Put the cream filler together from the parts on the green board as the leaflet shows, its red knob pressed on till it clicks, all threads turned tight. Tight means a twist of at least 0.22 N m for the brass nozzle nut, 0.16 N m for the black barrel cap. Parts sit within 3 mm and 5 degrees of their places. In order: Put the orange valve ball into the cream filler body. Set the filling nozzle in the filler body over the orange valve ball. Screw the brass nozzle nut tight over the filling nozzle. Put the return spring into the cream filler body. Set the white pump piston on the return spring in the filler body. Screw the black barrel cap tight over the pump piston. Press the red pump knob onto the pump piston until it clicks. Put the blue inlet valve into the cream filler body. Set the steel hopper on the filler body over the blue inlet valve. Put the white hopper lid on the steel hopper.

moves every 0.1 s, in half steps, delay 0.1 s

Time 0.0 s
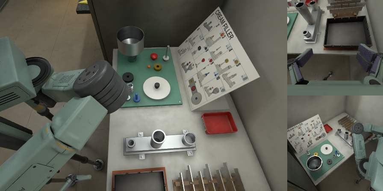C560 R464628235568571517512512401120e478570294

hold
B495501500
B482503500
B466505500
B456507500
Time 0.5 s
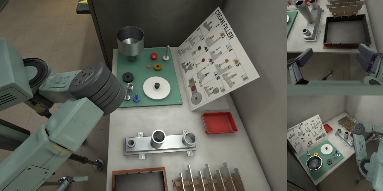C560 R460628233568571517512512401120e475570293

B454507500
B462506500
B476504500
hold
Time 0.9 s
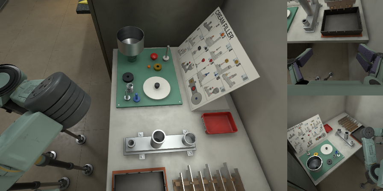C560 R441627225569571517512512401120e455570285

hold
hold
hold
hold
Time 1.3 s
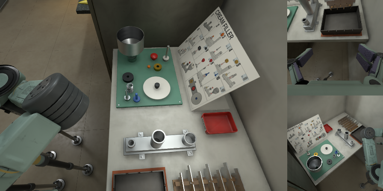C560 R442628225568571517512512401120e456570285

hold
hold
hold
R512498521497504502460
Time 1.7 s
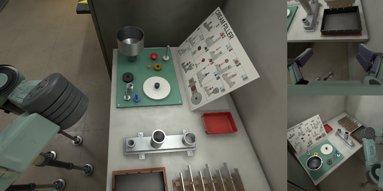C560 R442628225568571517512512401120e456570285

R527496545494506505460
R540496565493508507460
R546494578493512510460e538518628
R550494587493512510460e536534646
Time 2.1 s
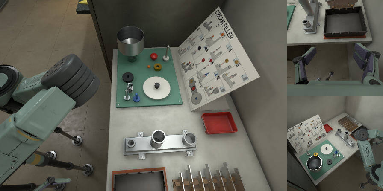C560 R448627236566575510506508400102e460570299

R552492593493512510460e524546653
R551492591494512509460e512554649
R553492595496510508461e496558651
R552494593499510508500e467540652
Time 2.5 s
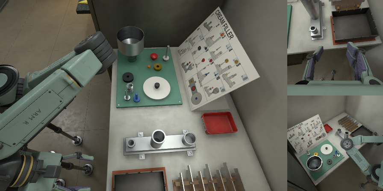C560 R461625259560580498494501400061e465583341

R549494593500510510500e448534643
R549492593501508509500e434530634
R549492593504508509500e429532618
R548492594505508511500e422524601
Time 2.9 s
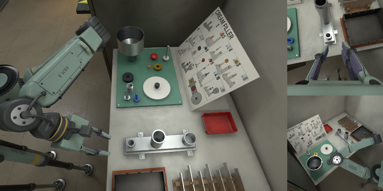C560 R472623280553584494486501401040e451591371

R546490595505508511500e426528585
R545490596507510510500e426520568
R547492596510508510500e429512559
R543492594513508511500e446510539
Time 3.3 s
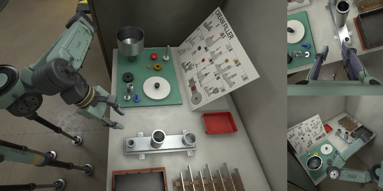C560 R482621301545589495479504402040e434595388

R545492596513508511500e446500531
R543496597511508512500e448488523
R541498598511508515500
R540500600511508515500e465490513
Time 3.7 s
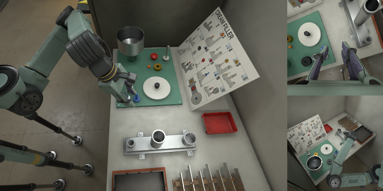C560 R491620320537593499473509404040e426596393

R539502598509508516500e466478507
R537502599507508517500
R538506601507510517500
R535510596507510520500e500490497
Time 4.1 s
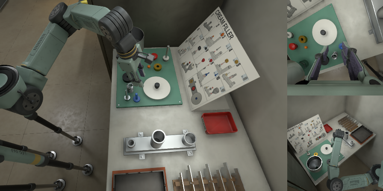C560 R500621345523597502464510407040e419594395

R535512596507508520500e501474492
R533512597506508518500e512484489
R533514600504510519500
R532516595504510522500
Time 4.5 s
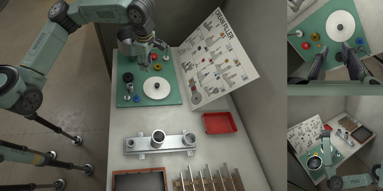C560 R507624367508600503457506410040e422592393

R529518588504508522500e538490478
R523516570502508516500e531480478
R517510554501506512500
R511506532503504508500
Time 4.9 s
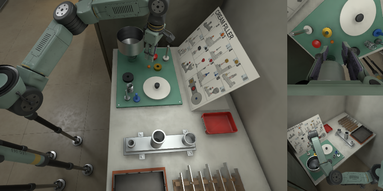C560 R512627383495600503451500413040e427590390

R507504513
hold
hold
R502500499500500500500
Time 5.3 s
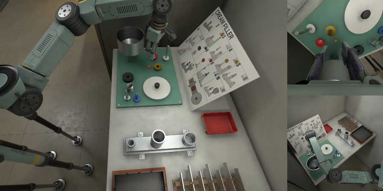C560 R513627386493600505450500413040e430590388

hold
hold
hold
R497520500500500500492
R496542501
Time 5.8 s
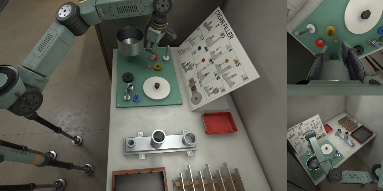C560 R513627386493600504450500413040e430591388

R492562503
R492572503
R491574501
R491566501
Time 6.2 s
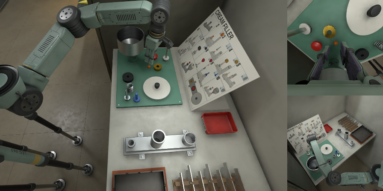C560 R511642386492600505450500413032e427598393

R494550502
R497534502
R498518501
hold
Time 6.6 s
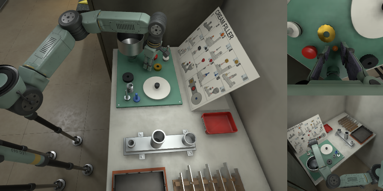C560 R510651386492600504450500413032e426601394

hold
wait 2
R500500500500500500481
hold
hold
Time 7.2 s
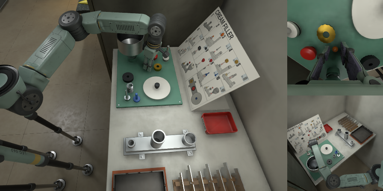C560 R510652386493600504450500413032e426601394

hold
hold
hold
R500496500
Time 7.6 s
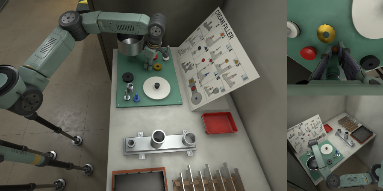C560 R510652386492600504450500413016e426601394

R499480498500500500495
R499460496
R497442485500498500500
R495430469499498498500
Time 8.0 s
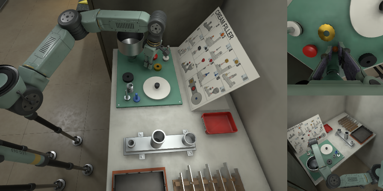C560 R510646386493600504451500413017e426597393

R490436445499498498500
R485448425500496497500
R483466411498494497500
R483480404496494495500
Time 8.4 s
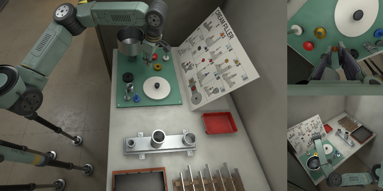C560 R507633372495600505453502412017e425591391

R482494400498494497500
R483500401498494497500
R483502401495494496500
R482502400496496495500
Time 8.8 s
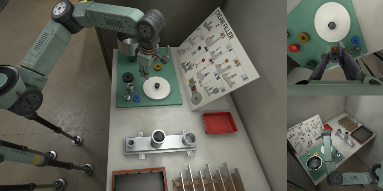C560 R503631350498600503457502410016e427588389

R480502401496496495500
R483502401498494497500
R482502400496494498500
R482502400495494496500
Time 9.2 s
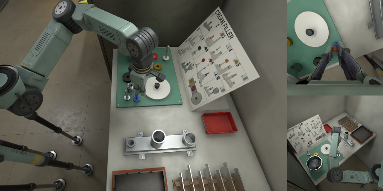C560 R499632328501600502461502408016e432585385

R482500400496494495500e536494471
R482500400496496495500e551514468
R481502402498496497500e551514465
R481504402498494497500e546496457
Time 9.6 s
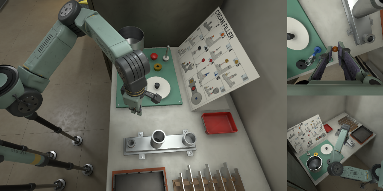C560 R495632306505600499464501407016e442586377

R483502404496494495500e549504455
R485506415496496495500e552520455
R488514432e540516464
R491518450499498498500
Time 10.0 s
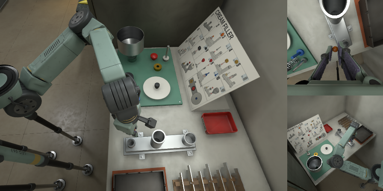C560 R492633286508600498468501405016e452587368

R496514474
R499508491
R500504500
hold
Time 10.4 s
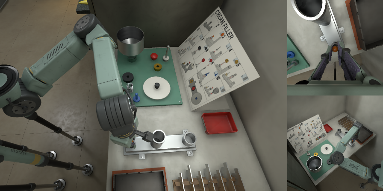C560 R491636281508600498469501405016e454587366

hold
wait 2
R500508500
R497514500
R497514500497500500500
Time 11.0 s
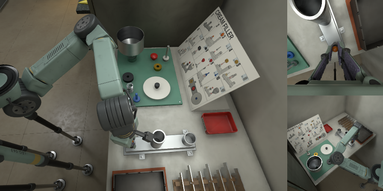C560 R491637281508600498469501405016e454587366

R500510500
R500506500500500500500
hold
hold
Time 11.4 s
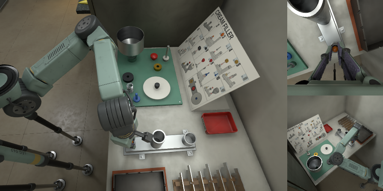C560 R491639281508600497469500405016e454589366

hold
R500498500500500500512
hold
hold
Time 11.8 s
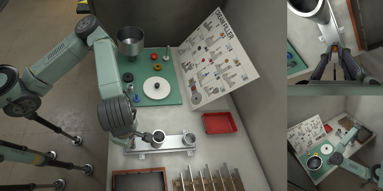C560 R491639281508600497469500405023e454589366

hold
hold
hold
hold
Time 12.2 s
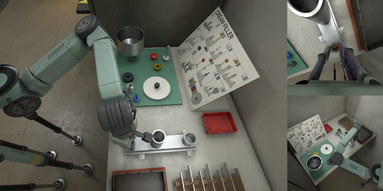C560 R491639281508600497469500405028e454588366

hold
hold
hold
R498484514502492499512
R495466534502484496500
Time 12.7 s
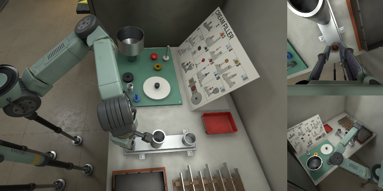C560 R491639281508600497469500405028e454589366

R491464563504472492500
R487472588506460488500
R485480602505454486500e434500562
R484480605504452485500e437518563
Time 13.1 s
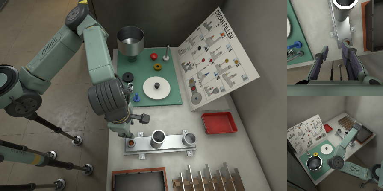C560 R488631296516599504494505400040e440584378

R485480609503450483500e426510558
R486480607503452483500e417496550
R484482605502452482500e411496547
R486486597502456482500e416500538
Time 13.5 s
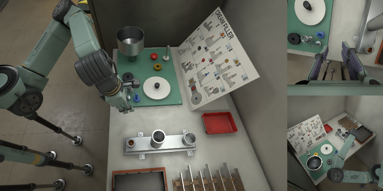C560 R485628317524596511527505404040e427585388

R489498577502466486500
R493508555500476490500
R497510530500486493500
R499508508
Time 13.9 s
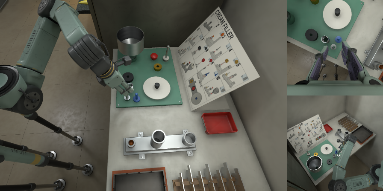C560 R482627335532593519553500415040e410587395

R500506500
hold
R500500500
hold
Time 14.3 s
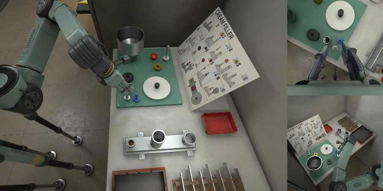C560 R482628336532593520554500416040e410587395

hold
R500524500500500500488
R500548500
R500564500
R500570503
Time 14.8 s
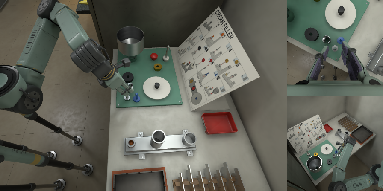C560 R482633336532593520553500416037e410589396

R500562500
R500540500
R499522498
hold
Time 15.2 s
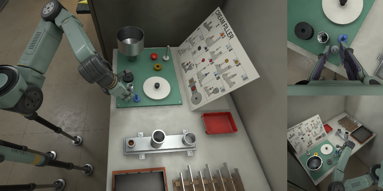C560 R482647336532593520554500416028e411594398

hold
hold
R500500500501500502480
hold
hold
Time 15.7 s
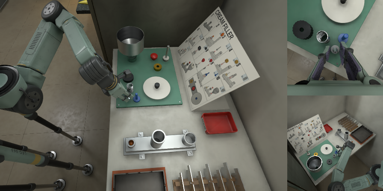C560 R482647336532593520554500416028e411593398

hold
hold
hold
hold
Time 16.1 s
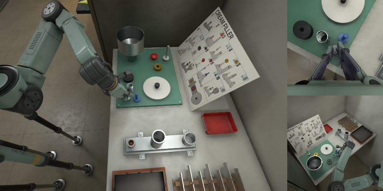C560 R482647336531593520554501416013e412593397

hold
hold
hold
R500490500
R502472499
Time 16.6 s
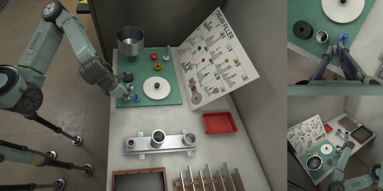C560 R482647336531593520554500416013e412593397

R503460483498508501500
R506460454498522504500e531492488
R510466429500532503500e552492480
R513474412500540503500
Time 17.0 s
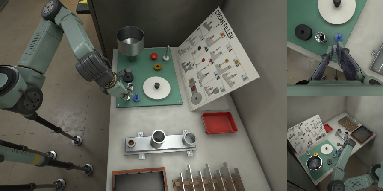C560 R483639329532593516544500410013e418591394

R514478406498544504500
R515478401497546502500
R514480403497544500500
R513480402498546497500
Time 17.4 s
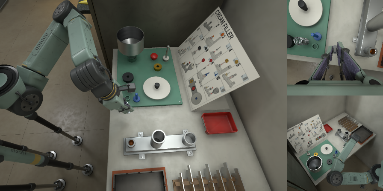C560 R486634311533594506516500401013e429589389

R512480407498544497500
R513482412498540497500e556506457
R511492426499536496500
R509502441499528496500
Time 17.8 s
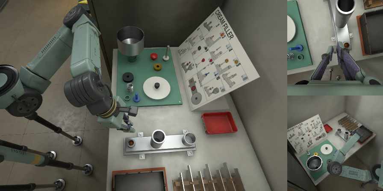C560 R489630287535593492479500402013e445589377

R505508462498518497500
R503510483
hold
R500502500
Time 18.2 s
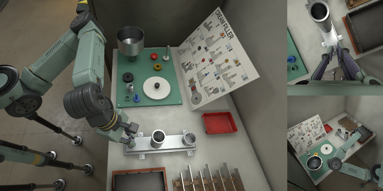C560 R490631281535593488468500405013e447590375

hold
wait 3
R498506501
R497512500501500502500
R497516500
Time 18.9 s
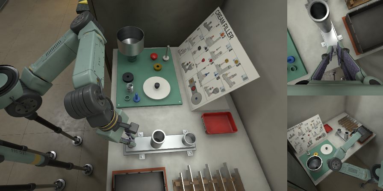C560 R490632281535593488469500405013e448590375

R500514500
R500512500
R500512500
R500508500
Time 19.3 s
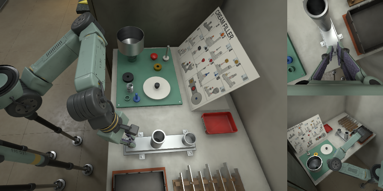C560 R490635281535593488469500405013e448591375

hold
hold
R500502500500500500511
hold
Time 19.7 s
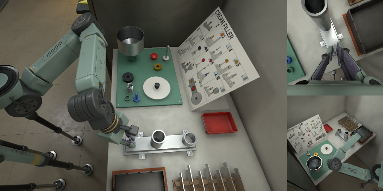C560 R490636281535593488469500405013e448592375

R500500500
hold
hold
hold
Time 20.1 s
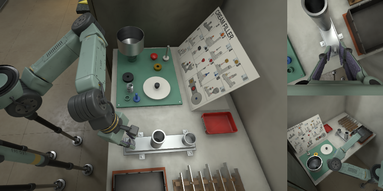C560 R490636281535593488469500405024e448592375

R500476500500500500540
R500450500
R501428502
R502416506501498502500
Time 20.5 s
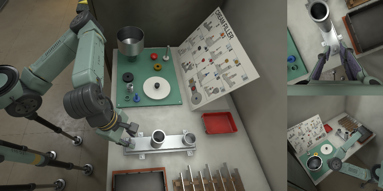C560 R490629281535593488469500405032e447589374

R508420529496484505500e486474501
R517438554491470509500e476490518
R526476580489458513500
R529510592488450514500
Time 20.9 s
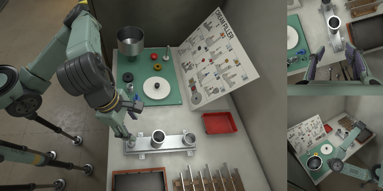C560 R493614292531595490489493401064e441584377

R531526594488446514500
R531530598488446514500
R530528597488446514500
R529528598491446514500
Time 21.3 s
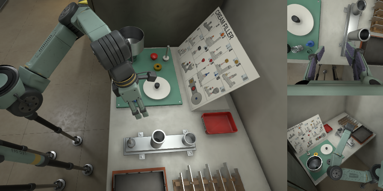C560 R499619310525596491525485404064e435588384

R529528595492448513500e475516523
R529528595494446512500e478512518
R529526595494446512500e481508514
R529526595494446512500e485508511
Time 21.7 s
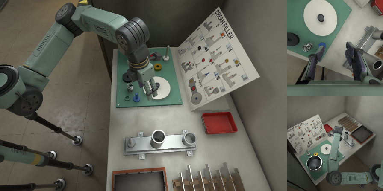C560 R506625332518598494563484424064e428591390

R529528595497446512500
R530528597498444511500
R531526594498446511500
R529526592498446511500
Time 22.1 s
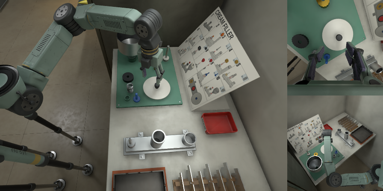C560 R513632356510599496592490462064e426593392

R529528595500444510500
R530528597501446509500
R529526592503448508500
R527524582503452508500
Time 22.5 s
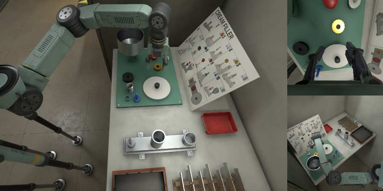C560 R518637374503600498600496497064e428594391

R519528560504464505500
R513530538502478503500
R507522517
R502512503502498499500
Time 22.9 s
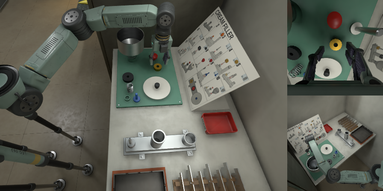C560 R522643386499600499598501522064e433596389

hold
R500500500
hold
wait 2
R502518499500500500494
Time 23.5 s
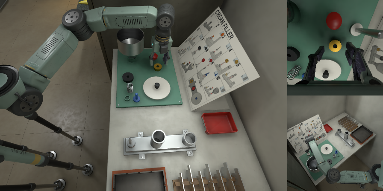C560 R522644386500600500598500522064e433597389

R502536499
R500540500
R500530500
R500516500
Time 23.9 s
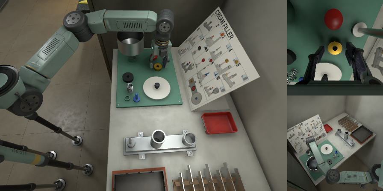C560 R522651386500600500598500522064e432600390

hold
hold
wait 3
R500500500500500500481
hold
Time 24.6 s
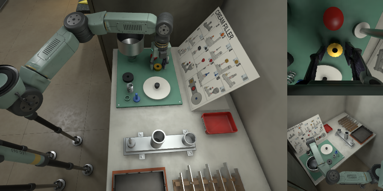C560 R522652386500600500598500522058e432600390

hold
hold
hold
hold
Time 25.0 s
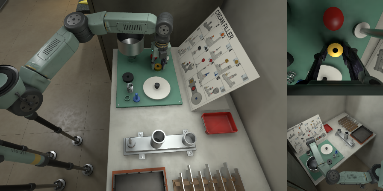C560 R522652386500600500598500522043e432600390

hold
R500500500500500500494
R500488500
R500468500
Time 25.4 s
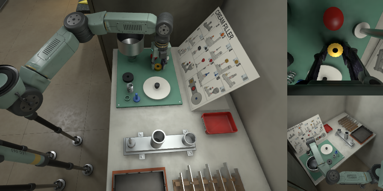C560 R522652386500600500598500522043e432600390

R500442497
R498420494
R491416474500506500500
R483424443500512500500e496468491
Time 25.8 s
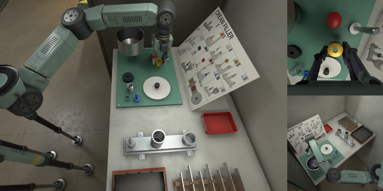C560 R521636383500600500598500520043e433592388

R475446417500518500500
R471468405498522501500
R470482401498522501500
R470486396498522501500
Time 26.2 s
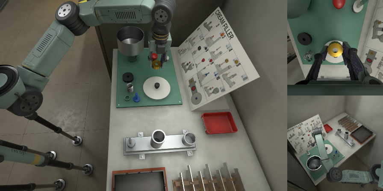C560 R516628366500600500600500507043e431589387

R468484395498522501500
R470484396498522501500
R470484396498524501500
R468484395500524500500
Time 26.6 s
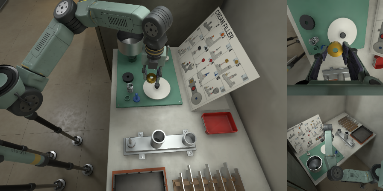C560 R509624341500600500599500488043e432584384

R468484395500522500500
R470484396498522501500
R471484398498522501500e534492468
R469484399498522501500
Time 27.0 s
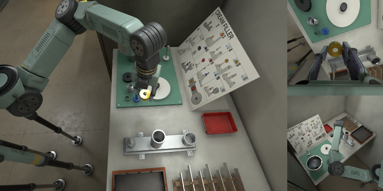C560 R503621320500600501596500473043e436581380

R468482395498524501500
R470482396500522500500
R471484398500522500500
R470486401500522500500
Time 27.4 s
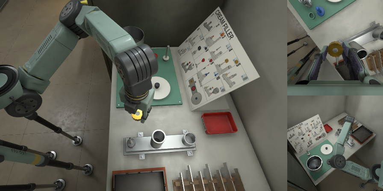C560 R495617294500600501589500454043e446577367

R476494419498518501500e537504456
R482506441498512501500e541528471
R491514467497508500500e531530485
R495512486e514518495
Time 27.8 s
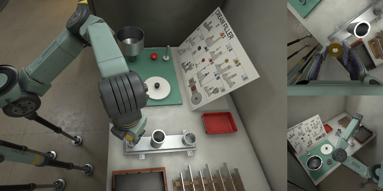C560 R491618281500600500584500445043e454580360

R499506498500500500500
hold
hold
hold
hold
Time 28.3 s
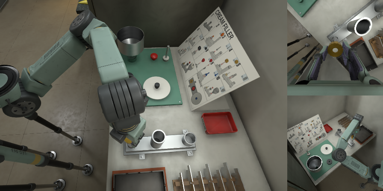C560 R491619281500600500584500445043e454581360

hold
R500510500
R498524501
R498536501
R499542498
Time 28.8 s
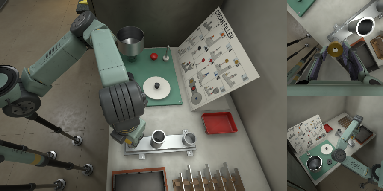C560 R491622281500600500584500445043e454582360

R500548500
R500550500
R500544500
R500536500
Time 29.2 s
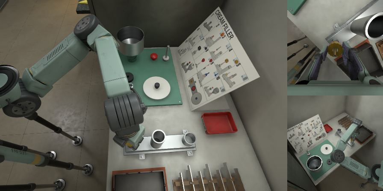C560 R491634281500600500584500445043e456587362

R498526501
R500518500
R500514500e505514504
R500510500
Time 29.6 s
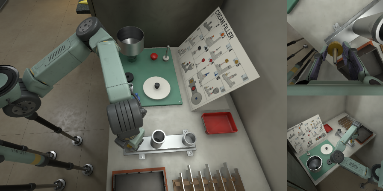C560 R491639281500600500584500445043e456589363

R500506500
hold
hold
R500502500500524500500
R500502500500552500500
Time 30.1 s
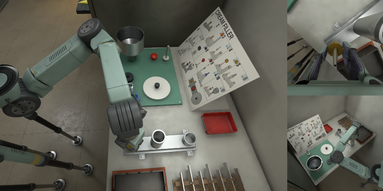C560 R491639281500600500582500443043e457590363

R501502502500578500500
R503502500500600500500
R502502499500612500500e509524499
R502502499500614500500e503508500
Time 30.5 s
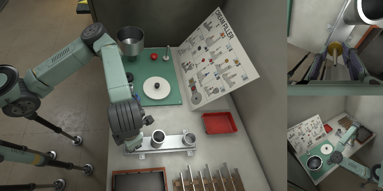C560 R491639280500600500533500405043e459596363

R502502499500610500500
R502502499500610500500e500500500
R502502499500612500500
R502502499500612500500e498498501
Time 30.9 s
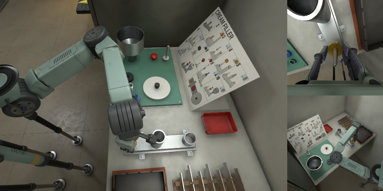C560 R491640280500600500451500413043e459597363

R502502499500612500500e497494502
R502502499500612500500
R502502499500610500500e500498500
R502502499498610501500
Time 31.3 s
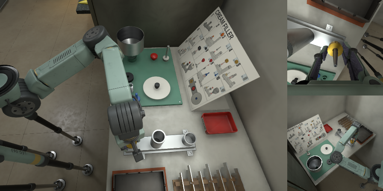C560 R491640280500600500402500479043e459596363

R502502499498610501500e497494502
R500502500500612500500
R500502500499610498500e503510500
R500502500499610498500e497496502
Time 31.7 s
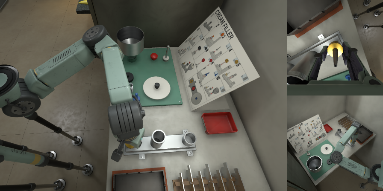C560 R491640280500600500414500550043e459596363

R500502500500610500500
R500502500500610500500e497494502
R500502500500610500500e497494502
R500502500499610498500e497496502
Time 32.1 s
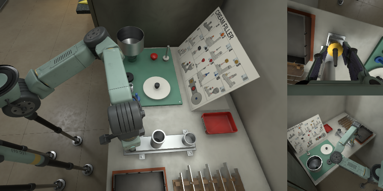C560 R491640280500600500480500598043e459596363

R500502500500612500500e500500500
R500502500500608500500
R500502500498586501500
R500502500500562500500
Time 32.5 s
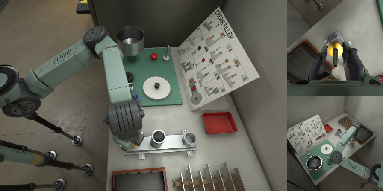C560 R491640280500600500565500576043e460599363

R500502500500534500500
R500500500498512501500
hold
hold
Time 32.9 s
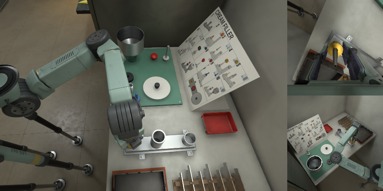C560 R491640280500600500580500560043e461600363

R500502500500476500512
R500502500500448500500
R500502500500420500500
R500500500500400500500e487464502
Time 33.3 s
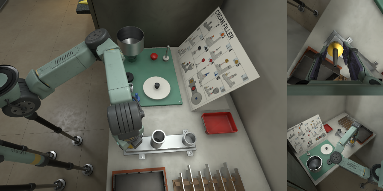C560 R490640280500600500568500574047e460599363

R500498500500394500500
R500498500500388500500
R502500499499386498500
R503500500499390498500e490480503
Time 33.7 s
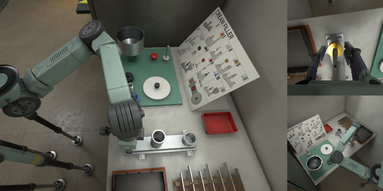C560 R490640280500600501494499600055e457590363

R501498502498388501500e494492502
R500500500498388501500e500502500
R500500500500390500500e500500500
R500500500500390500500e501502502
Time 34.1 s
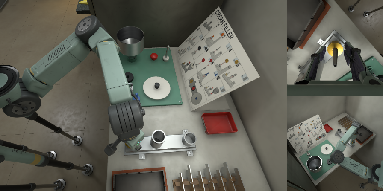C560 R491640280500600500421500561055e456588363

R500500500500392500500e500500500
R500500500500390500500e497494500
R500500500500390500500e500500500
R500500500500388500500e500498500
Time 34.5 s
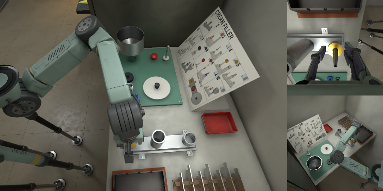C560 R491640280500600500404500472055e455587363

R500500500500388500500e502502499
R500500500500390500500e500500500
R500500500500388500500e502504499
R500500500500388500500e500500500
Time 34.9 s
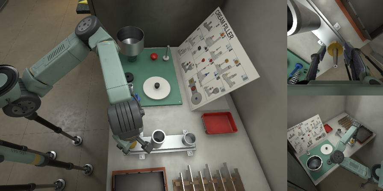C560 R491640280500600500457500410055e456587363

R500500500500388500500e502502499
R500500500500388500500e500500500
R500500500500390500500e501504502
R500500500500394500500
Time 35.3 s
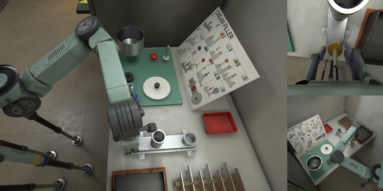C560 R491640280500600500530500405055e456587363

R500500500498412501500e498498501
R500500500500438500500e507516503
R500500500500466500500
hold
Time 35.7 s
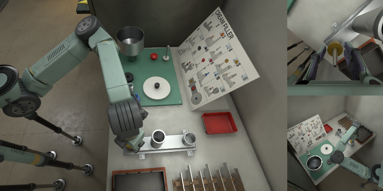C560 R491640280500600500582500443055e456588363

hold
hold
R500500500500502500484
R500500500500506500500
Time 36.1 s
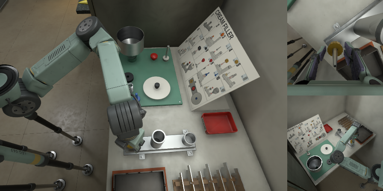C560 R491640280500600500585500447055e456588363

R500500500500524500500
R500502500500546500500
R500500500500576500500
R500500500500600500500e514538499
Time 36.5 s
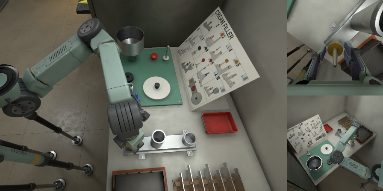C560 R491640280500600500561500420047e457591364

R500500500500608500500
R501502502500608500500e506518501
R501502502500612500500e501504502
R501502502500612500494e501506502
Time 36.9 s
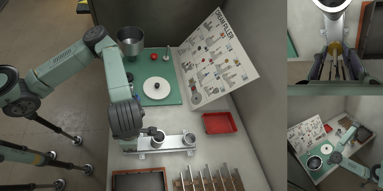C560 R491640280500600500482500402043e459596363

R501502502500612500500e498498501
R501502502500612500500
R501502502500610500500e497494502
R501502502500612500500
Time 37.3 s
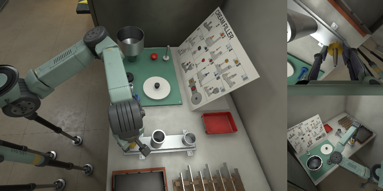C560 R491640280500600500414500449043e459596363

R501502502500610500500e500502500
R501502502500612500500e498496501
R501502502500610500500e502502499
R501502502500610500500e497494502
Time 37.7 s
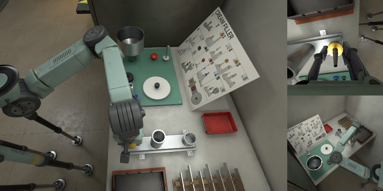C560 R491640280500600500404500529043e459597363

R501502502500612500500
R501502502500610500500e497494502
R501502502500612500500
R501502502500610500500e501506502
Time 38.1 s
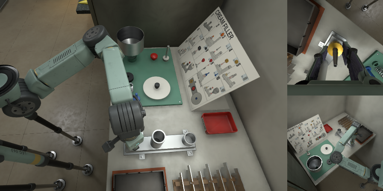C560 R491640280499600500459500591043e459597363

R501502502499610498500e497494502
R501502502499610498500
R501502502499610498500e497496502
R501502502500608500500
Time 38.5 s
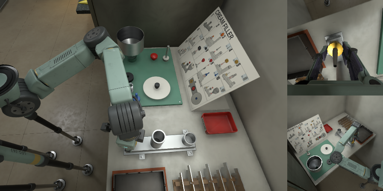C560 R491640280500600500540500592043e459596363

R501502502500590500500e503510500
R501502502500562500500
R501502502500534500500
hold
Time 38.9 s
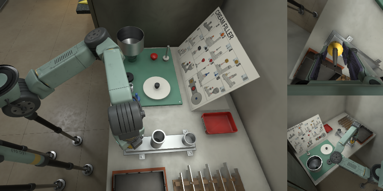C560 R491640280500600500579500562043e460598363

hold
R501502502500476500512
R501502502500448500500
R501500502500418500500
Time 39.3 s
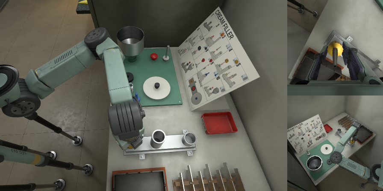C560 R491640281500600500567500574047e460597363

R500500500500400500500
R500500500500392500500
R500500500500390500500
R500500500500390500500
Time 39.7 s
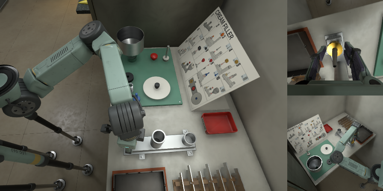C560 R491640281500600500494500600055e457590363

R500500500500386500500e493486500
R500500500500386500500e497494500
R500500500500388500500e501504502
R500498500500388500500e500500500
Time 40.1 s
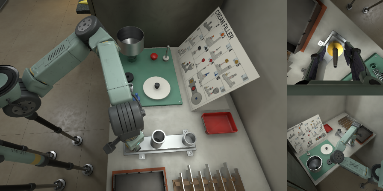C560 R491640281500600500428500569055e456587363

R500500500500386500500e501506502
R500500500500386500500
R500500500500388500500e500500500
R500500500500388500500e500500500
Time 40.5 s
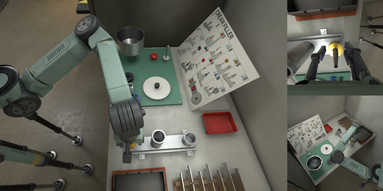C560 R491640281500600500400500491055e455587363

R500502500500388500500e503508500
R498500501500388500500e498498501
R500498500500388500500e503504500
R500500500501386502500e500496497
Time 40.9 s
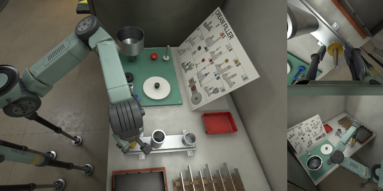C560 R491640281500600500450500414055e456588364

R500502500501388502500e503504498
R500500500502388499500e498498501
R500498500500388500500e503506500
R500500500500388500500e498498501
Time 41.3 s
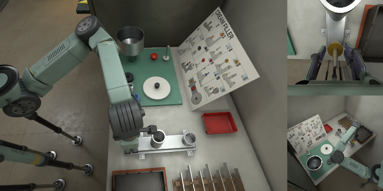C560 R491640281500600500533500405055e456588363

R500502500500394500500e499496498
R500500500500412500500e503506500
R500498500500438500500
R500500500500464500500
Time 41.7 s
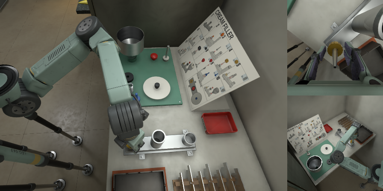C560 R491640281500600500581500441055e456588364

hold
hold
R500500500500502500484
R500500500500508500500
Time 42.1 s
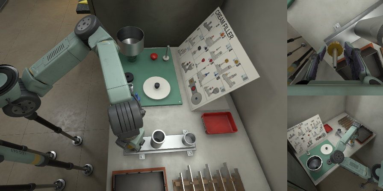C560 R491640281500600500586500450055e455587363

R500500500500526500500
R500500500500546500500
R500500500500576500500e513532501
R500500500500600500493
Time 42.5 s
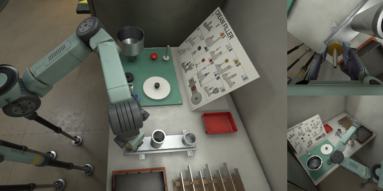C560 R491640281500600500570500428043e456589364

R500500500500608500500
R500500500500610500500
R500500500500610500500e504510499
R498500501500612500500
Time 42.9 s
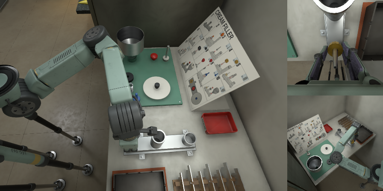C560 R491640280500600500495500400043e459596363

R498500501500612500500e497496502
R498500501501614502500e497492500
R498500501501612502500e498496501
R500500503500610500500e498498501
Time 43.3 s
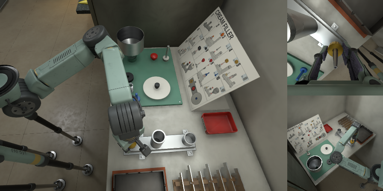C560 R491640280500600500416500447043e459596363

R500500503500612500500
R500500503500610500500e500500500
R500500503500610500500e497494502
R500500503500610500500e497492500
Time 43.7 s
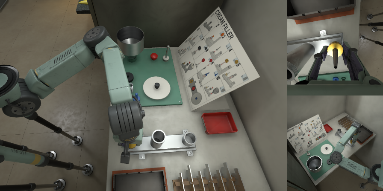C560 R491641280500600499402500518043e459597363

R501500504502610499500e499496498
R501500504502612499500
R501500504502612499500e500498500
R502500503500612500500e498496501
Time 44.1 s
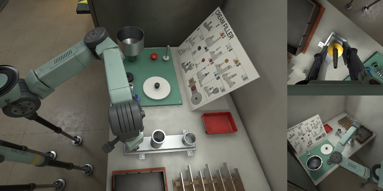C560 R491641280500600500448500585043e460598363

R502500503500612500500e497492502
R502500503500614500500e498496501
R502500503499610498500e501508502
R502500503499606498500e497498502
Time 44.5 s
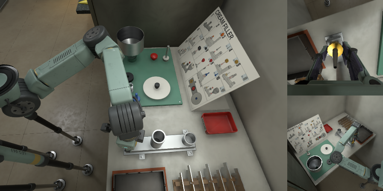C560 R490641280499600500530500595043e459596363

R502500503499588498500
R503500500500564500500
R503500500500534500500e502502499
hold
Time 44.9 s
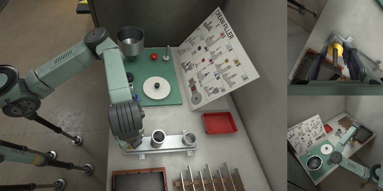C560 R491641280500600500579500561043e460598363

hold
R503500500500474500512
R503500500500448500500
R501500502500420500500
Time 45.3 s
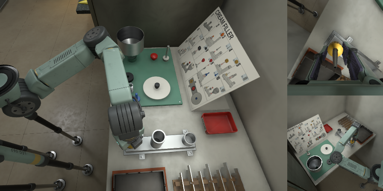C560 R491641280500600500567500575047e459596363

R500500500500398500500
R500500500500388500500
R500500500500386500500
R500500500500388500500e491482501
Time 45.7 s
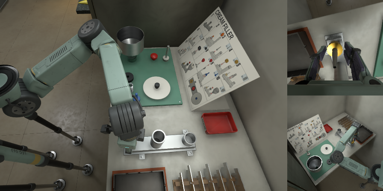C560 R491641281499600500492500600055e456588363

R500500500500388500500e496490501
R500500500500388500500e501504502
R500500500502388499500e498500501
R500500500500388500500e502504499
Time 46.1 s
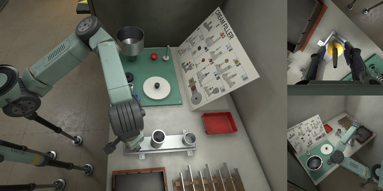C560 R491641280500600500426500567055e456588363

R500500500500388500500e498498501
R500500500500388500500e501504502
R500500500500390500500e500500500
R500500500500386500500e501504502
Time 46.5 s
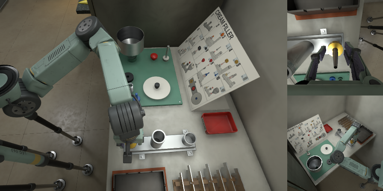C560 R491641280500600500401500489055e456588363

R500500500500388500500e498498501
R500500500500388500500e499496498
R500500500501388502500e500498497
R500500500500390500500e500500500
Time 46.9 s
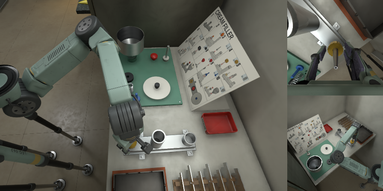C560 R491641281499600500452500412055e456588363

R500500500502388499500e500500500
R500498500500386500500e500500500
R500500500500388500500e502502499
R500500500500388500500e502502499
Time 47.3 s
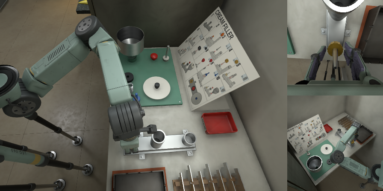C560 R491641281500600500525500403055e456587363

R500500500500390500500e502502499
R500500500500410500500
R500500500500436500500
R500500500500466500500
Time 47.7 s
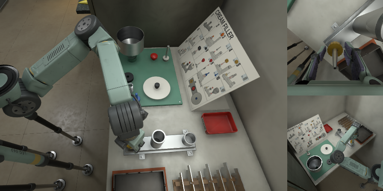C560 R491641280500600500586500449055e455586363

hold
hold
hold
R500500500500502500484
R500500500500506500500
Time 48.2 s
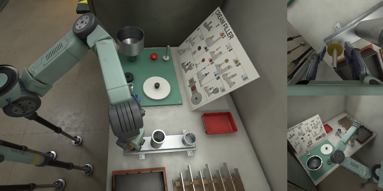C560 R491641281500600500588500453055e455585363

R500500500500522500500
R500500500500544500500e510522500
R500500500500572500500
R500500500500592500500
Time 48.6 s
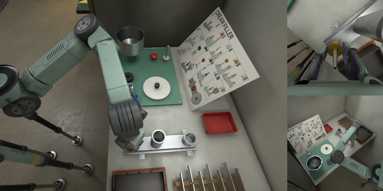C560 R491641281500600500574500432043e456589363

R500500500500602500494
R500500500500604500500
R498500501498602501500
R498500501498606501500e504512499
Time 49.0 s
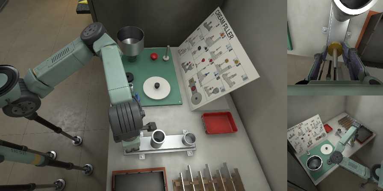C560 R491641280500600500516500401043e458594363

R498500501500604500500
R498500501500604500500e503510500
R498500501500604500500e498496501
R497500502500604500500
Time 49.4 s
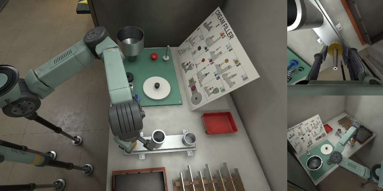C560 R491641280500600500433500426043e459597363

R498500504501604502500e498498501
R498500504501604502500e497492500
R498500504501604502500e500500500
R500500503501598502500e497490500
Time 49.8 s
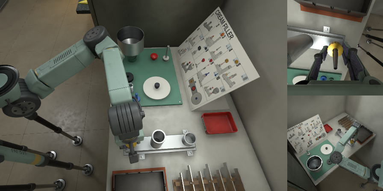C560 R491641280500600500401500486043e459597363

R500500503501582502500
R501500504501562502500
R501500504501554502500
R501500504500550500500e495492504
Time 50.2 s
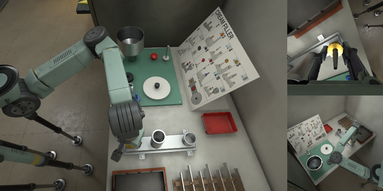C560 R491641280500600500412500547043e459597363

R501500504500548500500e491478501
R501500504502550499500
R501500504502550499500
R501500504500550500500
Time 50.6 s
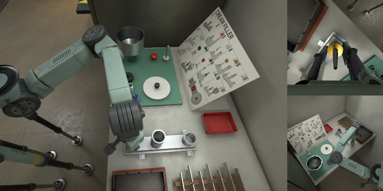C560 R491641280500600500440500580043e459597363

R501500504500550500500e500500500
R502500503500552500500e493478500
R502500503502550499500
R502500503502548499500
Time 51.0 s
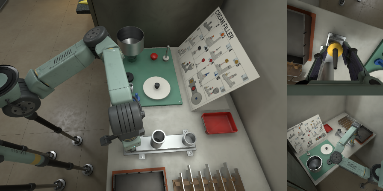C560 R491641280499600500471500596043e459596363

R502500503500550500500
R502500503500550500500
R502500503500552500500e494486502
R502500503500550500500e491476501
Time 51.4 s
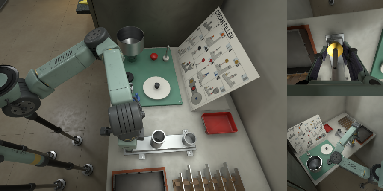C560 R490641280499600500509500600043e460599363

R502500503500550500500
R500500500500488500500e502502499
hold
hold
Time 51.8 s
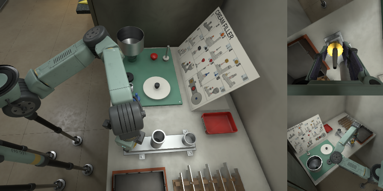C560 R491641280499600500529500596043e459596363

hold
hold
R497500500501514502500
R497500500501528502500
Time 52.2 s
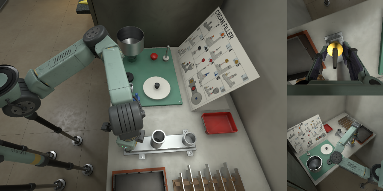C560 R491641280499600500527500596043e459597363

R497500500500526500500
R497500500500520500500
hold
hold
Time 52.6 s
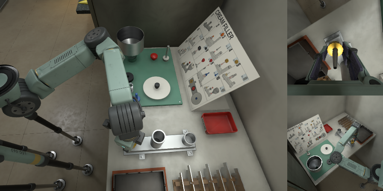C560 R491641280500600500539500592043e460598363

R497500500500502500511
hold
R498500501
hold
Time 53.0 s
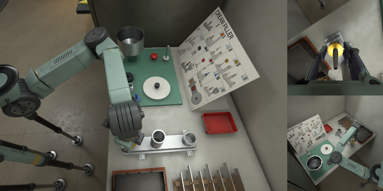C560 R490641280500600500540500592054e460598363

hold
hold
R500476500
R500448500500498500500
R498424504500492500500
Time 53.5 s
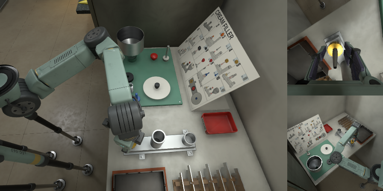C560 R490639280500600500540500592054e459597363

R500412510502482499500
R499418523502464496500
R497432534501446494500
R497462537500438493500
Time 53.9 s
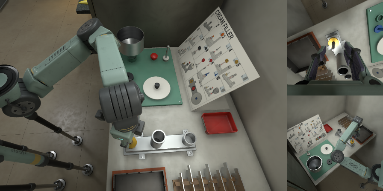C560 R490621283501600501525499597054e456587362

R496490540501436492500
R498502541500434490500
R498504541499432491500
R496504540496432491500e465492530
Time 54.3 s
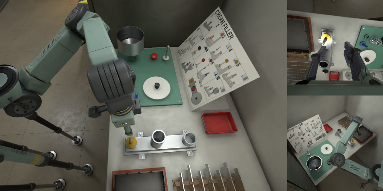C560 R489617292507600503477499597054e447580369

R496506540496436491500e473508532
R496506540496436491500e468502531
R496504540495434489500e463494527
R496504540495434489500e474510529
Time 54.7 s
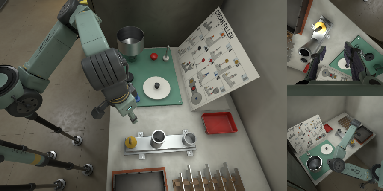C560 R488618302513599505428506569054e437578377

R498504541492432489500e472512530
R498506541489432488500e461500528
R496504540489436488500
R495504541489434488500e464504526
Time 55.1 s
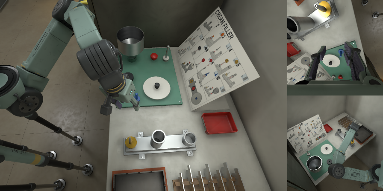C560 R488619310519598506406516531054e432580382

R496504540489434488500e474518526
R498506541488434487500e469514525
R496506540486436488500
R495504541485436486500
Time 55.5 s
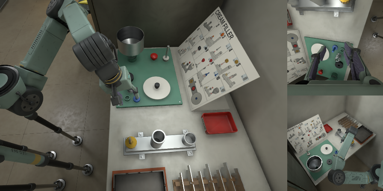C560 R487620318525597508405526480054e424582387

R496504540485436486500
R496504540483436487500e472522523
R496504540482436486500e476532525
R498506541482438486500e462514520
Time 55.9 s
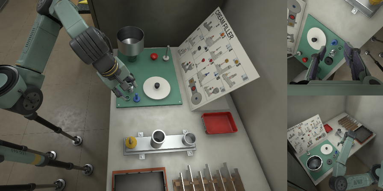C560 R486621327530595510430529435054e415583392

R495504541482438486500e455502516
R495504541479436485500
R498504541478436484500
R498504541476438483500
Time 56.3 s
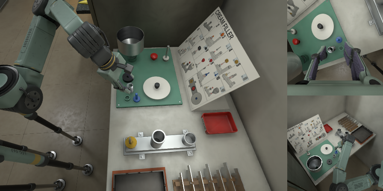C560 R485622338536592513478522405054e403585396

R495508538477442485500
R496526535479446485500
R498544531481452487500
R498552518487470492500
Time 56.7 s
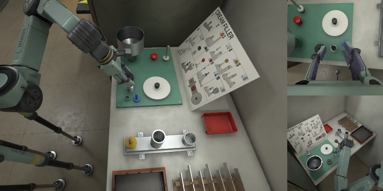C560 R484626346542590514522505403054e394588399

R499552508495488496500
R500534503
R498514501
R499504498500500500500
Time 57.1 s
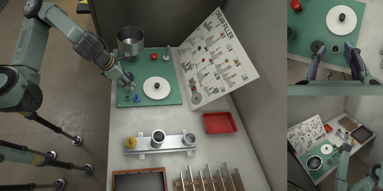C560 R484635348543589514532500405054e393591400

hold
hold
hold
hold
R503520500500500500492
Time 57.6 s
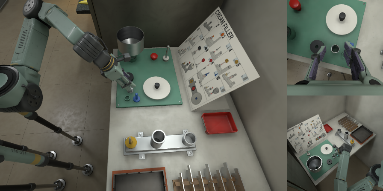C560 R484635347543589514532500405054e393591400

R503538500
R503542500e505522506
R500532500e505522506
R500518500e502510503
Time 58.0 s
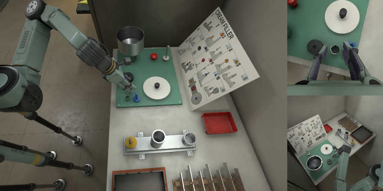C560 R485642348543589514532500405046e393594401

hold
hold
R500500500
R500500500500500500481
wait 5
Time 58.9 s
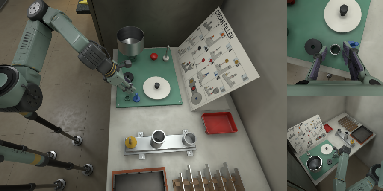C560 R485644348543589514532500405046e394596402

hold
hold
hold
hold
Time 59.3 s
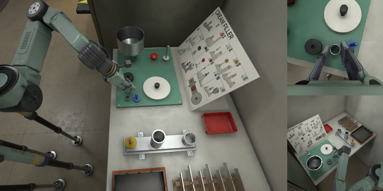C560 R485644348543589514532500405031e394596402

R500496500500500500494
R500480500
R500458497
R503434490500502500500
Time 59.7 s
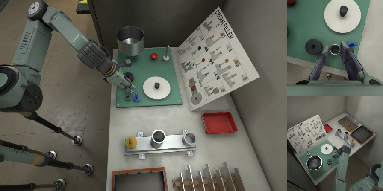C560 R485641348543589514532500405031e394594401

R507418483501504502500
R515412467501508502500
R525416450500514500500e560478481
R531428433498518501500e585496481
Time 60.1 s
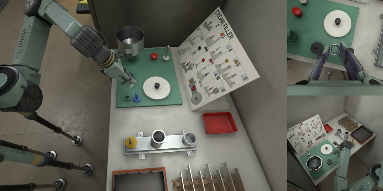C560 R487625343543589513528501404031e397586398

R536442420500520503500e589482470
R542456411501522502500e587474460
R544470407500522500500e597498460
R546482403499524498500e597508457
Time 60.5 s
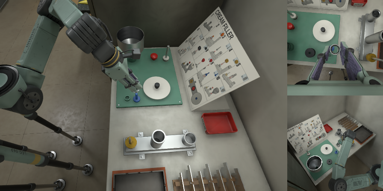C560 R495611324543590506512501401031e422583389

R545490401499526498500e584498452
R543494402499526498500e571492449
R544492404499524498500e578508444
R544496407499524498500e583524440
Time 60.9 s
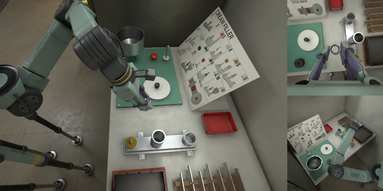C560 R504609305543590498495501400031e436582381

R540500415498522497500e565518446
R531506431499518496500e544508458
R523512449499514496500
R513514473
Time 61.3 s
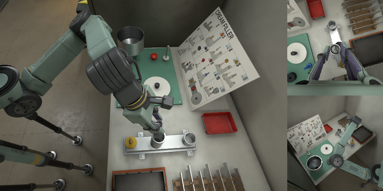C560 R513609285543590491477501403031e452586367

R505510494
R500504500
hold
hold
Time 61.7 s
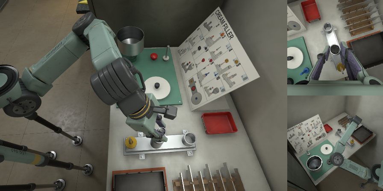C560 R515611283544589489476500403031e453586367

hold
hold
R498512501
R498524501
R500532500
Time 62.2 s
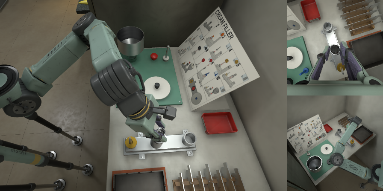C560 R514614283544589489476500403031e453588368

R500532500
R500526500
R500518500
R500510500
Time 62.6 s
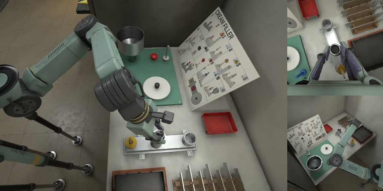C560 R514619283544589489476500403031e453590369

hold
hold
R499500498500502500511
hold
R500500500
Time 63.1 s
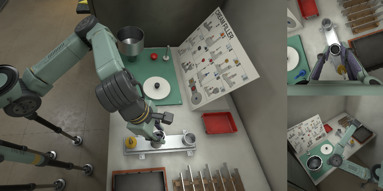C560 R514620283544589489475500403033e453590369

hold
hold
hold
R501478509501498502496
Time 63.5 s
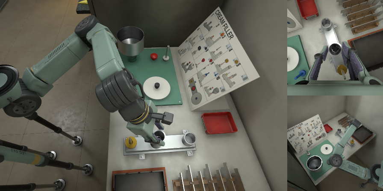C560 R514620283544589489475500403042e453590369

R504460522501494502500
R507462551500490500500
R515476578500486500500
R519490598500482500500
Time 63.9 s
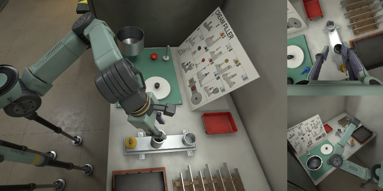C560 R516613291544589492480500402038e448588373

R518500603503480500500e464516543
R518506603503480500500e465516540
R519506605502480499500
R517504602502480499500
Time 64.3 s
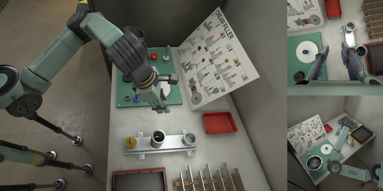C560 R520613313544590499495501400038e440591382

R518504603502480499500
R518506603502480499500
R517506602503480498500
R517504602502480496500
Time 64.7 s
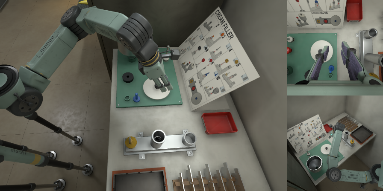C560 R523614333545589505508502400038e433592387

R518504600502480496500
R519506605502480496500
R518506603502480496500e479514515
R518504603501480494500
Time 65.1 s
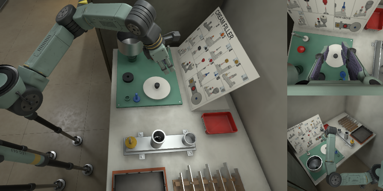C560 R527615359546588514525502403038e426595393

R518504603501480494500
R517504602501480494500
R517506599501482494500
R518508600501482494500
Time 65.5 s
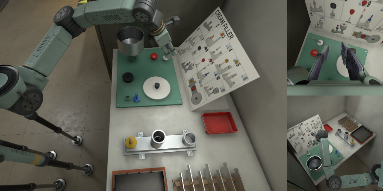C560 R531616382546586521539501408038e422597395

R515510593503484493500
R511514573504486495500
R509518550502490496500
R506516525
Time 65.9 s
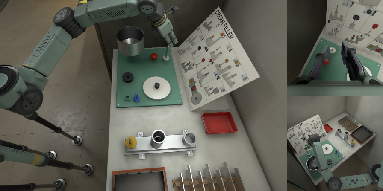C560 R534619400546584527550501413038e421599396

R503510508
hold
hold
hold
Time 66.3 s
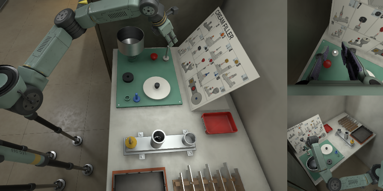C560 R534621402547584528550500414038e421600396

hold
R500500500
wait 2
R500518500500498500488
R498538501
R498552501
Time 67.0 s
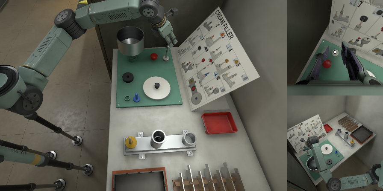C560 R534625402547584528551501414034e421602397

R500554500
R499546498
R499536498497500500500
R500516500
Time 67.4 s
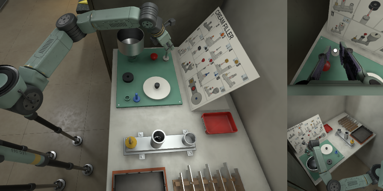C560 R534635402547584528551500414026e419607398

R500504500500500500500
R500500500
hold
R500500500500500500474
hold
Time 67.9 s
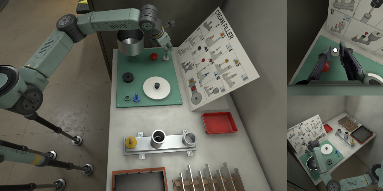C560 R534636402547584528551500414026e419607398

hold
hold
hold
hold
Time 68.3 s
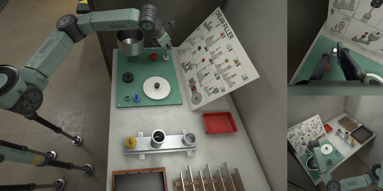C560 R534635402547584528551500414012e419607398

hold
hold
R500496500
R499480498
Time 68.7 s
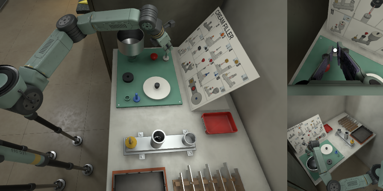C560 R534635402547584528551500414011e419607398

R499458496
R498438484500504500500
R497424468500506503500e511466487
R491426447500510503500
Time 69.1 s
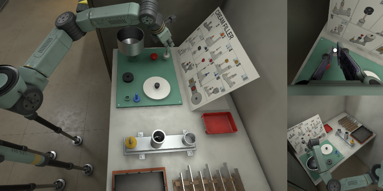C560 R534627401547584527550500413011e420603397

R489436427500514503500
R486452412500516503500
R486464402500518503500
R483478398500518503500
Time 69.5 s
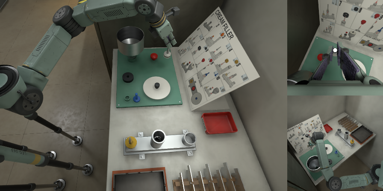C560 R531612383548585522540501408011e422595394

R485484400497518502500
R483486398497520502500
R485486397498520501500
R485486397498520501500
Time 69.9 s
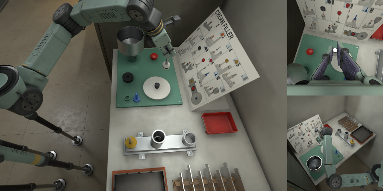C560 R528609363549586515528500404011e424593392

R484486396498520501500e527494483
R482486397500520500500e530494481
R485486400500520500500
R485484397497520500500
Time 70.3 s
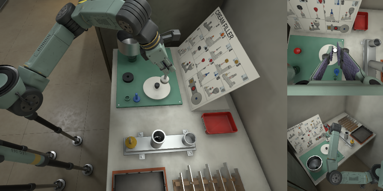C560 R524606337551586506511500401011e432590387

R483486398497520500500
R482486397499520498500
R484484396500520497500
R483486398499520498500
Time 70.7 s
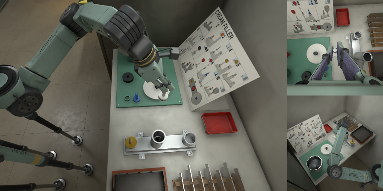C560 R521603317552586499498499400011e437587382

R483486398499520498500
R484488403500518497500
R486492412499516496500e534492461
R488500425498514497500e531502468
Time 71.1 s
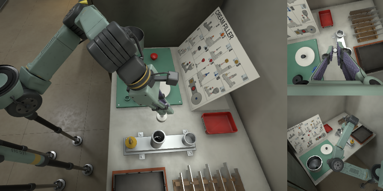C560 R517600292552585491482500402011e447582371

R491510447499510498500e530516476
R496510474e525526487
R499508491499502498500e516524496
Re507512500
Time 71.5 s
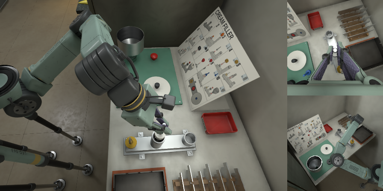C560 R516601282553584487476500403011e452586367

hold
hold
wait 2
R500502500
R500506500501500502500
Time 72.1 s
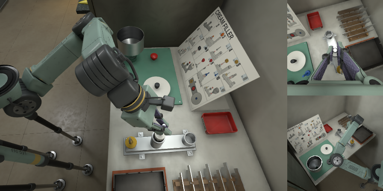C560 R516602282553584487476500403011e452587367

R500510500
R500510500502502499500
R498510501
R498510501500500500500
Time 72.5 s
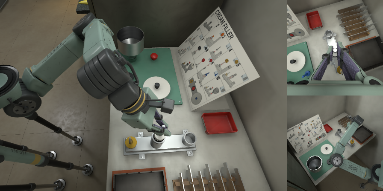C560 R516604282553584487475501403011e452587368

R500510500
R500510500
R500510500
R500510500
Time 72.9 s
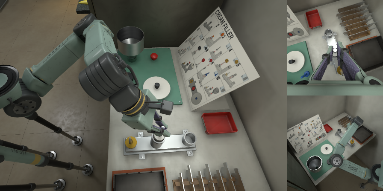C560 R515607282553584487475500403011e452589369

R500510500
R500510500
R500510500
R500510500
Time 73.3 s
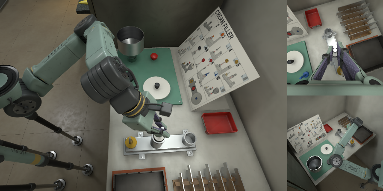C560 R515608282553584487475500403011e452589369

R500510500
R500510500
R500510500
R500510500
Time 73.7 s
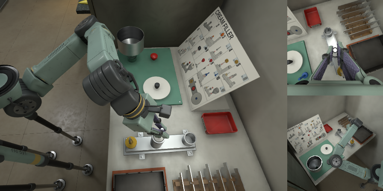C560 R515611282553584487475500403011e452591369

R500510500
R500510500
R500510500
R500510500
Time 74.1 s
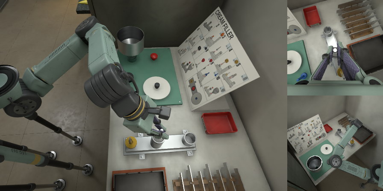C560 R516613282553584487475500403011e452592370

R498510501
R498510501
R500510500
R500510500
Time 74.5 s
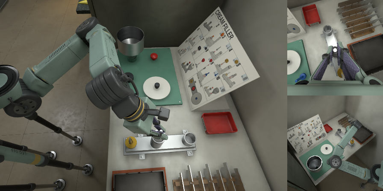C560 R515616282553584487475500403011e452593371

R500506500
R500502500
hold
hold
R500500500500500500511
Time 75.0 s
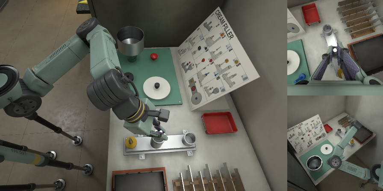C560 R515617282553584487475500403011e452593371

hold
hold
hold
hold
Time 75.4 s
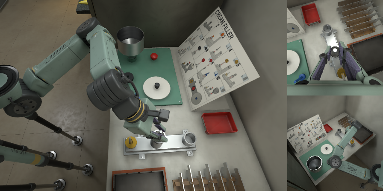C560 R515617282553584487475500403022e452593371

hold
R500476500500500500540
R500450503500500500540
R491438519499498506540e493478497
R483446542499494508540e484484509
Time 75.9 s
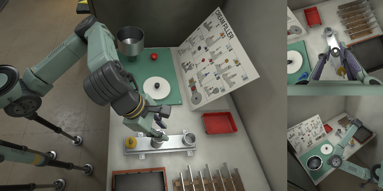C560 R515608284552585487476500403034e452590370

R475478568498490514540e471498531
R467514588498486518536e462518550
R465532595497486520500e457530556
R463536596498486521500e453530554
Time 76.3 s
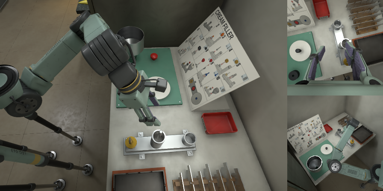C560 R509607299544589489484496401065e446591376

R463536596500486520500e440512551
R463534593500484520500e431496548
R462534594500484520500e433502544
R465534595500486520500e428492537
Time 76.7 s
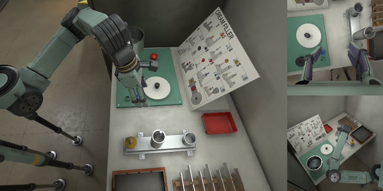C560 R501615320531595492496493400078e433594388

R464536597502484520500e427492533
R461534597502484520500e435498527
R462534594502484520500e434488521
R463534593502484520500e438488517
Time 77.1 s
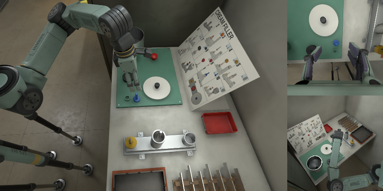C560 R492623341517598495508494401078e417594396

R463534596504484519500
R465538592504486516500
R471550575503488515500e455490506
R479560557504490512500e464490504
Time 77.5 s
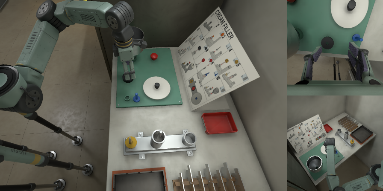C560 R484631361504600498520498402078e405595400

R488558531e482510506
R496554508501498502500
R500534500
R502514499
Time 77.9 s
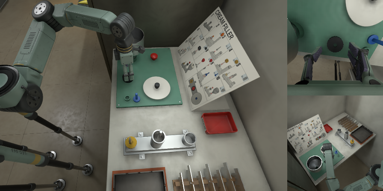C560 R482644367500600500524500403078e399596401

hold
hold
R500500500
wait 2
R500518500500500500494
R498536501
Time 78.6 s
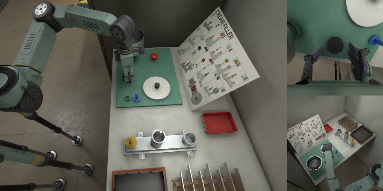C560 R482645367500600500524500403078e399597401

R498538501
R500530500
R500516500
hold
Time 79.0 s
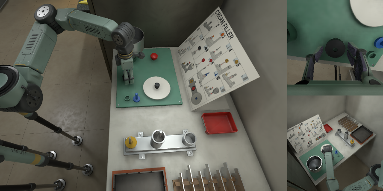C560 R482652367500600500524500403072e399600402

hold
R500500500500500500481
hold
hold
hold
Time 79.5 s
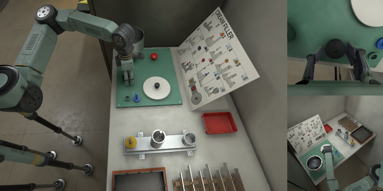C560 R482653367500600500524500403064e399600402

hold
hold
hold
R500500500500500500494
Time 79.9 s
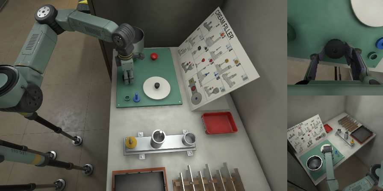C560 R482653367500600500524500403057e399600402

R500496500
R500478500
R500458500
R500434500
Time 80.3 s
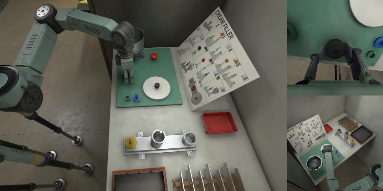C560 R482649367500600500524500403057e399599402

R500418500
R502402496
R505400489500498500500
R512404469500492500500
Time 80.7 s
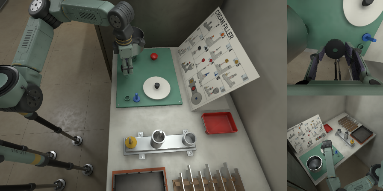C560 R482630367500600500524500403057e400591399

R520418449500486500500
R527434428501480502500
R532454415500476500500
R538470409500474500500e567480466
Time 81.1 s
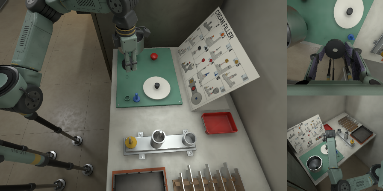C560 R487613354499600500536501407057e407578392

R538480406499474498500e578496468
R540486405499474498500e572490460
R537486401500474500500e578496454
R537486401500474500500e578500451
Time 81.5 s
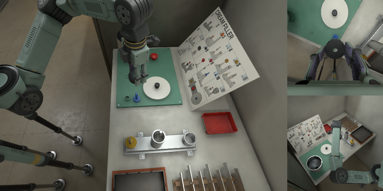C560 R496608330499600501556501417057e428574381

R537488404499472498500e576504448
R537486401499472498500e570498440
R537486401499474498500e560486430
R539486403499474498500e559492428
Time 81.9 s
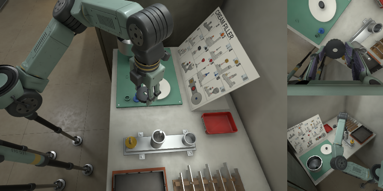C560 R505605308499600500572501431057e443573367

R538486406499474498500e562504426
R538488409500474500500e554500421
R533490412500476500500
R524500434499482498500
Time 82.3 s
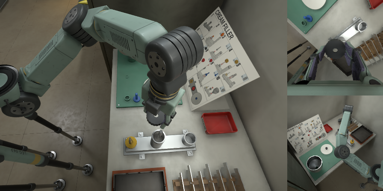C560 R512603290499600500583501444057e453573354

R517512458499488498500
R509516481499494498500
R504510495
hold
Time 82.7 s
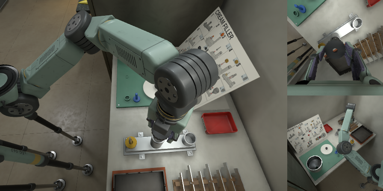C560 R515605282500600500587500451057e458573345

hold
R500502500
hold
hold
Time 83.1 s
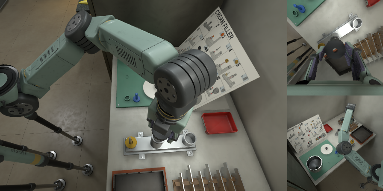C560 R515605282500600500587500451057e458573346

hold
R500510500500498500500
R500520500
R500530500
R500538500
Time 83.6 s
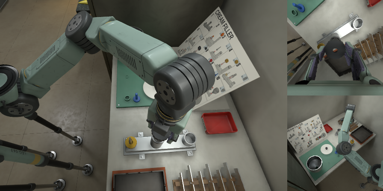C560 R515607282500600500587500451057e458574346

R500542500
R500542500
R500538500
R500530500
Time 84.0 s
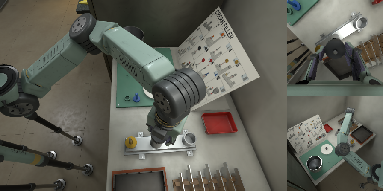C560 R515616282500600500587500451057e459577349

R500522500
R500516500
R500512500
R500510500
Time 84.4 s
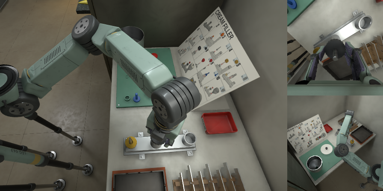C560 R515622282500600500587500451057e459580351

hold
hold
R500502500500524500500
R500502500500552500500
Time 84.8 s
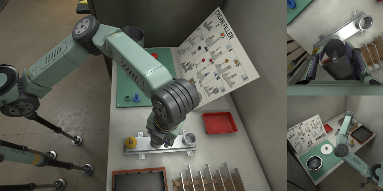C560 R516623282500600499586500449057e459580351

R500502500500582500500
R498502501500604500500
R498502501500614500500
R498502501500616500500e514532499
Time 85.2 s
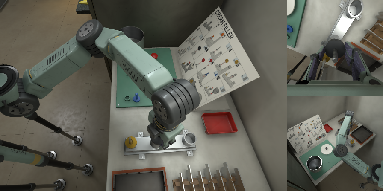C560 R516623282500600500547500412057e461584351

R498502501500614500500
R498502501500616500500
R498502501501616502500e506512498
R498502501501616502500e500500500
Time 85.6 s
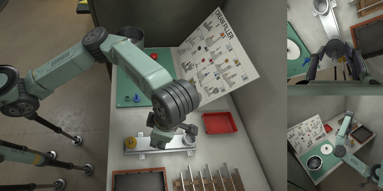C560 R516623282500600500462500408057e464590351

R498502501500618500500
R498502501500616500500e498500501
R498502501500614500500e497492500
R500502503502616499500
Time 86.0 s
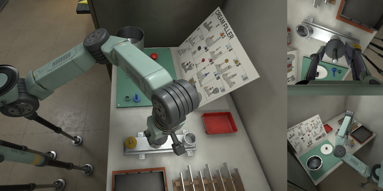C560 R516623282500600500402500481057e464590351

R500502503502614499500e498496501
R500502503500618500500
R498502501500616500500
R500502500500618500500e498502504
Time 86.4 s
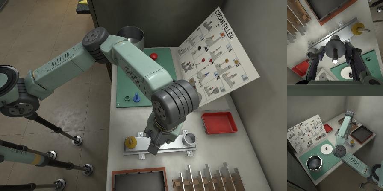C560 R516623282500600500423500563057e464591351

R500502500500616500500e494486502
R501502502500614500500
R501502502500614500500e498502504
R501502502500610500500e497496502
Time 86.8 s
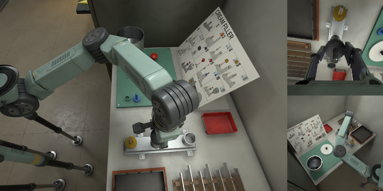C560 R516623282500600500489500599057e464590351

R500502500500590500500
R500502500500564500500
R501502502500536500500
hold
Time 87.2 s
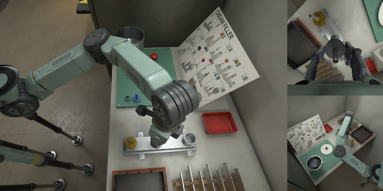C560 R516623282500600500557500582057e464591351

hold
hold
R500502500500476500512
R500502500500448500500
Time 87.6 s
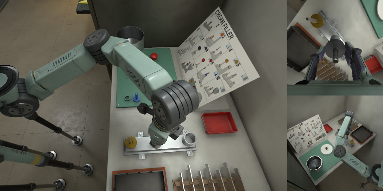C560 R516623282500600500559500581057e464591351

R500502500500420500500
R500500500500400500500
R500498500500390500500
R500498500500388500500
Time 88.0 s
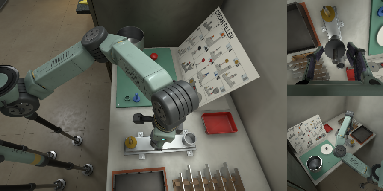C560 R516624282500600500495500600069e462587351

R501498502500388500500
R500500500500388500500
R500500500500388500500
R500500500499388498500e496490501
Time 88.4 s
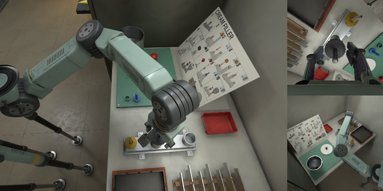C560 R516624282500600500428500569069e461582351

R498498501500390500500
R500500500500388500500e503504500
R500500500500386500500
R499500498500386500500e501504502
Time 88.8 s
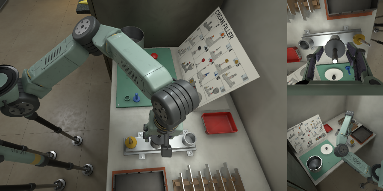C560 R516623282500600500402500481069e460580351

R500498500500388500500e503504498
R500500500500388500500e500500500
R500502500500386500500e500502500
R500500500500388500500
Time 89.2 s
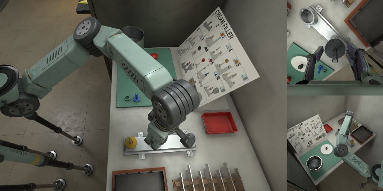C560 R516623282500600500451500413069e460581351

R500500500500388500500e503504500
R500498500502386499500
R500502500500390500500e503504500
R500500500500388500500e501504502
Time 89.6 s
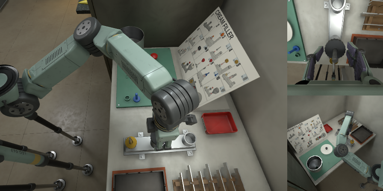C560 R516623282500600500533500406069e460581351

R500500500500386500500e500502500
R500500500500394500500e500502500
R500500500500412500500
R500500500500436500500
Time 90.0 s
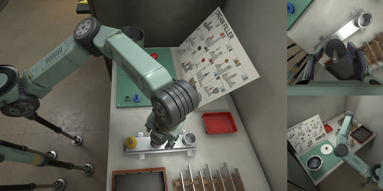C560 R516623282500600500592500460069e459580351

R500500500500466500500
R500500500500490500500
hold
hold
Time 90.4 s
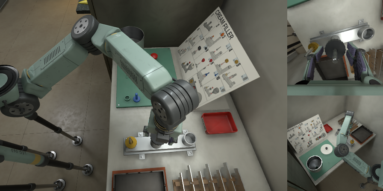C560 R516623282500600500598500481069e459579351

R500500500500502500485
R500500500500506500500
R500500500500524500500
R500500500500548500500
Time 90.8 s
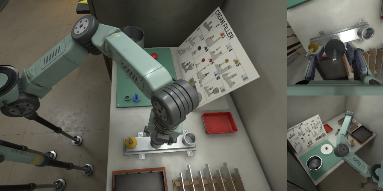C560 R516623282500600500597500477061e459579351

R500500500500576500500
R500500500500602500495e514532505
R500500500500610500500
R500500500500614500500
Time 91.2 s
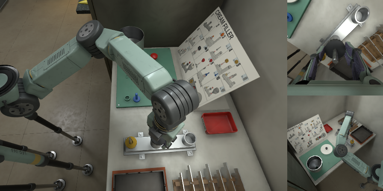C560 R516623282500600500564500424057e461584351

R500500500500610500500
R500500500500612500500
R500500500500612500500
R500500500500614500500e502502499
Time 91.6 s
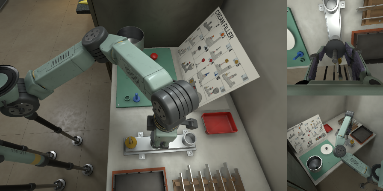C560 R516624282500600500474500403057e464590351

R500500500500612500500
R500500500500614500500
R500500500500612500500e499492498
R500500500500614500500
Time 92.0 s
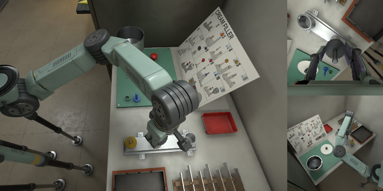C560 R516624282500600500416500446057e464591351

R498500501500614500500
R498500501500614500500e500494497
R498500501500612500500
R500500500500614500500
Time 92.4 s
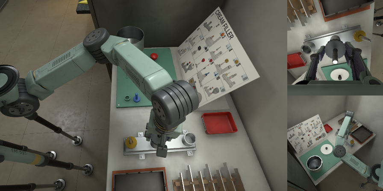C560 R516624282500600500408500539057e464590351

R500500500500612500500e497492500
R500500500500614500500
R500500500502610499500
R500500500500612500500e497494500
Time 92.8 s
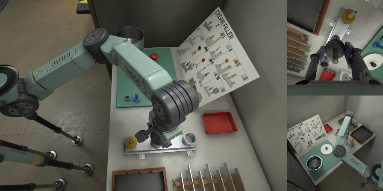C560 R516624282500600500469500595057e464591351

R500500500500614500500
R500500500500608500500
R500500500500590500500
R500500500500566500500
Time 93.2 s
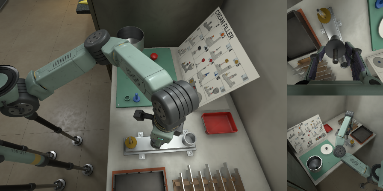C560 R516624282500600500545500589057e465592351

R500500500500534500500
hold
hold
R500500500500476500512
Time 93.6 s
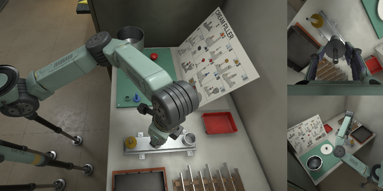C560 R516624282500600500558500581057e465593351

R500500500500448500500
R500500500500420500500
R500500500500398500500
R500498500500392500500
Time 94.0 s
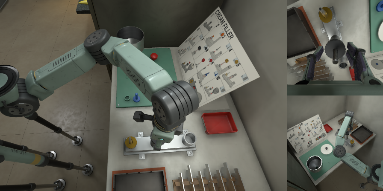C560 R516624282500600500504500600069e464590351

R500500500500390500500e487470502
R501500502500388500500
R500500503500386500500
R500500500500384500500
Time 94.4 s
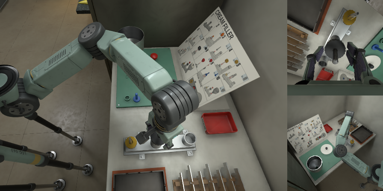C560 R516624282500600500428500569069e461584351

R500498500500386500500
R500498500500388500500e497494500
R500500500500386500500
R500502500500390500500e502502499
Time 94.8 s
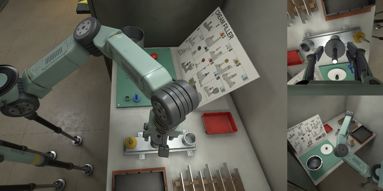C560 R516624282500600500400500491069e460581351

R500500500500386500500e501504502
R500500500500386500500e500502500
R500500500500388500500e500500500
R500500500500388500500e499496498
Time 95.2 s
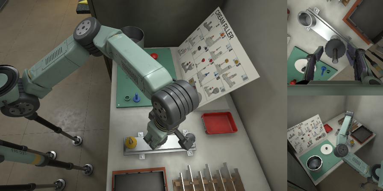C560 R516624282500600500443500418069e460581351

R500500500500390500500e503502500
R500500500500386500500
R500500500500386500500e503502498
R500500500502386499500e502504499
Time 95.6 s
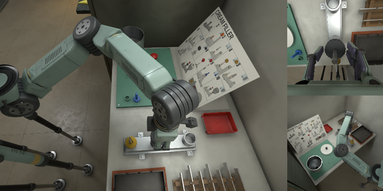C560 R516624282500600500514500401069e459580351

R500500500500388500500e502504499
R499500498500388500500e500500500
R500500500500392500500
R500500500500412500500e503506500
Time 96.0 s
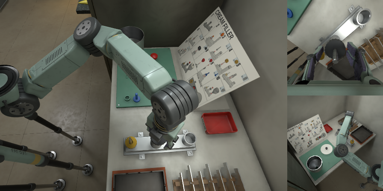C560 R516624282500600500589500454069e459580351

R500500500500436500500
R500502500500466500500
R500500500500488500500
hold
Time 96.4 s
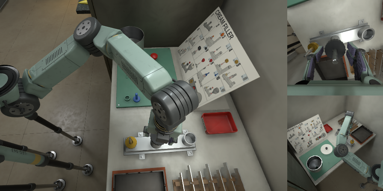C560 R516624282500600500598500482069e460581351

hold
R500500500500502500484
R500498500500508500500
R500500500500526500500
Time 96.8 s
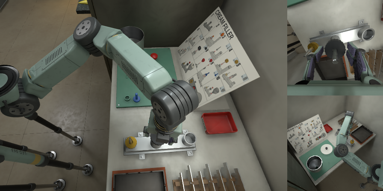C560 R516624282500600500598500481065e460581351

R500500500500548500500
R500500500500576500500
R500500500500600500500e514530502
R500500500500612500494
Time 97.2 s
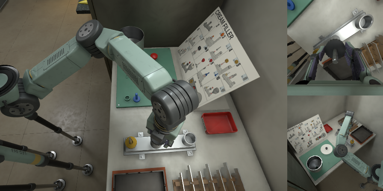C560 R516624282500600500573500432057e462585351

R500500500500612500500
R500500500500612500500
R500500500500612500500
R500500500500612500500e500502500
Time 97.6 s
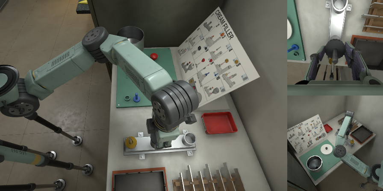C560 R516624282500600500497500400057e464590351

R500500500500614500500
R500500500500614500500
R500500500500614500500e498496501
R500500500500612500500
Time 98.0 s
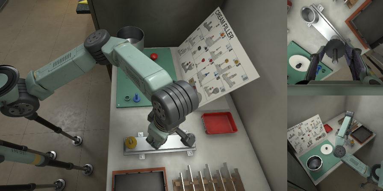C560 R516624282500600500429500430057e464591351

R500500500500612500500e503506500
R500500500500612500500e497492500
R500500500500612500500
R500500500500614500500
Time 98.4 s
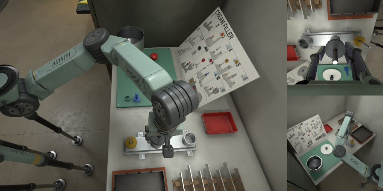C560 R516624282500600500402500519057e464591351

R500500500500614500500e497492500
R500500500500614500500
R500500500500612500500
R500500500500614500500e498496501
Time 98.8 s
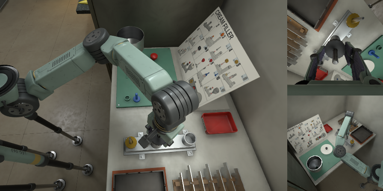C560 R516624282500600500442500581057e464590351

R500500500500610500500
R500500500500614500500e501508502
R500500500500610500500
R500500500500592500500e498498501
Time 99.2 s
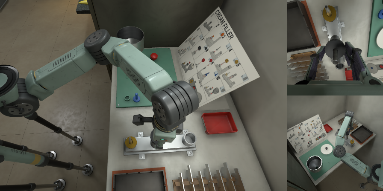C560 R516624282500600500523500597057e464591351

R500500500500562500500e492484503
R500500500500534500500
hold
hold
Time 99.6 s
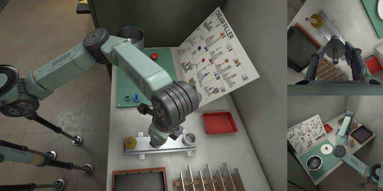C560 R516624282500600500559500580057e464590351

R500500500500476500512
R500500500500448500500
R500500500500418500500
R500500500500396500500
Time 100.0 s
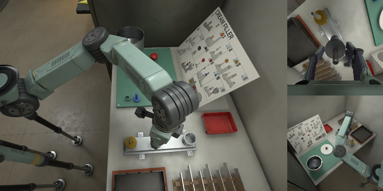C560 R516624282500600500527500596069e463588351

R500500500500386500500
R501500502500388500500
R501500502500384500500
R500500500500384500500
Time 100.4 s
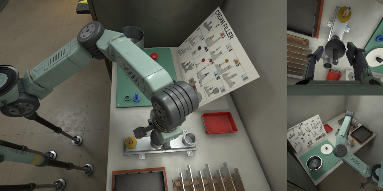C560 R516624282500600500444500583069e461583351

R500500500500386500500e494488499
R500500500500388500500
R500500500500388500500e500500500
R500498500500386500500e500500500
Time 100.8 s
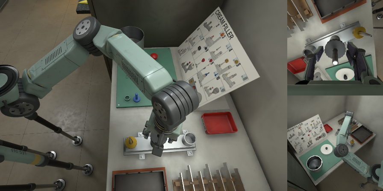C560 R516624282500600500401500510069e460581351

R500500500500386500500e503506500
R500500500500386500500e501504502
R500500500500386500500e500500500
R500500500500388500500e500500500
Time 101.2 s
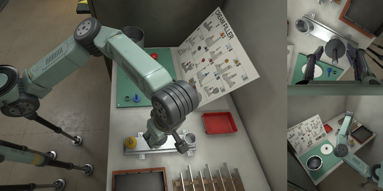C560 R516624282500600500428500431069e460581351

R500500500500386500500e499496498
R500500500500384500500e503502500
R500500500500386500500
R500502500500386500500e503506500
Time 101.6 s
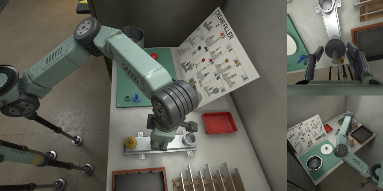C560 R516624282500600500496500400069e460581351

R500500500501386502500
R500500500500388500500e500498497
R499498498500388500500e500500500
R500500500500390500500e498498501
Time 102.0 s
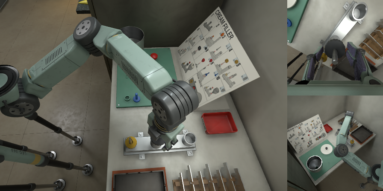C560 R516624282500600500574500433069e460581351

R500500500500412500500e503506500
R500500500500434500500
R500500500500466500500
R500500500500488500500e503502500
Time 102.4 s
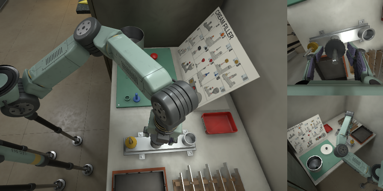C560 R516624282500600500599500487069e460581351

hold
hold
R500500500500502500485
R500500500500508500500
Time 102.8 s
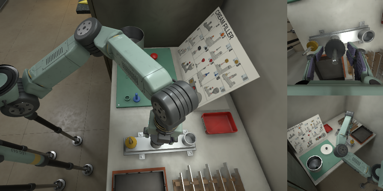C560 R516624282500600500599500488067e460582351

R500500500500524500500
R500500500500544500500
R500500500500572500500
R500500500500596500500
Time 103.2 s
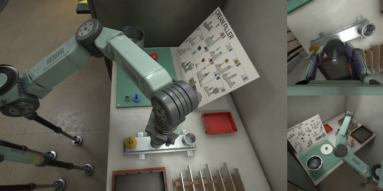C560 R516624282500600500593500463057e461583351

R500500500500606500495
R500500500500608500500
R500500500500606500500
R500500500500608500500e512528499
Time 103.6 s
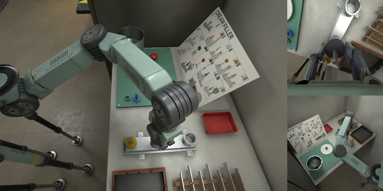C560 R516624282500600500530500405057e463588351

R500500500500608500500e504512499
R500500500500604500500e497496500
R500500500500606500500
R500500500500606500500e504508499
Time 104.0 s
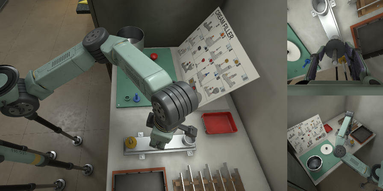C560 R516624282500600500451500413057e464591351

R500500500500606500500e498494501
R500500500500606500500
R500500500500610500500e502504499
R500500500500602500500e497492500
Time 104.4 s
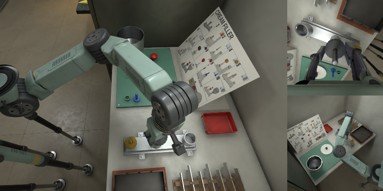C560 R516624282500600500403500477057e464591351

R500500500500582500500
R500500500500566500500
R500500500501554502500
R500500500500552500500
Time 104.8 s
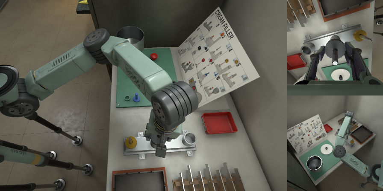C560 R516624282500600500403500526057e464591351

R500500500500550500500e498498501
R500500500501552502500e493482500
R500500500500552500500
R498500501500552500500
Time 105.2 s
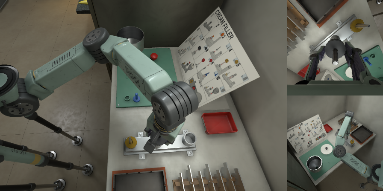C560 R516625282500600500423500564057e464590351

R500500500501552502500
R500500500501550502500
R500500500500536500500
R500500500500484500500
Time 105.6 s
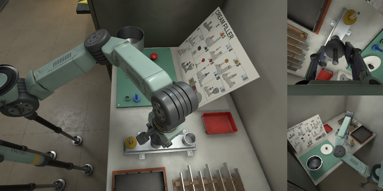C560 R516625282500600500449500586057e465592351

hold
hold
hold
hold
R500500500500514500500
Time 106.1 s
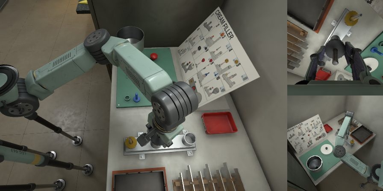C560 R516625282500600500439500579057e464591351

R500500500500530500500
R500500500500532500500
R500500500500524500500e497492500
R500500500500514500500
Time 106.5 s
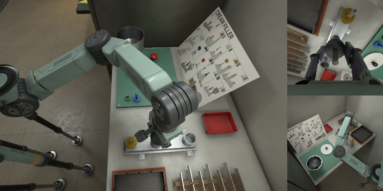C560 R516625282500600500454500589057e465592351

hold
hold
R500500500500500500500
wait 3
R500500500500500500511
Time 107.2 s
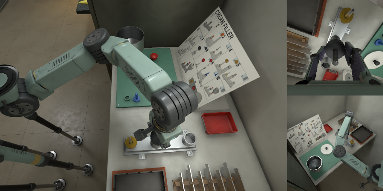C560 R515625282500600500457500590057e464591351

hold
hold
hold
hold
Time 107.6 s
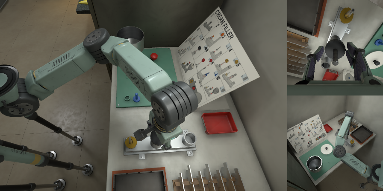C560 R515625282500600500457500590068e464591351

hold
R501476502500502500494
R501448502
R500424500
R501412504502494499500
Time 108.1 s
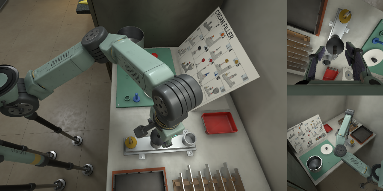C560 R516617282500600500457500590062e464588350

R502432523504472502500
R503462542507448503500
R506488553508436501500
R504502554510434500500
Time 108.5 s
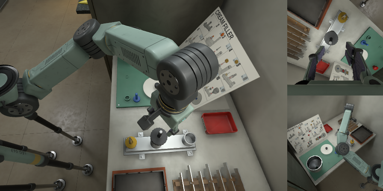C560 R516605290498600504430496572062e460579348

R504510554509432499500
R504510554509434499500
R504510554509434499500
R505510551510436497500
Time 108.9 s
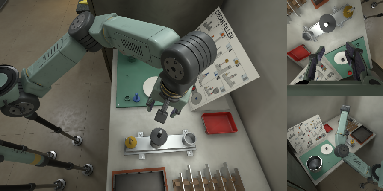C560 R517607302496600509404493528062e456577353

R504510554512434496500
R504510554511434495500
R504510554513434493500
R504510554513434493500
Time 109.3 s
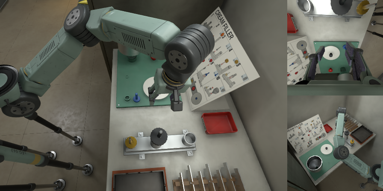C560 R518609312494599514402496483062e454575356

R503508552511436492500
R504510554513436491500
R506510553513436491500
R505508551513436491500
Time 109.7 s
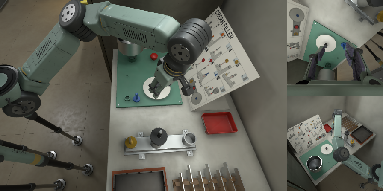C560 R519611324491598520422505438062e450573358

R503508552515436489500
R503510552515438487500
R504510554517436486500
R504510554515436487500
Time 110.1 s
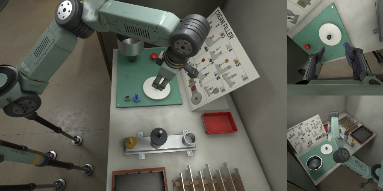C560 R520613337488596526467521408062e447570360

R504510554516436484500e494502509
R504510554516438484500e495506511
R503510552517438483500e497504510
R505508551517438483500
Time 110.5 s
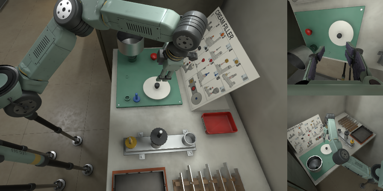C560 R520615348486594530511532406062e446571362

R506510553517438483500
R504510554518440480500
R504510554519440479500
R503508552519440479500
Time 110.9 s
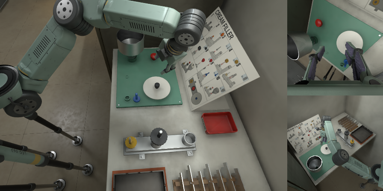C560 R521617359484592536556538427062e445571363

R504508554519438479500
R504510554520440476500
R504510554520442476500
R503510552520442476500
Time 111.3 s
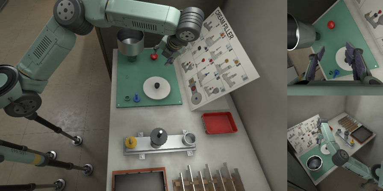C560 R522620373481589541590532472062e445572364

R504510554521442475500
R503514555523442474500
R497528564520444473500
R488546573518448474500
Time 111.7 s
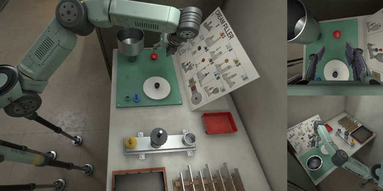C560 R523622383479586546598517513062e446573364

R481558570513462481500
R478562562508476487500e478530545
R481554548504486492500e480536547
R484544536504492495500e483528534
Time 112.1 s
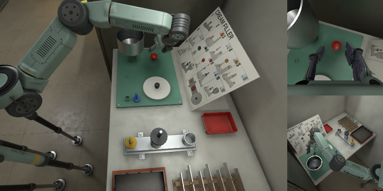C560 R518636400478585548592502540062e442580374

R490526520
R496510508
R500502503500500500500
hold
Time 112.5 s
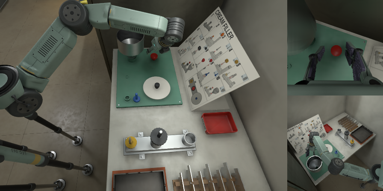C560 R517640402478585548591500541062e440582377

hold
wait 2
R503522500500500500494
R506544501500502500500
R506550501
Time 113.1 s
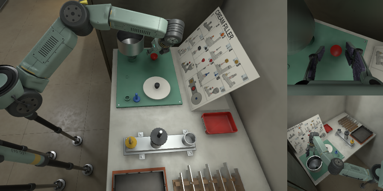C560 R517645403478585548591500541057e441584377

R502538499
R500522497
hold
hold
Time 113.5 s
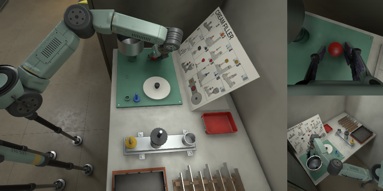C560 R518650402478585549591500541056e442586378

hold
R500500500500500500476
hold
hold
hold
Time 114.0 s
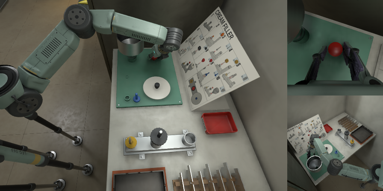C560 R518650402478585549591500541045e442586378

hold
hold
hold
hold
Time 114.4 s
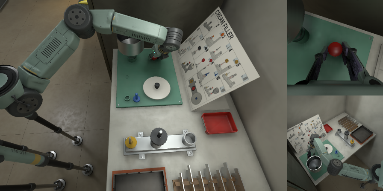C560 R518650402478585549591500541040e442586378

R499490496497502500500
R499472488496506501500
R498460467491516501500
R498458435485532503500e479480508
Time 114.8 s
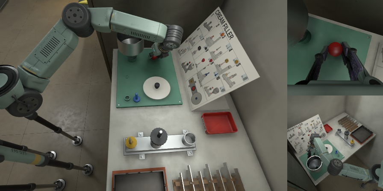C560 R517645399481586547594502535040e440583378

R498458415479542505500e476490515
R497460404477550506500e477488512
R496462399479552505500e481496511
R497460394480554502500e485506513
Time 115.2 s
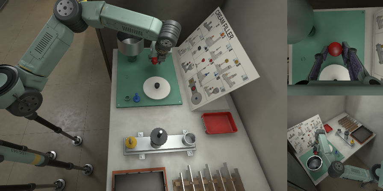C560 R517636378494592538600508498040e434580381

R497462396481554501500e490504510
R497462396483556500500
R498462398486556498500
R497460396486558495500
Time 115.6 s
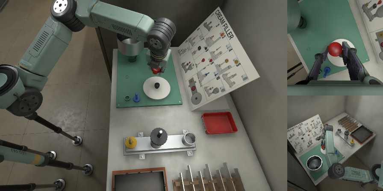C560 R516628358506596528592505461040e433580382

R496460399488556494500
R496460395493558493500e511504495
R497462394496558491500e526526496
R498462395496556488500e531528492
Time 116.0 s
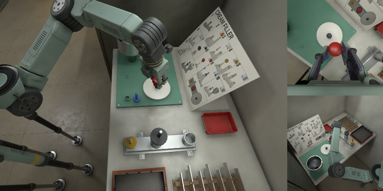C560 R515618332523596514562497422040e435581381

R499462400496554488500
R498460398499556486500
R495460397503556483500
R497458396503554480500
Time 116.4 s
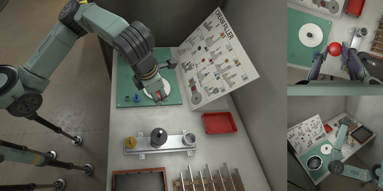C560 R515609309537593501523492403040e441582376

R497460401506552481500e530500473
R497464404508550480500e545520467
R498474415508542480500e542524470
R498492435506532484500
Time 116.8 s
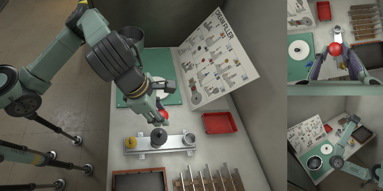C560 R514602288549587491486498401040e449584369

R497502458505522489500
R499506481
R501504494
hold
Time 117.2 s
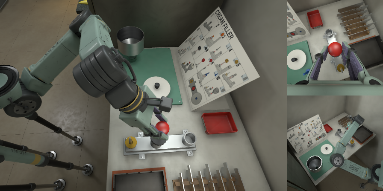C560 R514602283552585488476501403040e450584368

R501502502
hold
R500500500
hold
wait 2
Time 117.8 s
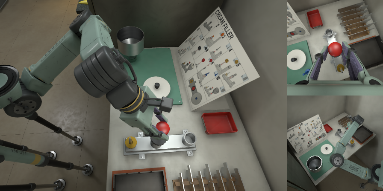C560 R514603283552585488476500403040e451585368

R500502500500502500500
R500508500
R500510500
R499510498
R499512498
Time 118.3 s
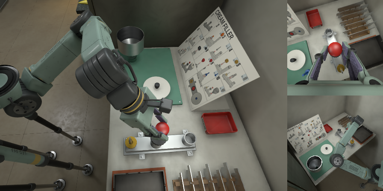C560 R514604283552585487475501403040e451586368

R500512500
R500512500
R500510500
R501508502
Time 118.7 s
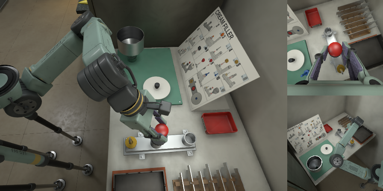C560 R514607282552585487475501403040e451587369

hold
hold
hold
R499506498
R500512500
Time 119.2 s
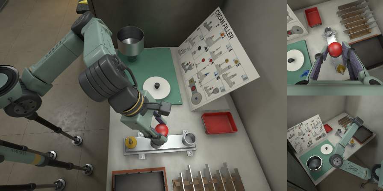C560 R514608283552585487475500403040e451587369

R500512500
R500518500
R500524500
R500530500
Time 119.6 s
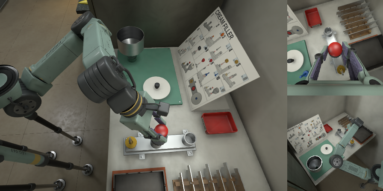C560 R514608283553584487475500403040e451587370

R503534500
R503536500
R503528500
R502518499
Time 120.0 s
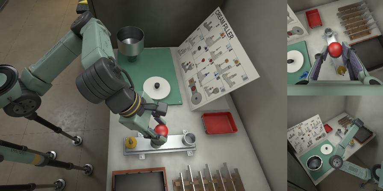C560 R514609283555583487476501403040e450588370

R502508499
R500500500
R499498498
R499498498498500501500
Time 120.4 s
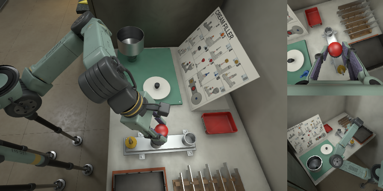C560 R514608283552584487475501403040e450587370

hold
hold
hold
R500498500498500501512
hold
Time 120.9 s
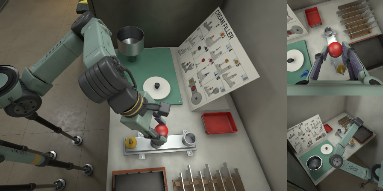C560 R514608283552584487475500403042e450587370

R500500500500500500500
hold
hold
hold
R500476500500500500484
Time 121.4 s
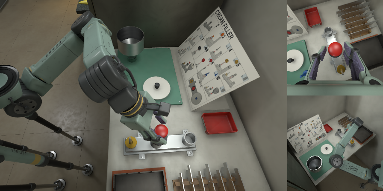C560 R514608283552584487475500403052e450587370

R498452504
R491444521500496507500
R484456543498492514500e489486505
R478496565498486521500e484510526
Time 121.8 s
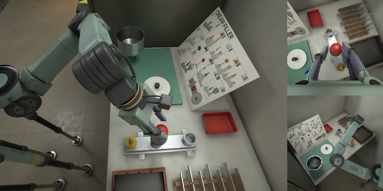C560 R513600285550586488477500403038e449583368

R471538580497482527500
R470556585498482528500
R469558587500482527500
R467560588501480529500
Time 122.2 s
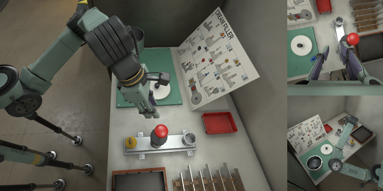C560 R507604301535593491489494401036e444587376

R468558585503480528500e452504540
R469556584504480526500e450498536
R469554584504480526500e461510531
R471558580504480526500e459498525
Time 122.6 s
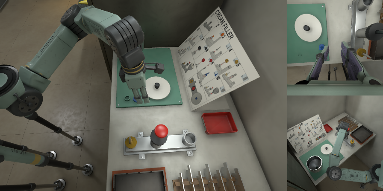C560 R499619322515599496507495400036e432591387

R474560573505482524500e456490522
R481556546503490515500e472500515
R493550517502496506500e491516511
R501534504
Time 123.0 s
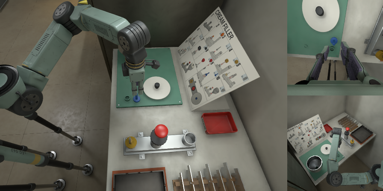C560 R494630335501600499518499402036e426591391

R500514500
R500504500
hold
hold
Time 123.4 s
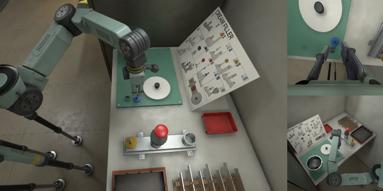C560 R494635335500600500518500402036e426593392

hold
hold
R499518498500500500490
R497536500
R498538501
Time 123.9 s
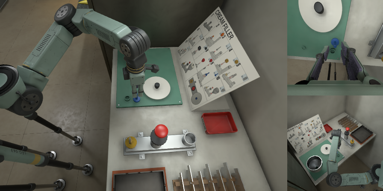C560 R494638335500600500518500402034e426595392

R500530500
R500516500
R500504500
R500500500
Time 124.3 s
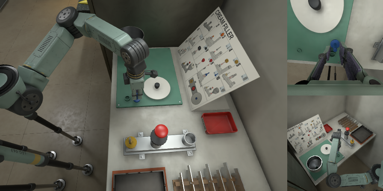C560 R494643335500600500518500402026e426597393

hold
R500500500500500500474
hold
hold
hold
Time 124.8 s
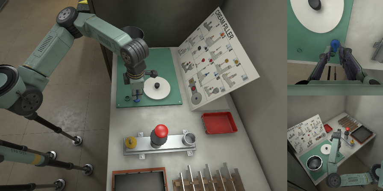C560 R494643335500600500518500402015e426597393

hold
hold
hold
hold
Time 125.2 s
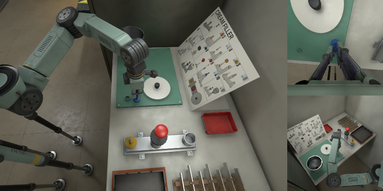C560 R494643335500600500518500402010e426597393

R502496499
R505480496
R510462490500498500500
R529454472
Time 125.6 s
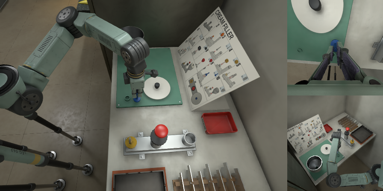C560 R495640335500600500519500402009e427594391

R549458452501496502500
R566468438500494500500
R573476430502494499500
R576478428500494497500
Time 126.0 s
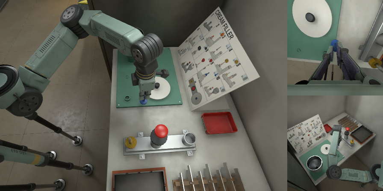C560 R505632326499600500521500402009e438590383

R578480427500494497500
R578482427500494497500
R578482427500494497500
R579480425499492498500
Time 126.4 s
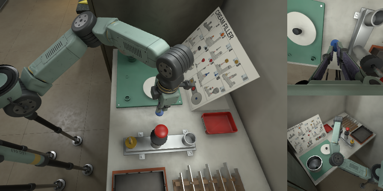C560 R521627310499600500526500403009e454586365

R578482427499492498500
R576484431500494497500
R571488434500496497500
R557498446500496497500
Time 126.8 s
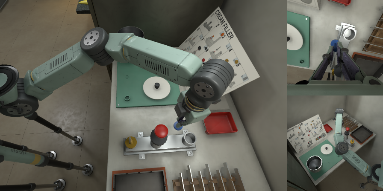C560 R540623292499600500531500405009e468586335

R544510461500496497500
R523512481
R510510493
hold
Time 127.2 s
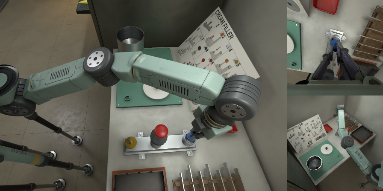C560 R548624285500600500533500406009e471588324

hold
hold
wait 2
R500504500
R498508501
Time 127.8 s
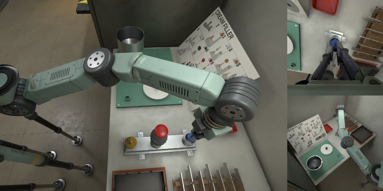C560 R548624285500600500533500406009e471588325

R500510503
R500510503
R500512500
R500512500
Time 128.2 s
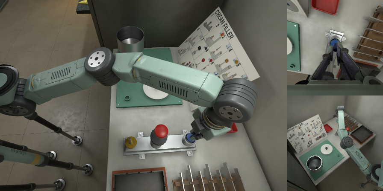C560 R548627285500600500533500406009e471589326

R501508502
hold
R500504500
hold
hold
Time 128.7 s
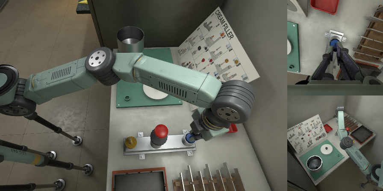C560 R548628285500600500533499406009e471590327

R501512502
R501520502
R500530500
R500540500
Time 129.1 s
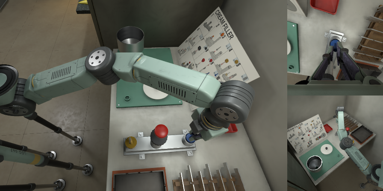C560 R548628285501600499533499406009e471590328

R503546500
R503548500
R501544502
R500542500
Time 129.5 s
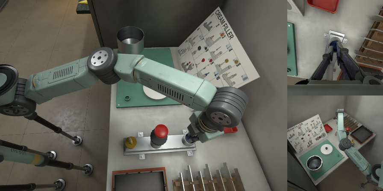C560 R548635285501600500533499406009e471593330

R500538500
R503532500
R501522502
R500516500
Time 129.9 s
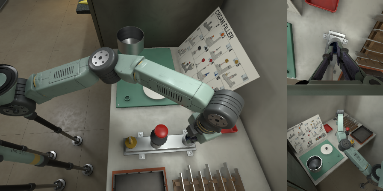C560 R548637285501600500533499406009e472594331

R500508500
R500502500
R500500500
hold
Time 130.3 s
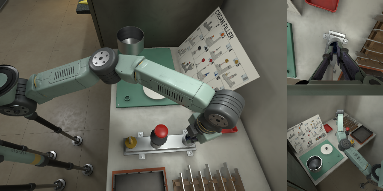C560 R548637285501600500533499406009e472594331

hold
R500500500500500500513
hold
hold
hold
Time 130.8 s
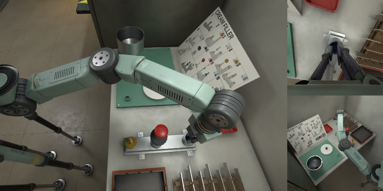C560 R548637285501600500533499406019e472593331

hold
hold
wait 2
R497478507502498499512
R493456517
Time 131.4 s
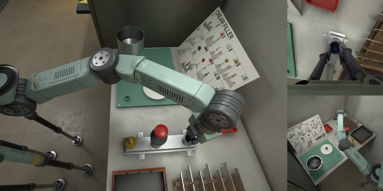C560 R548635285501600500534500406022e471592331

R480450541504496495500
R469456567507492493500
R461466582509490491500
R456474589509490491500e453478593
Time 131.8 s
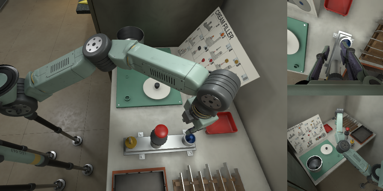C560 R543626296505600504538502407034e467587339

R454478590507492490500
R456478593507492490500
R456476593509490491500
R457476590509490491500
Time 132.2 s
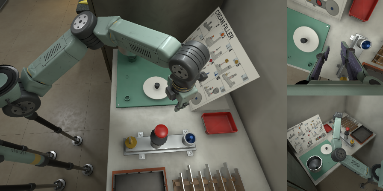C560 R531620319514598512545504411034e451580364

R456480589507490490500e440498568
R455478594507490490500e442512569
R456478593507490490500e436506561
R456478593507490490500e428496554
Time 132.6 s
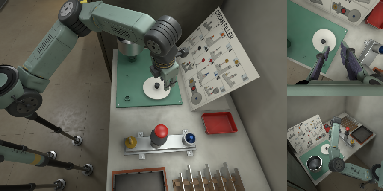C560 R521615339522596519552505415034e437580378

R457478590507490490500e426494548
R456478593507490490500e424496545
R455478592506490488500
R457478590506492488500
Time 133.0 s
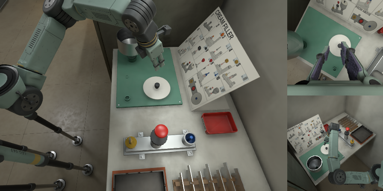C560 R513611357528593524558504418034e424579387

R457478590506492488500
R457478590506490488500
R457480590508490487500
R461484580506492488500
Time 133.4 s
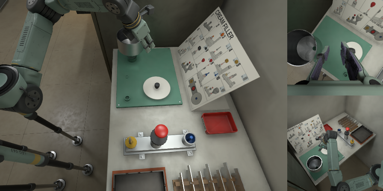C560 R503606377535588531563502423034e406580394

R468496568504494492500
R476504549504496495500e462520513
R487508527e480518510
R494508509502498499500
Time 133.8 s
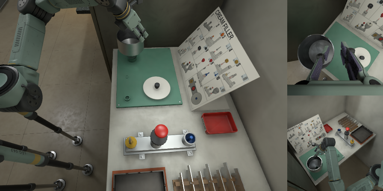C560 R496605390539585535566500425034e393584398

hold
R500502500
hold
hold
hold
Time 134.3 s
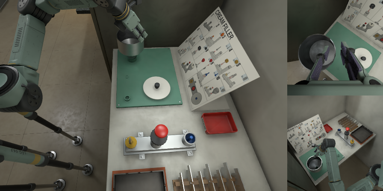C560 R496606391539585536567500426034e392585398

R502520499500500500483
R503542500
R501558502
R501562502
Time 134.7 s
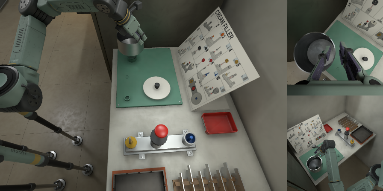C560 R496614391539585536567500426018e392589400

R500552500500502500500
R500536500
R500518500
hold
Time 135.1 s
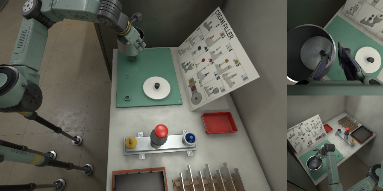C560 R497622391540585536566500425017e391592401

hold
R500500500500500500483
hold
hold
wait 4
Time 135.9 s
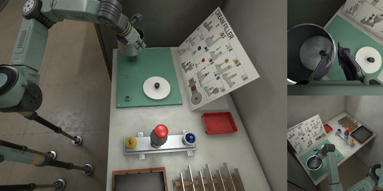C560 R497622391540585536566500425010e391593401

hold
hold
R500498500500500500500
hold
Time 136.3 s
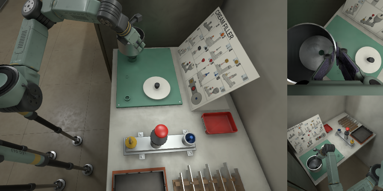C560 R497623391540585535566500425004e391593401

hold
R499496498
R499478498
R502456496
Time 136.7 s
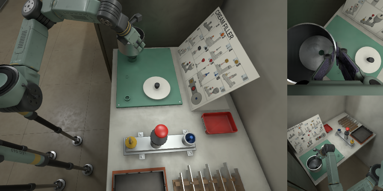C560 R497622391540585535566499425004e390592401

R510444473501506502500
R519446444501512504500
R530460419501516504500
R537474404501520504500
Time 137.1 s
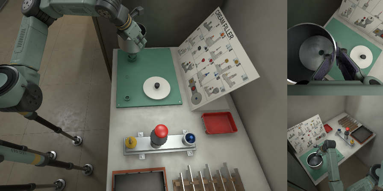C560 R499613385540586532563499422004e395587399

R539484400500522503500
R539484400500522503500
R541484396500522503500e572486473
R540486395501524502500e582506473
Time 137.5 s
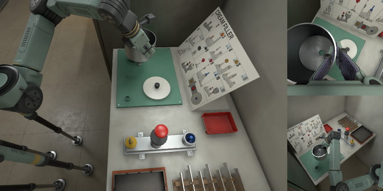C560 R508608363543587525550500414004e408582394

R541486396501524502500e588516471
R539486400500522500500e577504464
R537486401500520500500
R538486399500522500500
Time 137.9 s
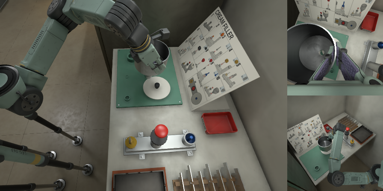C560 R517606340545588517535500406004e426584387

R538484396500524500500
R540484398502522499500e565494446
R540484398500522497500e577516442
R538486399500522497500e570516440
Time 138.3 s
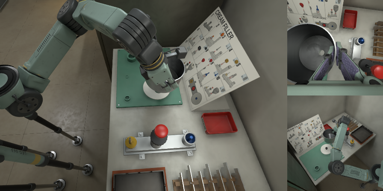C560 R527602315548588507516499401004e445583373

R539488400500522497500e558502433
R541486399502522496500
R538484399502522496500
R538484399501522494500
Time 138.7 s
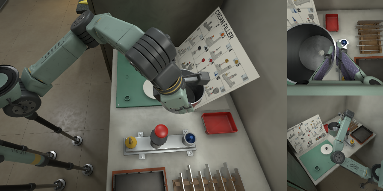C560 R536600293550587499499499400004e457582358

R537490401501520494500
R536500410501518494500
R526516434501514494500
R515528459502508496500
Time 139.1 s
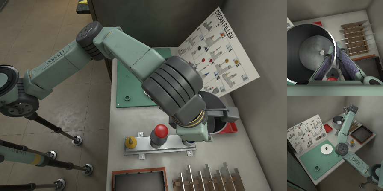C560 R544600272552585491484499401004e464583344

R506522484
R500510497502502499500
R498502501
hold
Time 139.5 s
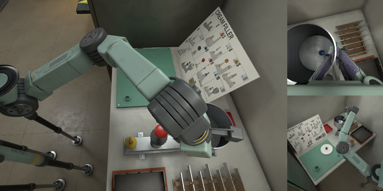C560 R545604268552585490482499402004e465585343

hold
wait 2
R500500503
R500504503
R498506501
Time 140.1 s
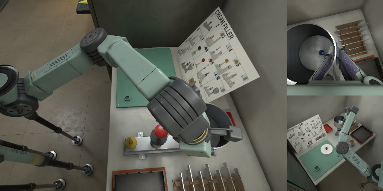C560 R545605268552585490481499402004e465585344

R498508501500498500500
R498508501
R498508501
R499506498
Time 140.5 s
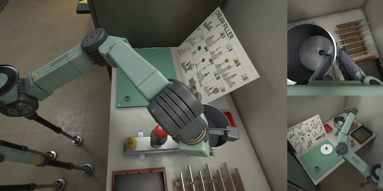C560 R545607269552585489482498402004e465586345

R499506498
R498508501
R498508501
R500508500
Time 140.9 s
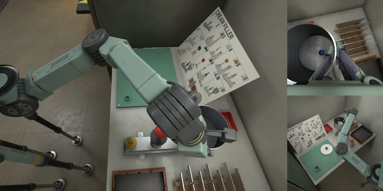C560 R545609269552585489482498402004e465587345

R500508500
R498508501
R498508501
R500506500
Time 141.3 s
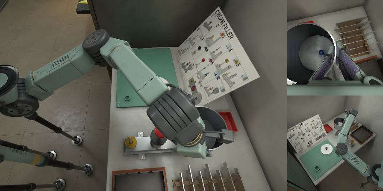C560 R545612269552585489482498402004e465588346

hold
hold
hold
R498498501500500500513
hold
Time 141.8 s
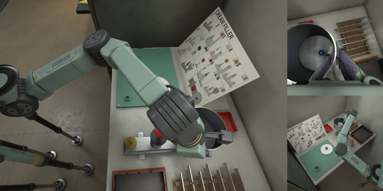C560 R546613269552585489482498402004e465589346

hold
hold
hold
hold
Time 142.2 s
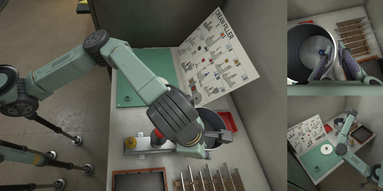C560 R545612269552585489482499402019e465589346

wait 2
R500478500500500500531
R500450500
R499428498e498474477
R498416504e500480473
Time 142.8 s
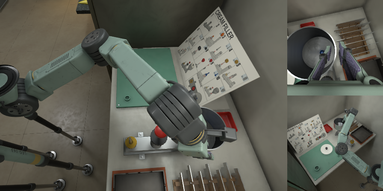C560 R545605269552585489482499402030e465585344

R489422530500496500500e497486492
R481438558501490502500e485486521
R474468583501486502500
R470500591500486500500
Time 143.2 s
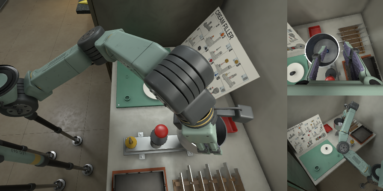C560 R543591275552585491486498401050e463582344

R469518597501486502500
R470522598501484502500
R469522597503484500500
R469522597503484500500e459522569
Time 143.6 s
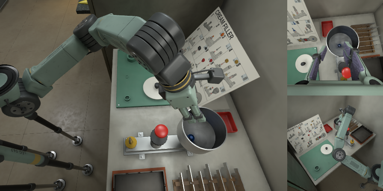C560 R535593299553585498498499400050e453584365

R469522594500484500500e452512564
R470524595500484500500
R467522598501486502500
R467522598501486502500
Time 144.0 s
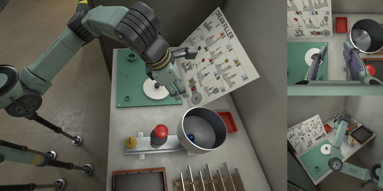C560 R528598320553585505510500401050e441588379

R470524595502484499500
R470530591502484499500
R472542584502486499500
R475558578502488499500
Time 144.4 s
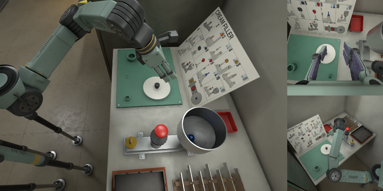C560 R522603338553584511520500402050e432592388

R483576554500492500500e463552534
R489590535500494500500e473558527
R494594516e481552518
R499588506e489548513
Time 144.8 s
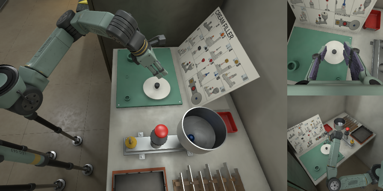C560 R518619351553583515527500404050e422603396

R500572500
R499556498
R500530500
R500514500
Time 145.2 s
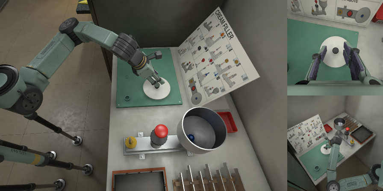C560 R517635352553583515527500404050e420612399

hold
hold
R500500500
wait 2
R500522500501500502490
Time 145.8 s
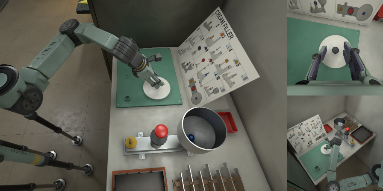C560 R517637352553584515527500404050e420613399

R502542499500500503500
R502546499
R500536500
R497522500
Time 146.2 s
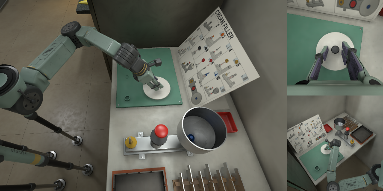C560 R518646351552584515527500404040e419617399

hold
hold
hold
R500500500500500500478
hold
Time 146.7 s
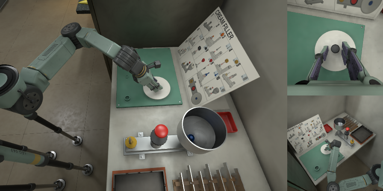C560 R517647351552584515527500404039e419618399

hold
hold
hold
hold
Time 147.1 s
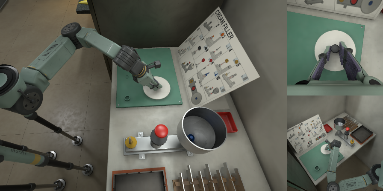C560 R517647351552584515527501404025e419618399

hold
R500500500500500500490
R500488500
R500470500
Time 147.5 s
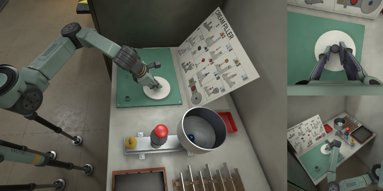C560 R517646351552584515527501404025e419617399

R502446499
R502422496
R503406490500502500500
R505398486
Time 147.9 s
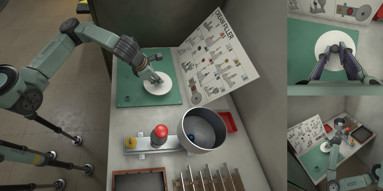C560 R518631350552584514526500403024e421608398

R510396480500504500500
R512400472500506500500e530448473
R516404461500508500500e535448467
R520412453502510499500e541450461
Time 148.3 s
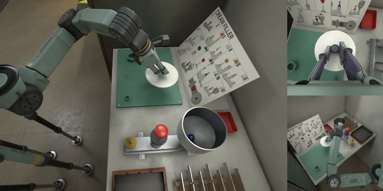C560 R520609344552585512522500402024e428596391

R527418441502512499500
R532428428500514500500
R535446418500516500500
R537460411499518498500
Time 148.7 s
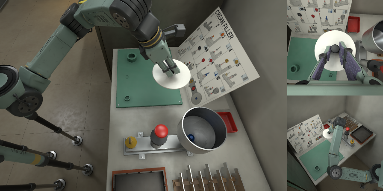C560 R526594331552585507513501401024e436588383

R541472406499518498500
R541482406499518498500
R542488401500520497500
R540488402500520497500e551498434
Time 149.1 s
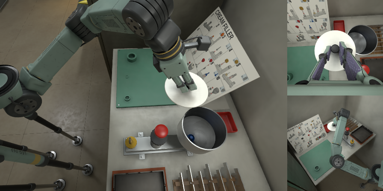C560 R536589308553585499497500400024e450581366

R540492405500518497500e548500430
R539502410499518498500
R532512425499516498500
R521528450500510497500
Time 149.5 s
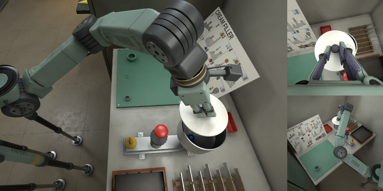C560 R545589288552585492484500401024e460581352

R511530475500504497500
R504520492499502498500
R500506500
hold
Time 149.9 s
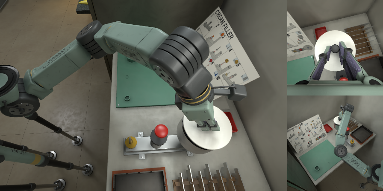C560 R546593285553584491482501402024e461584351

hold
hold
hold
R500500500
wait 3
R500506500
R500512500
R500514500
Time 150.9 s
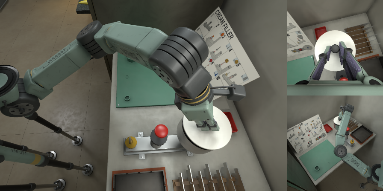C560 R546594285553584491482501402024e461584352

R500514500
R500512500
R498510501
R498506501
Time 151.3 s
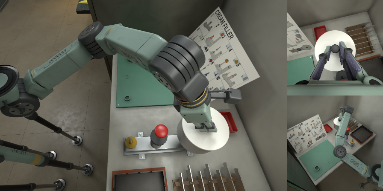C560 R546598285553584491482501402024e461586353

R500502500
hold
hold
R500502500500500500512
hold
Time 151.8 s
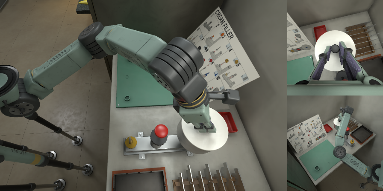C560 R546598285553584491482501402024e461586353

hold
R500500500
hold
hold
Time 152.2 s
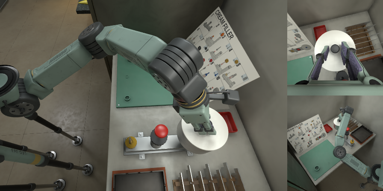C560 R546598285553584491482501402037e461586353

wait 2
R488482501500500500540
R474464504500500500540
R459452508500500500540
R448446510500500500540
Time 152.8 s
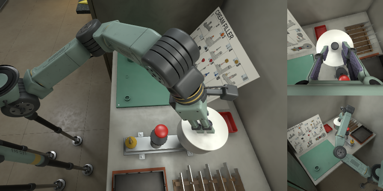C560 R541592286553584491482501402048e459583355

R437442511500500500540
R431444513500500500540
R435452512501500502540
R444462511501500502540
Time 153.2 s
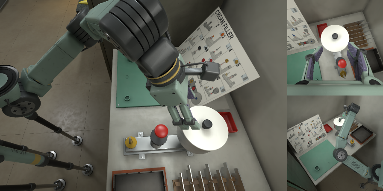C560 R527580289554584491482501402082e452576359

R454472508501500502538e487490512
R469480508
R485490503498500501500
hold
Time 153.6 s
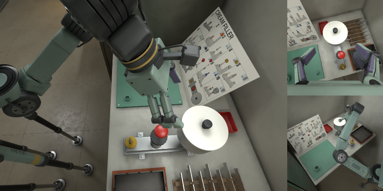C560 R519575290554584491482501402113e450575361

hold
hold
hold
hold
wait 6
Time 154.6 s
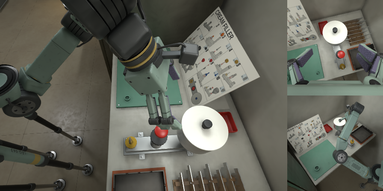C560 R519575290553584490482500402120e450575361

hold
hold
hold
hold
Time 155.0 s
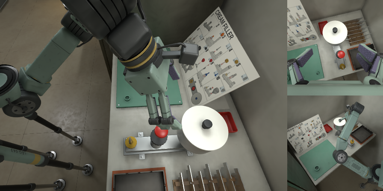C560 R519575290553584490482500402120e450575361

done
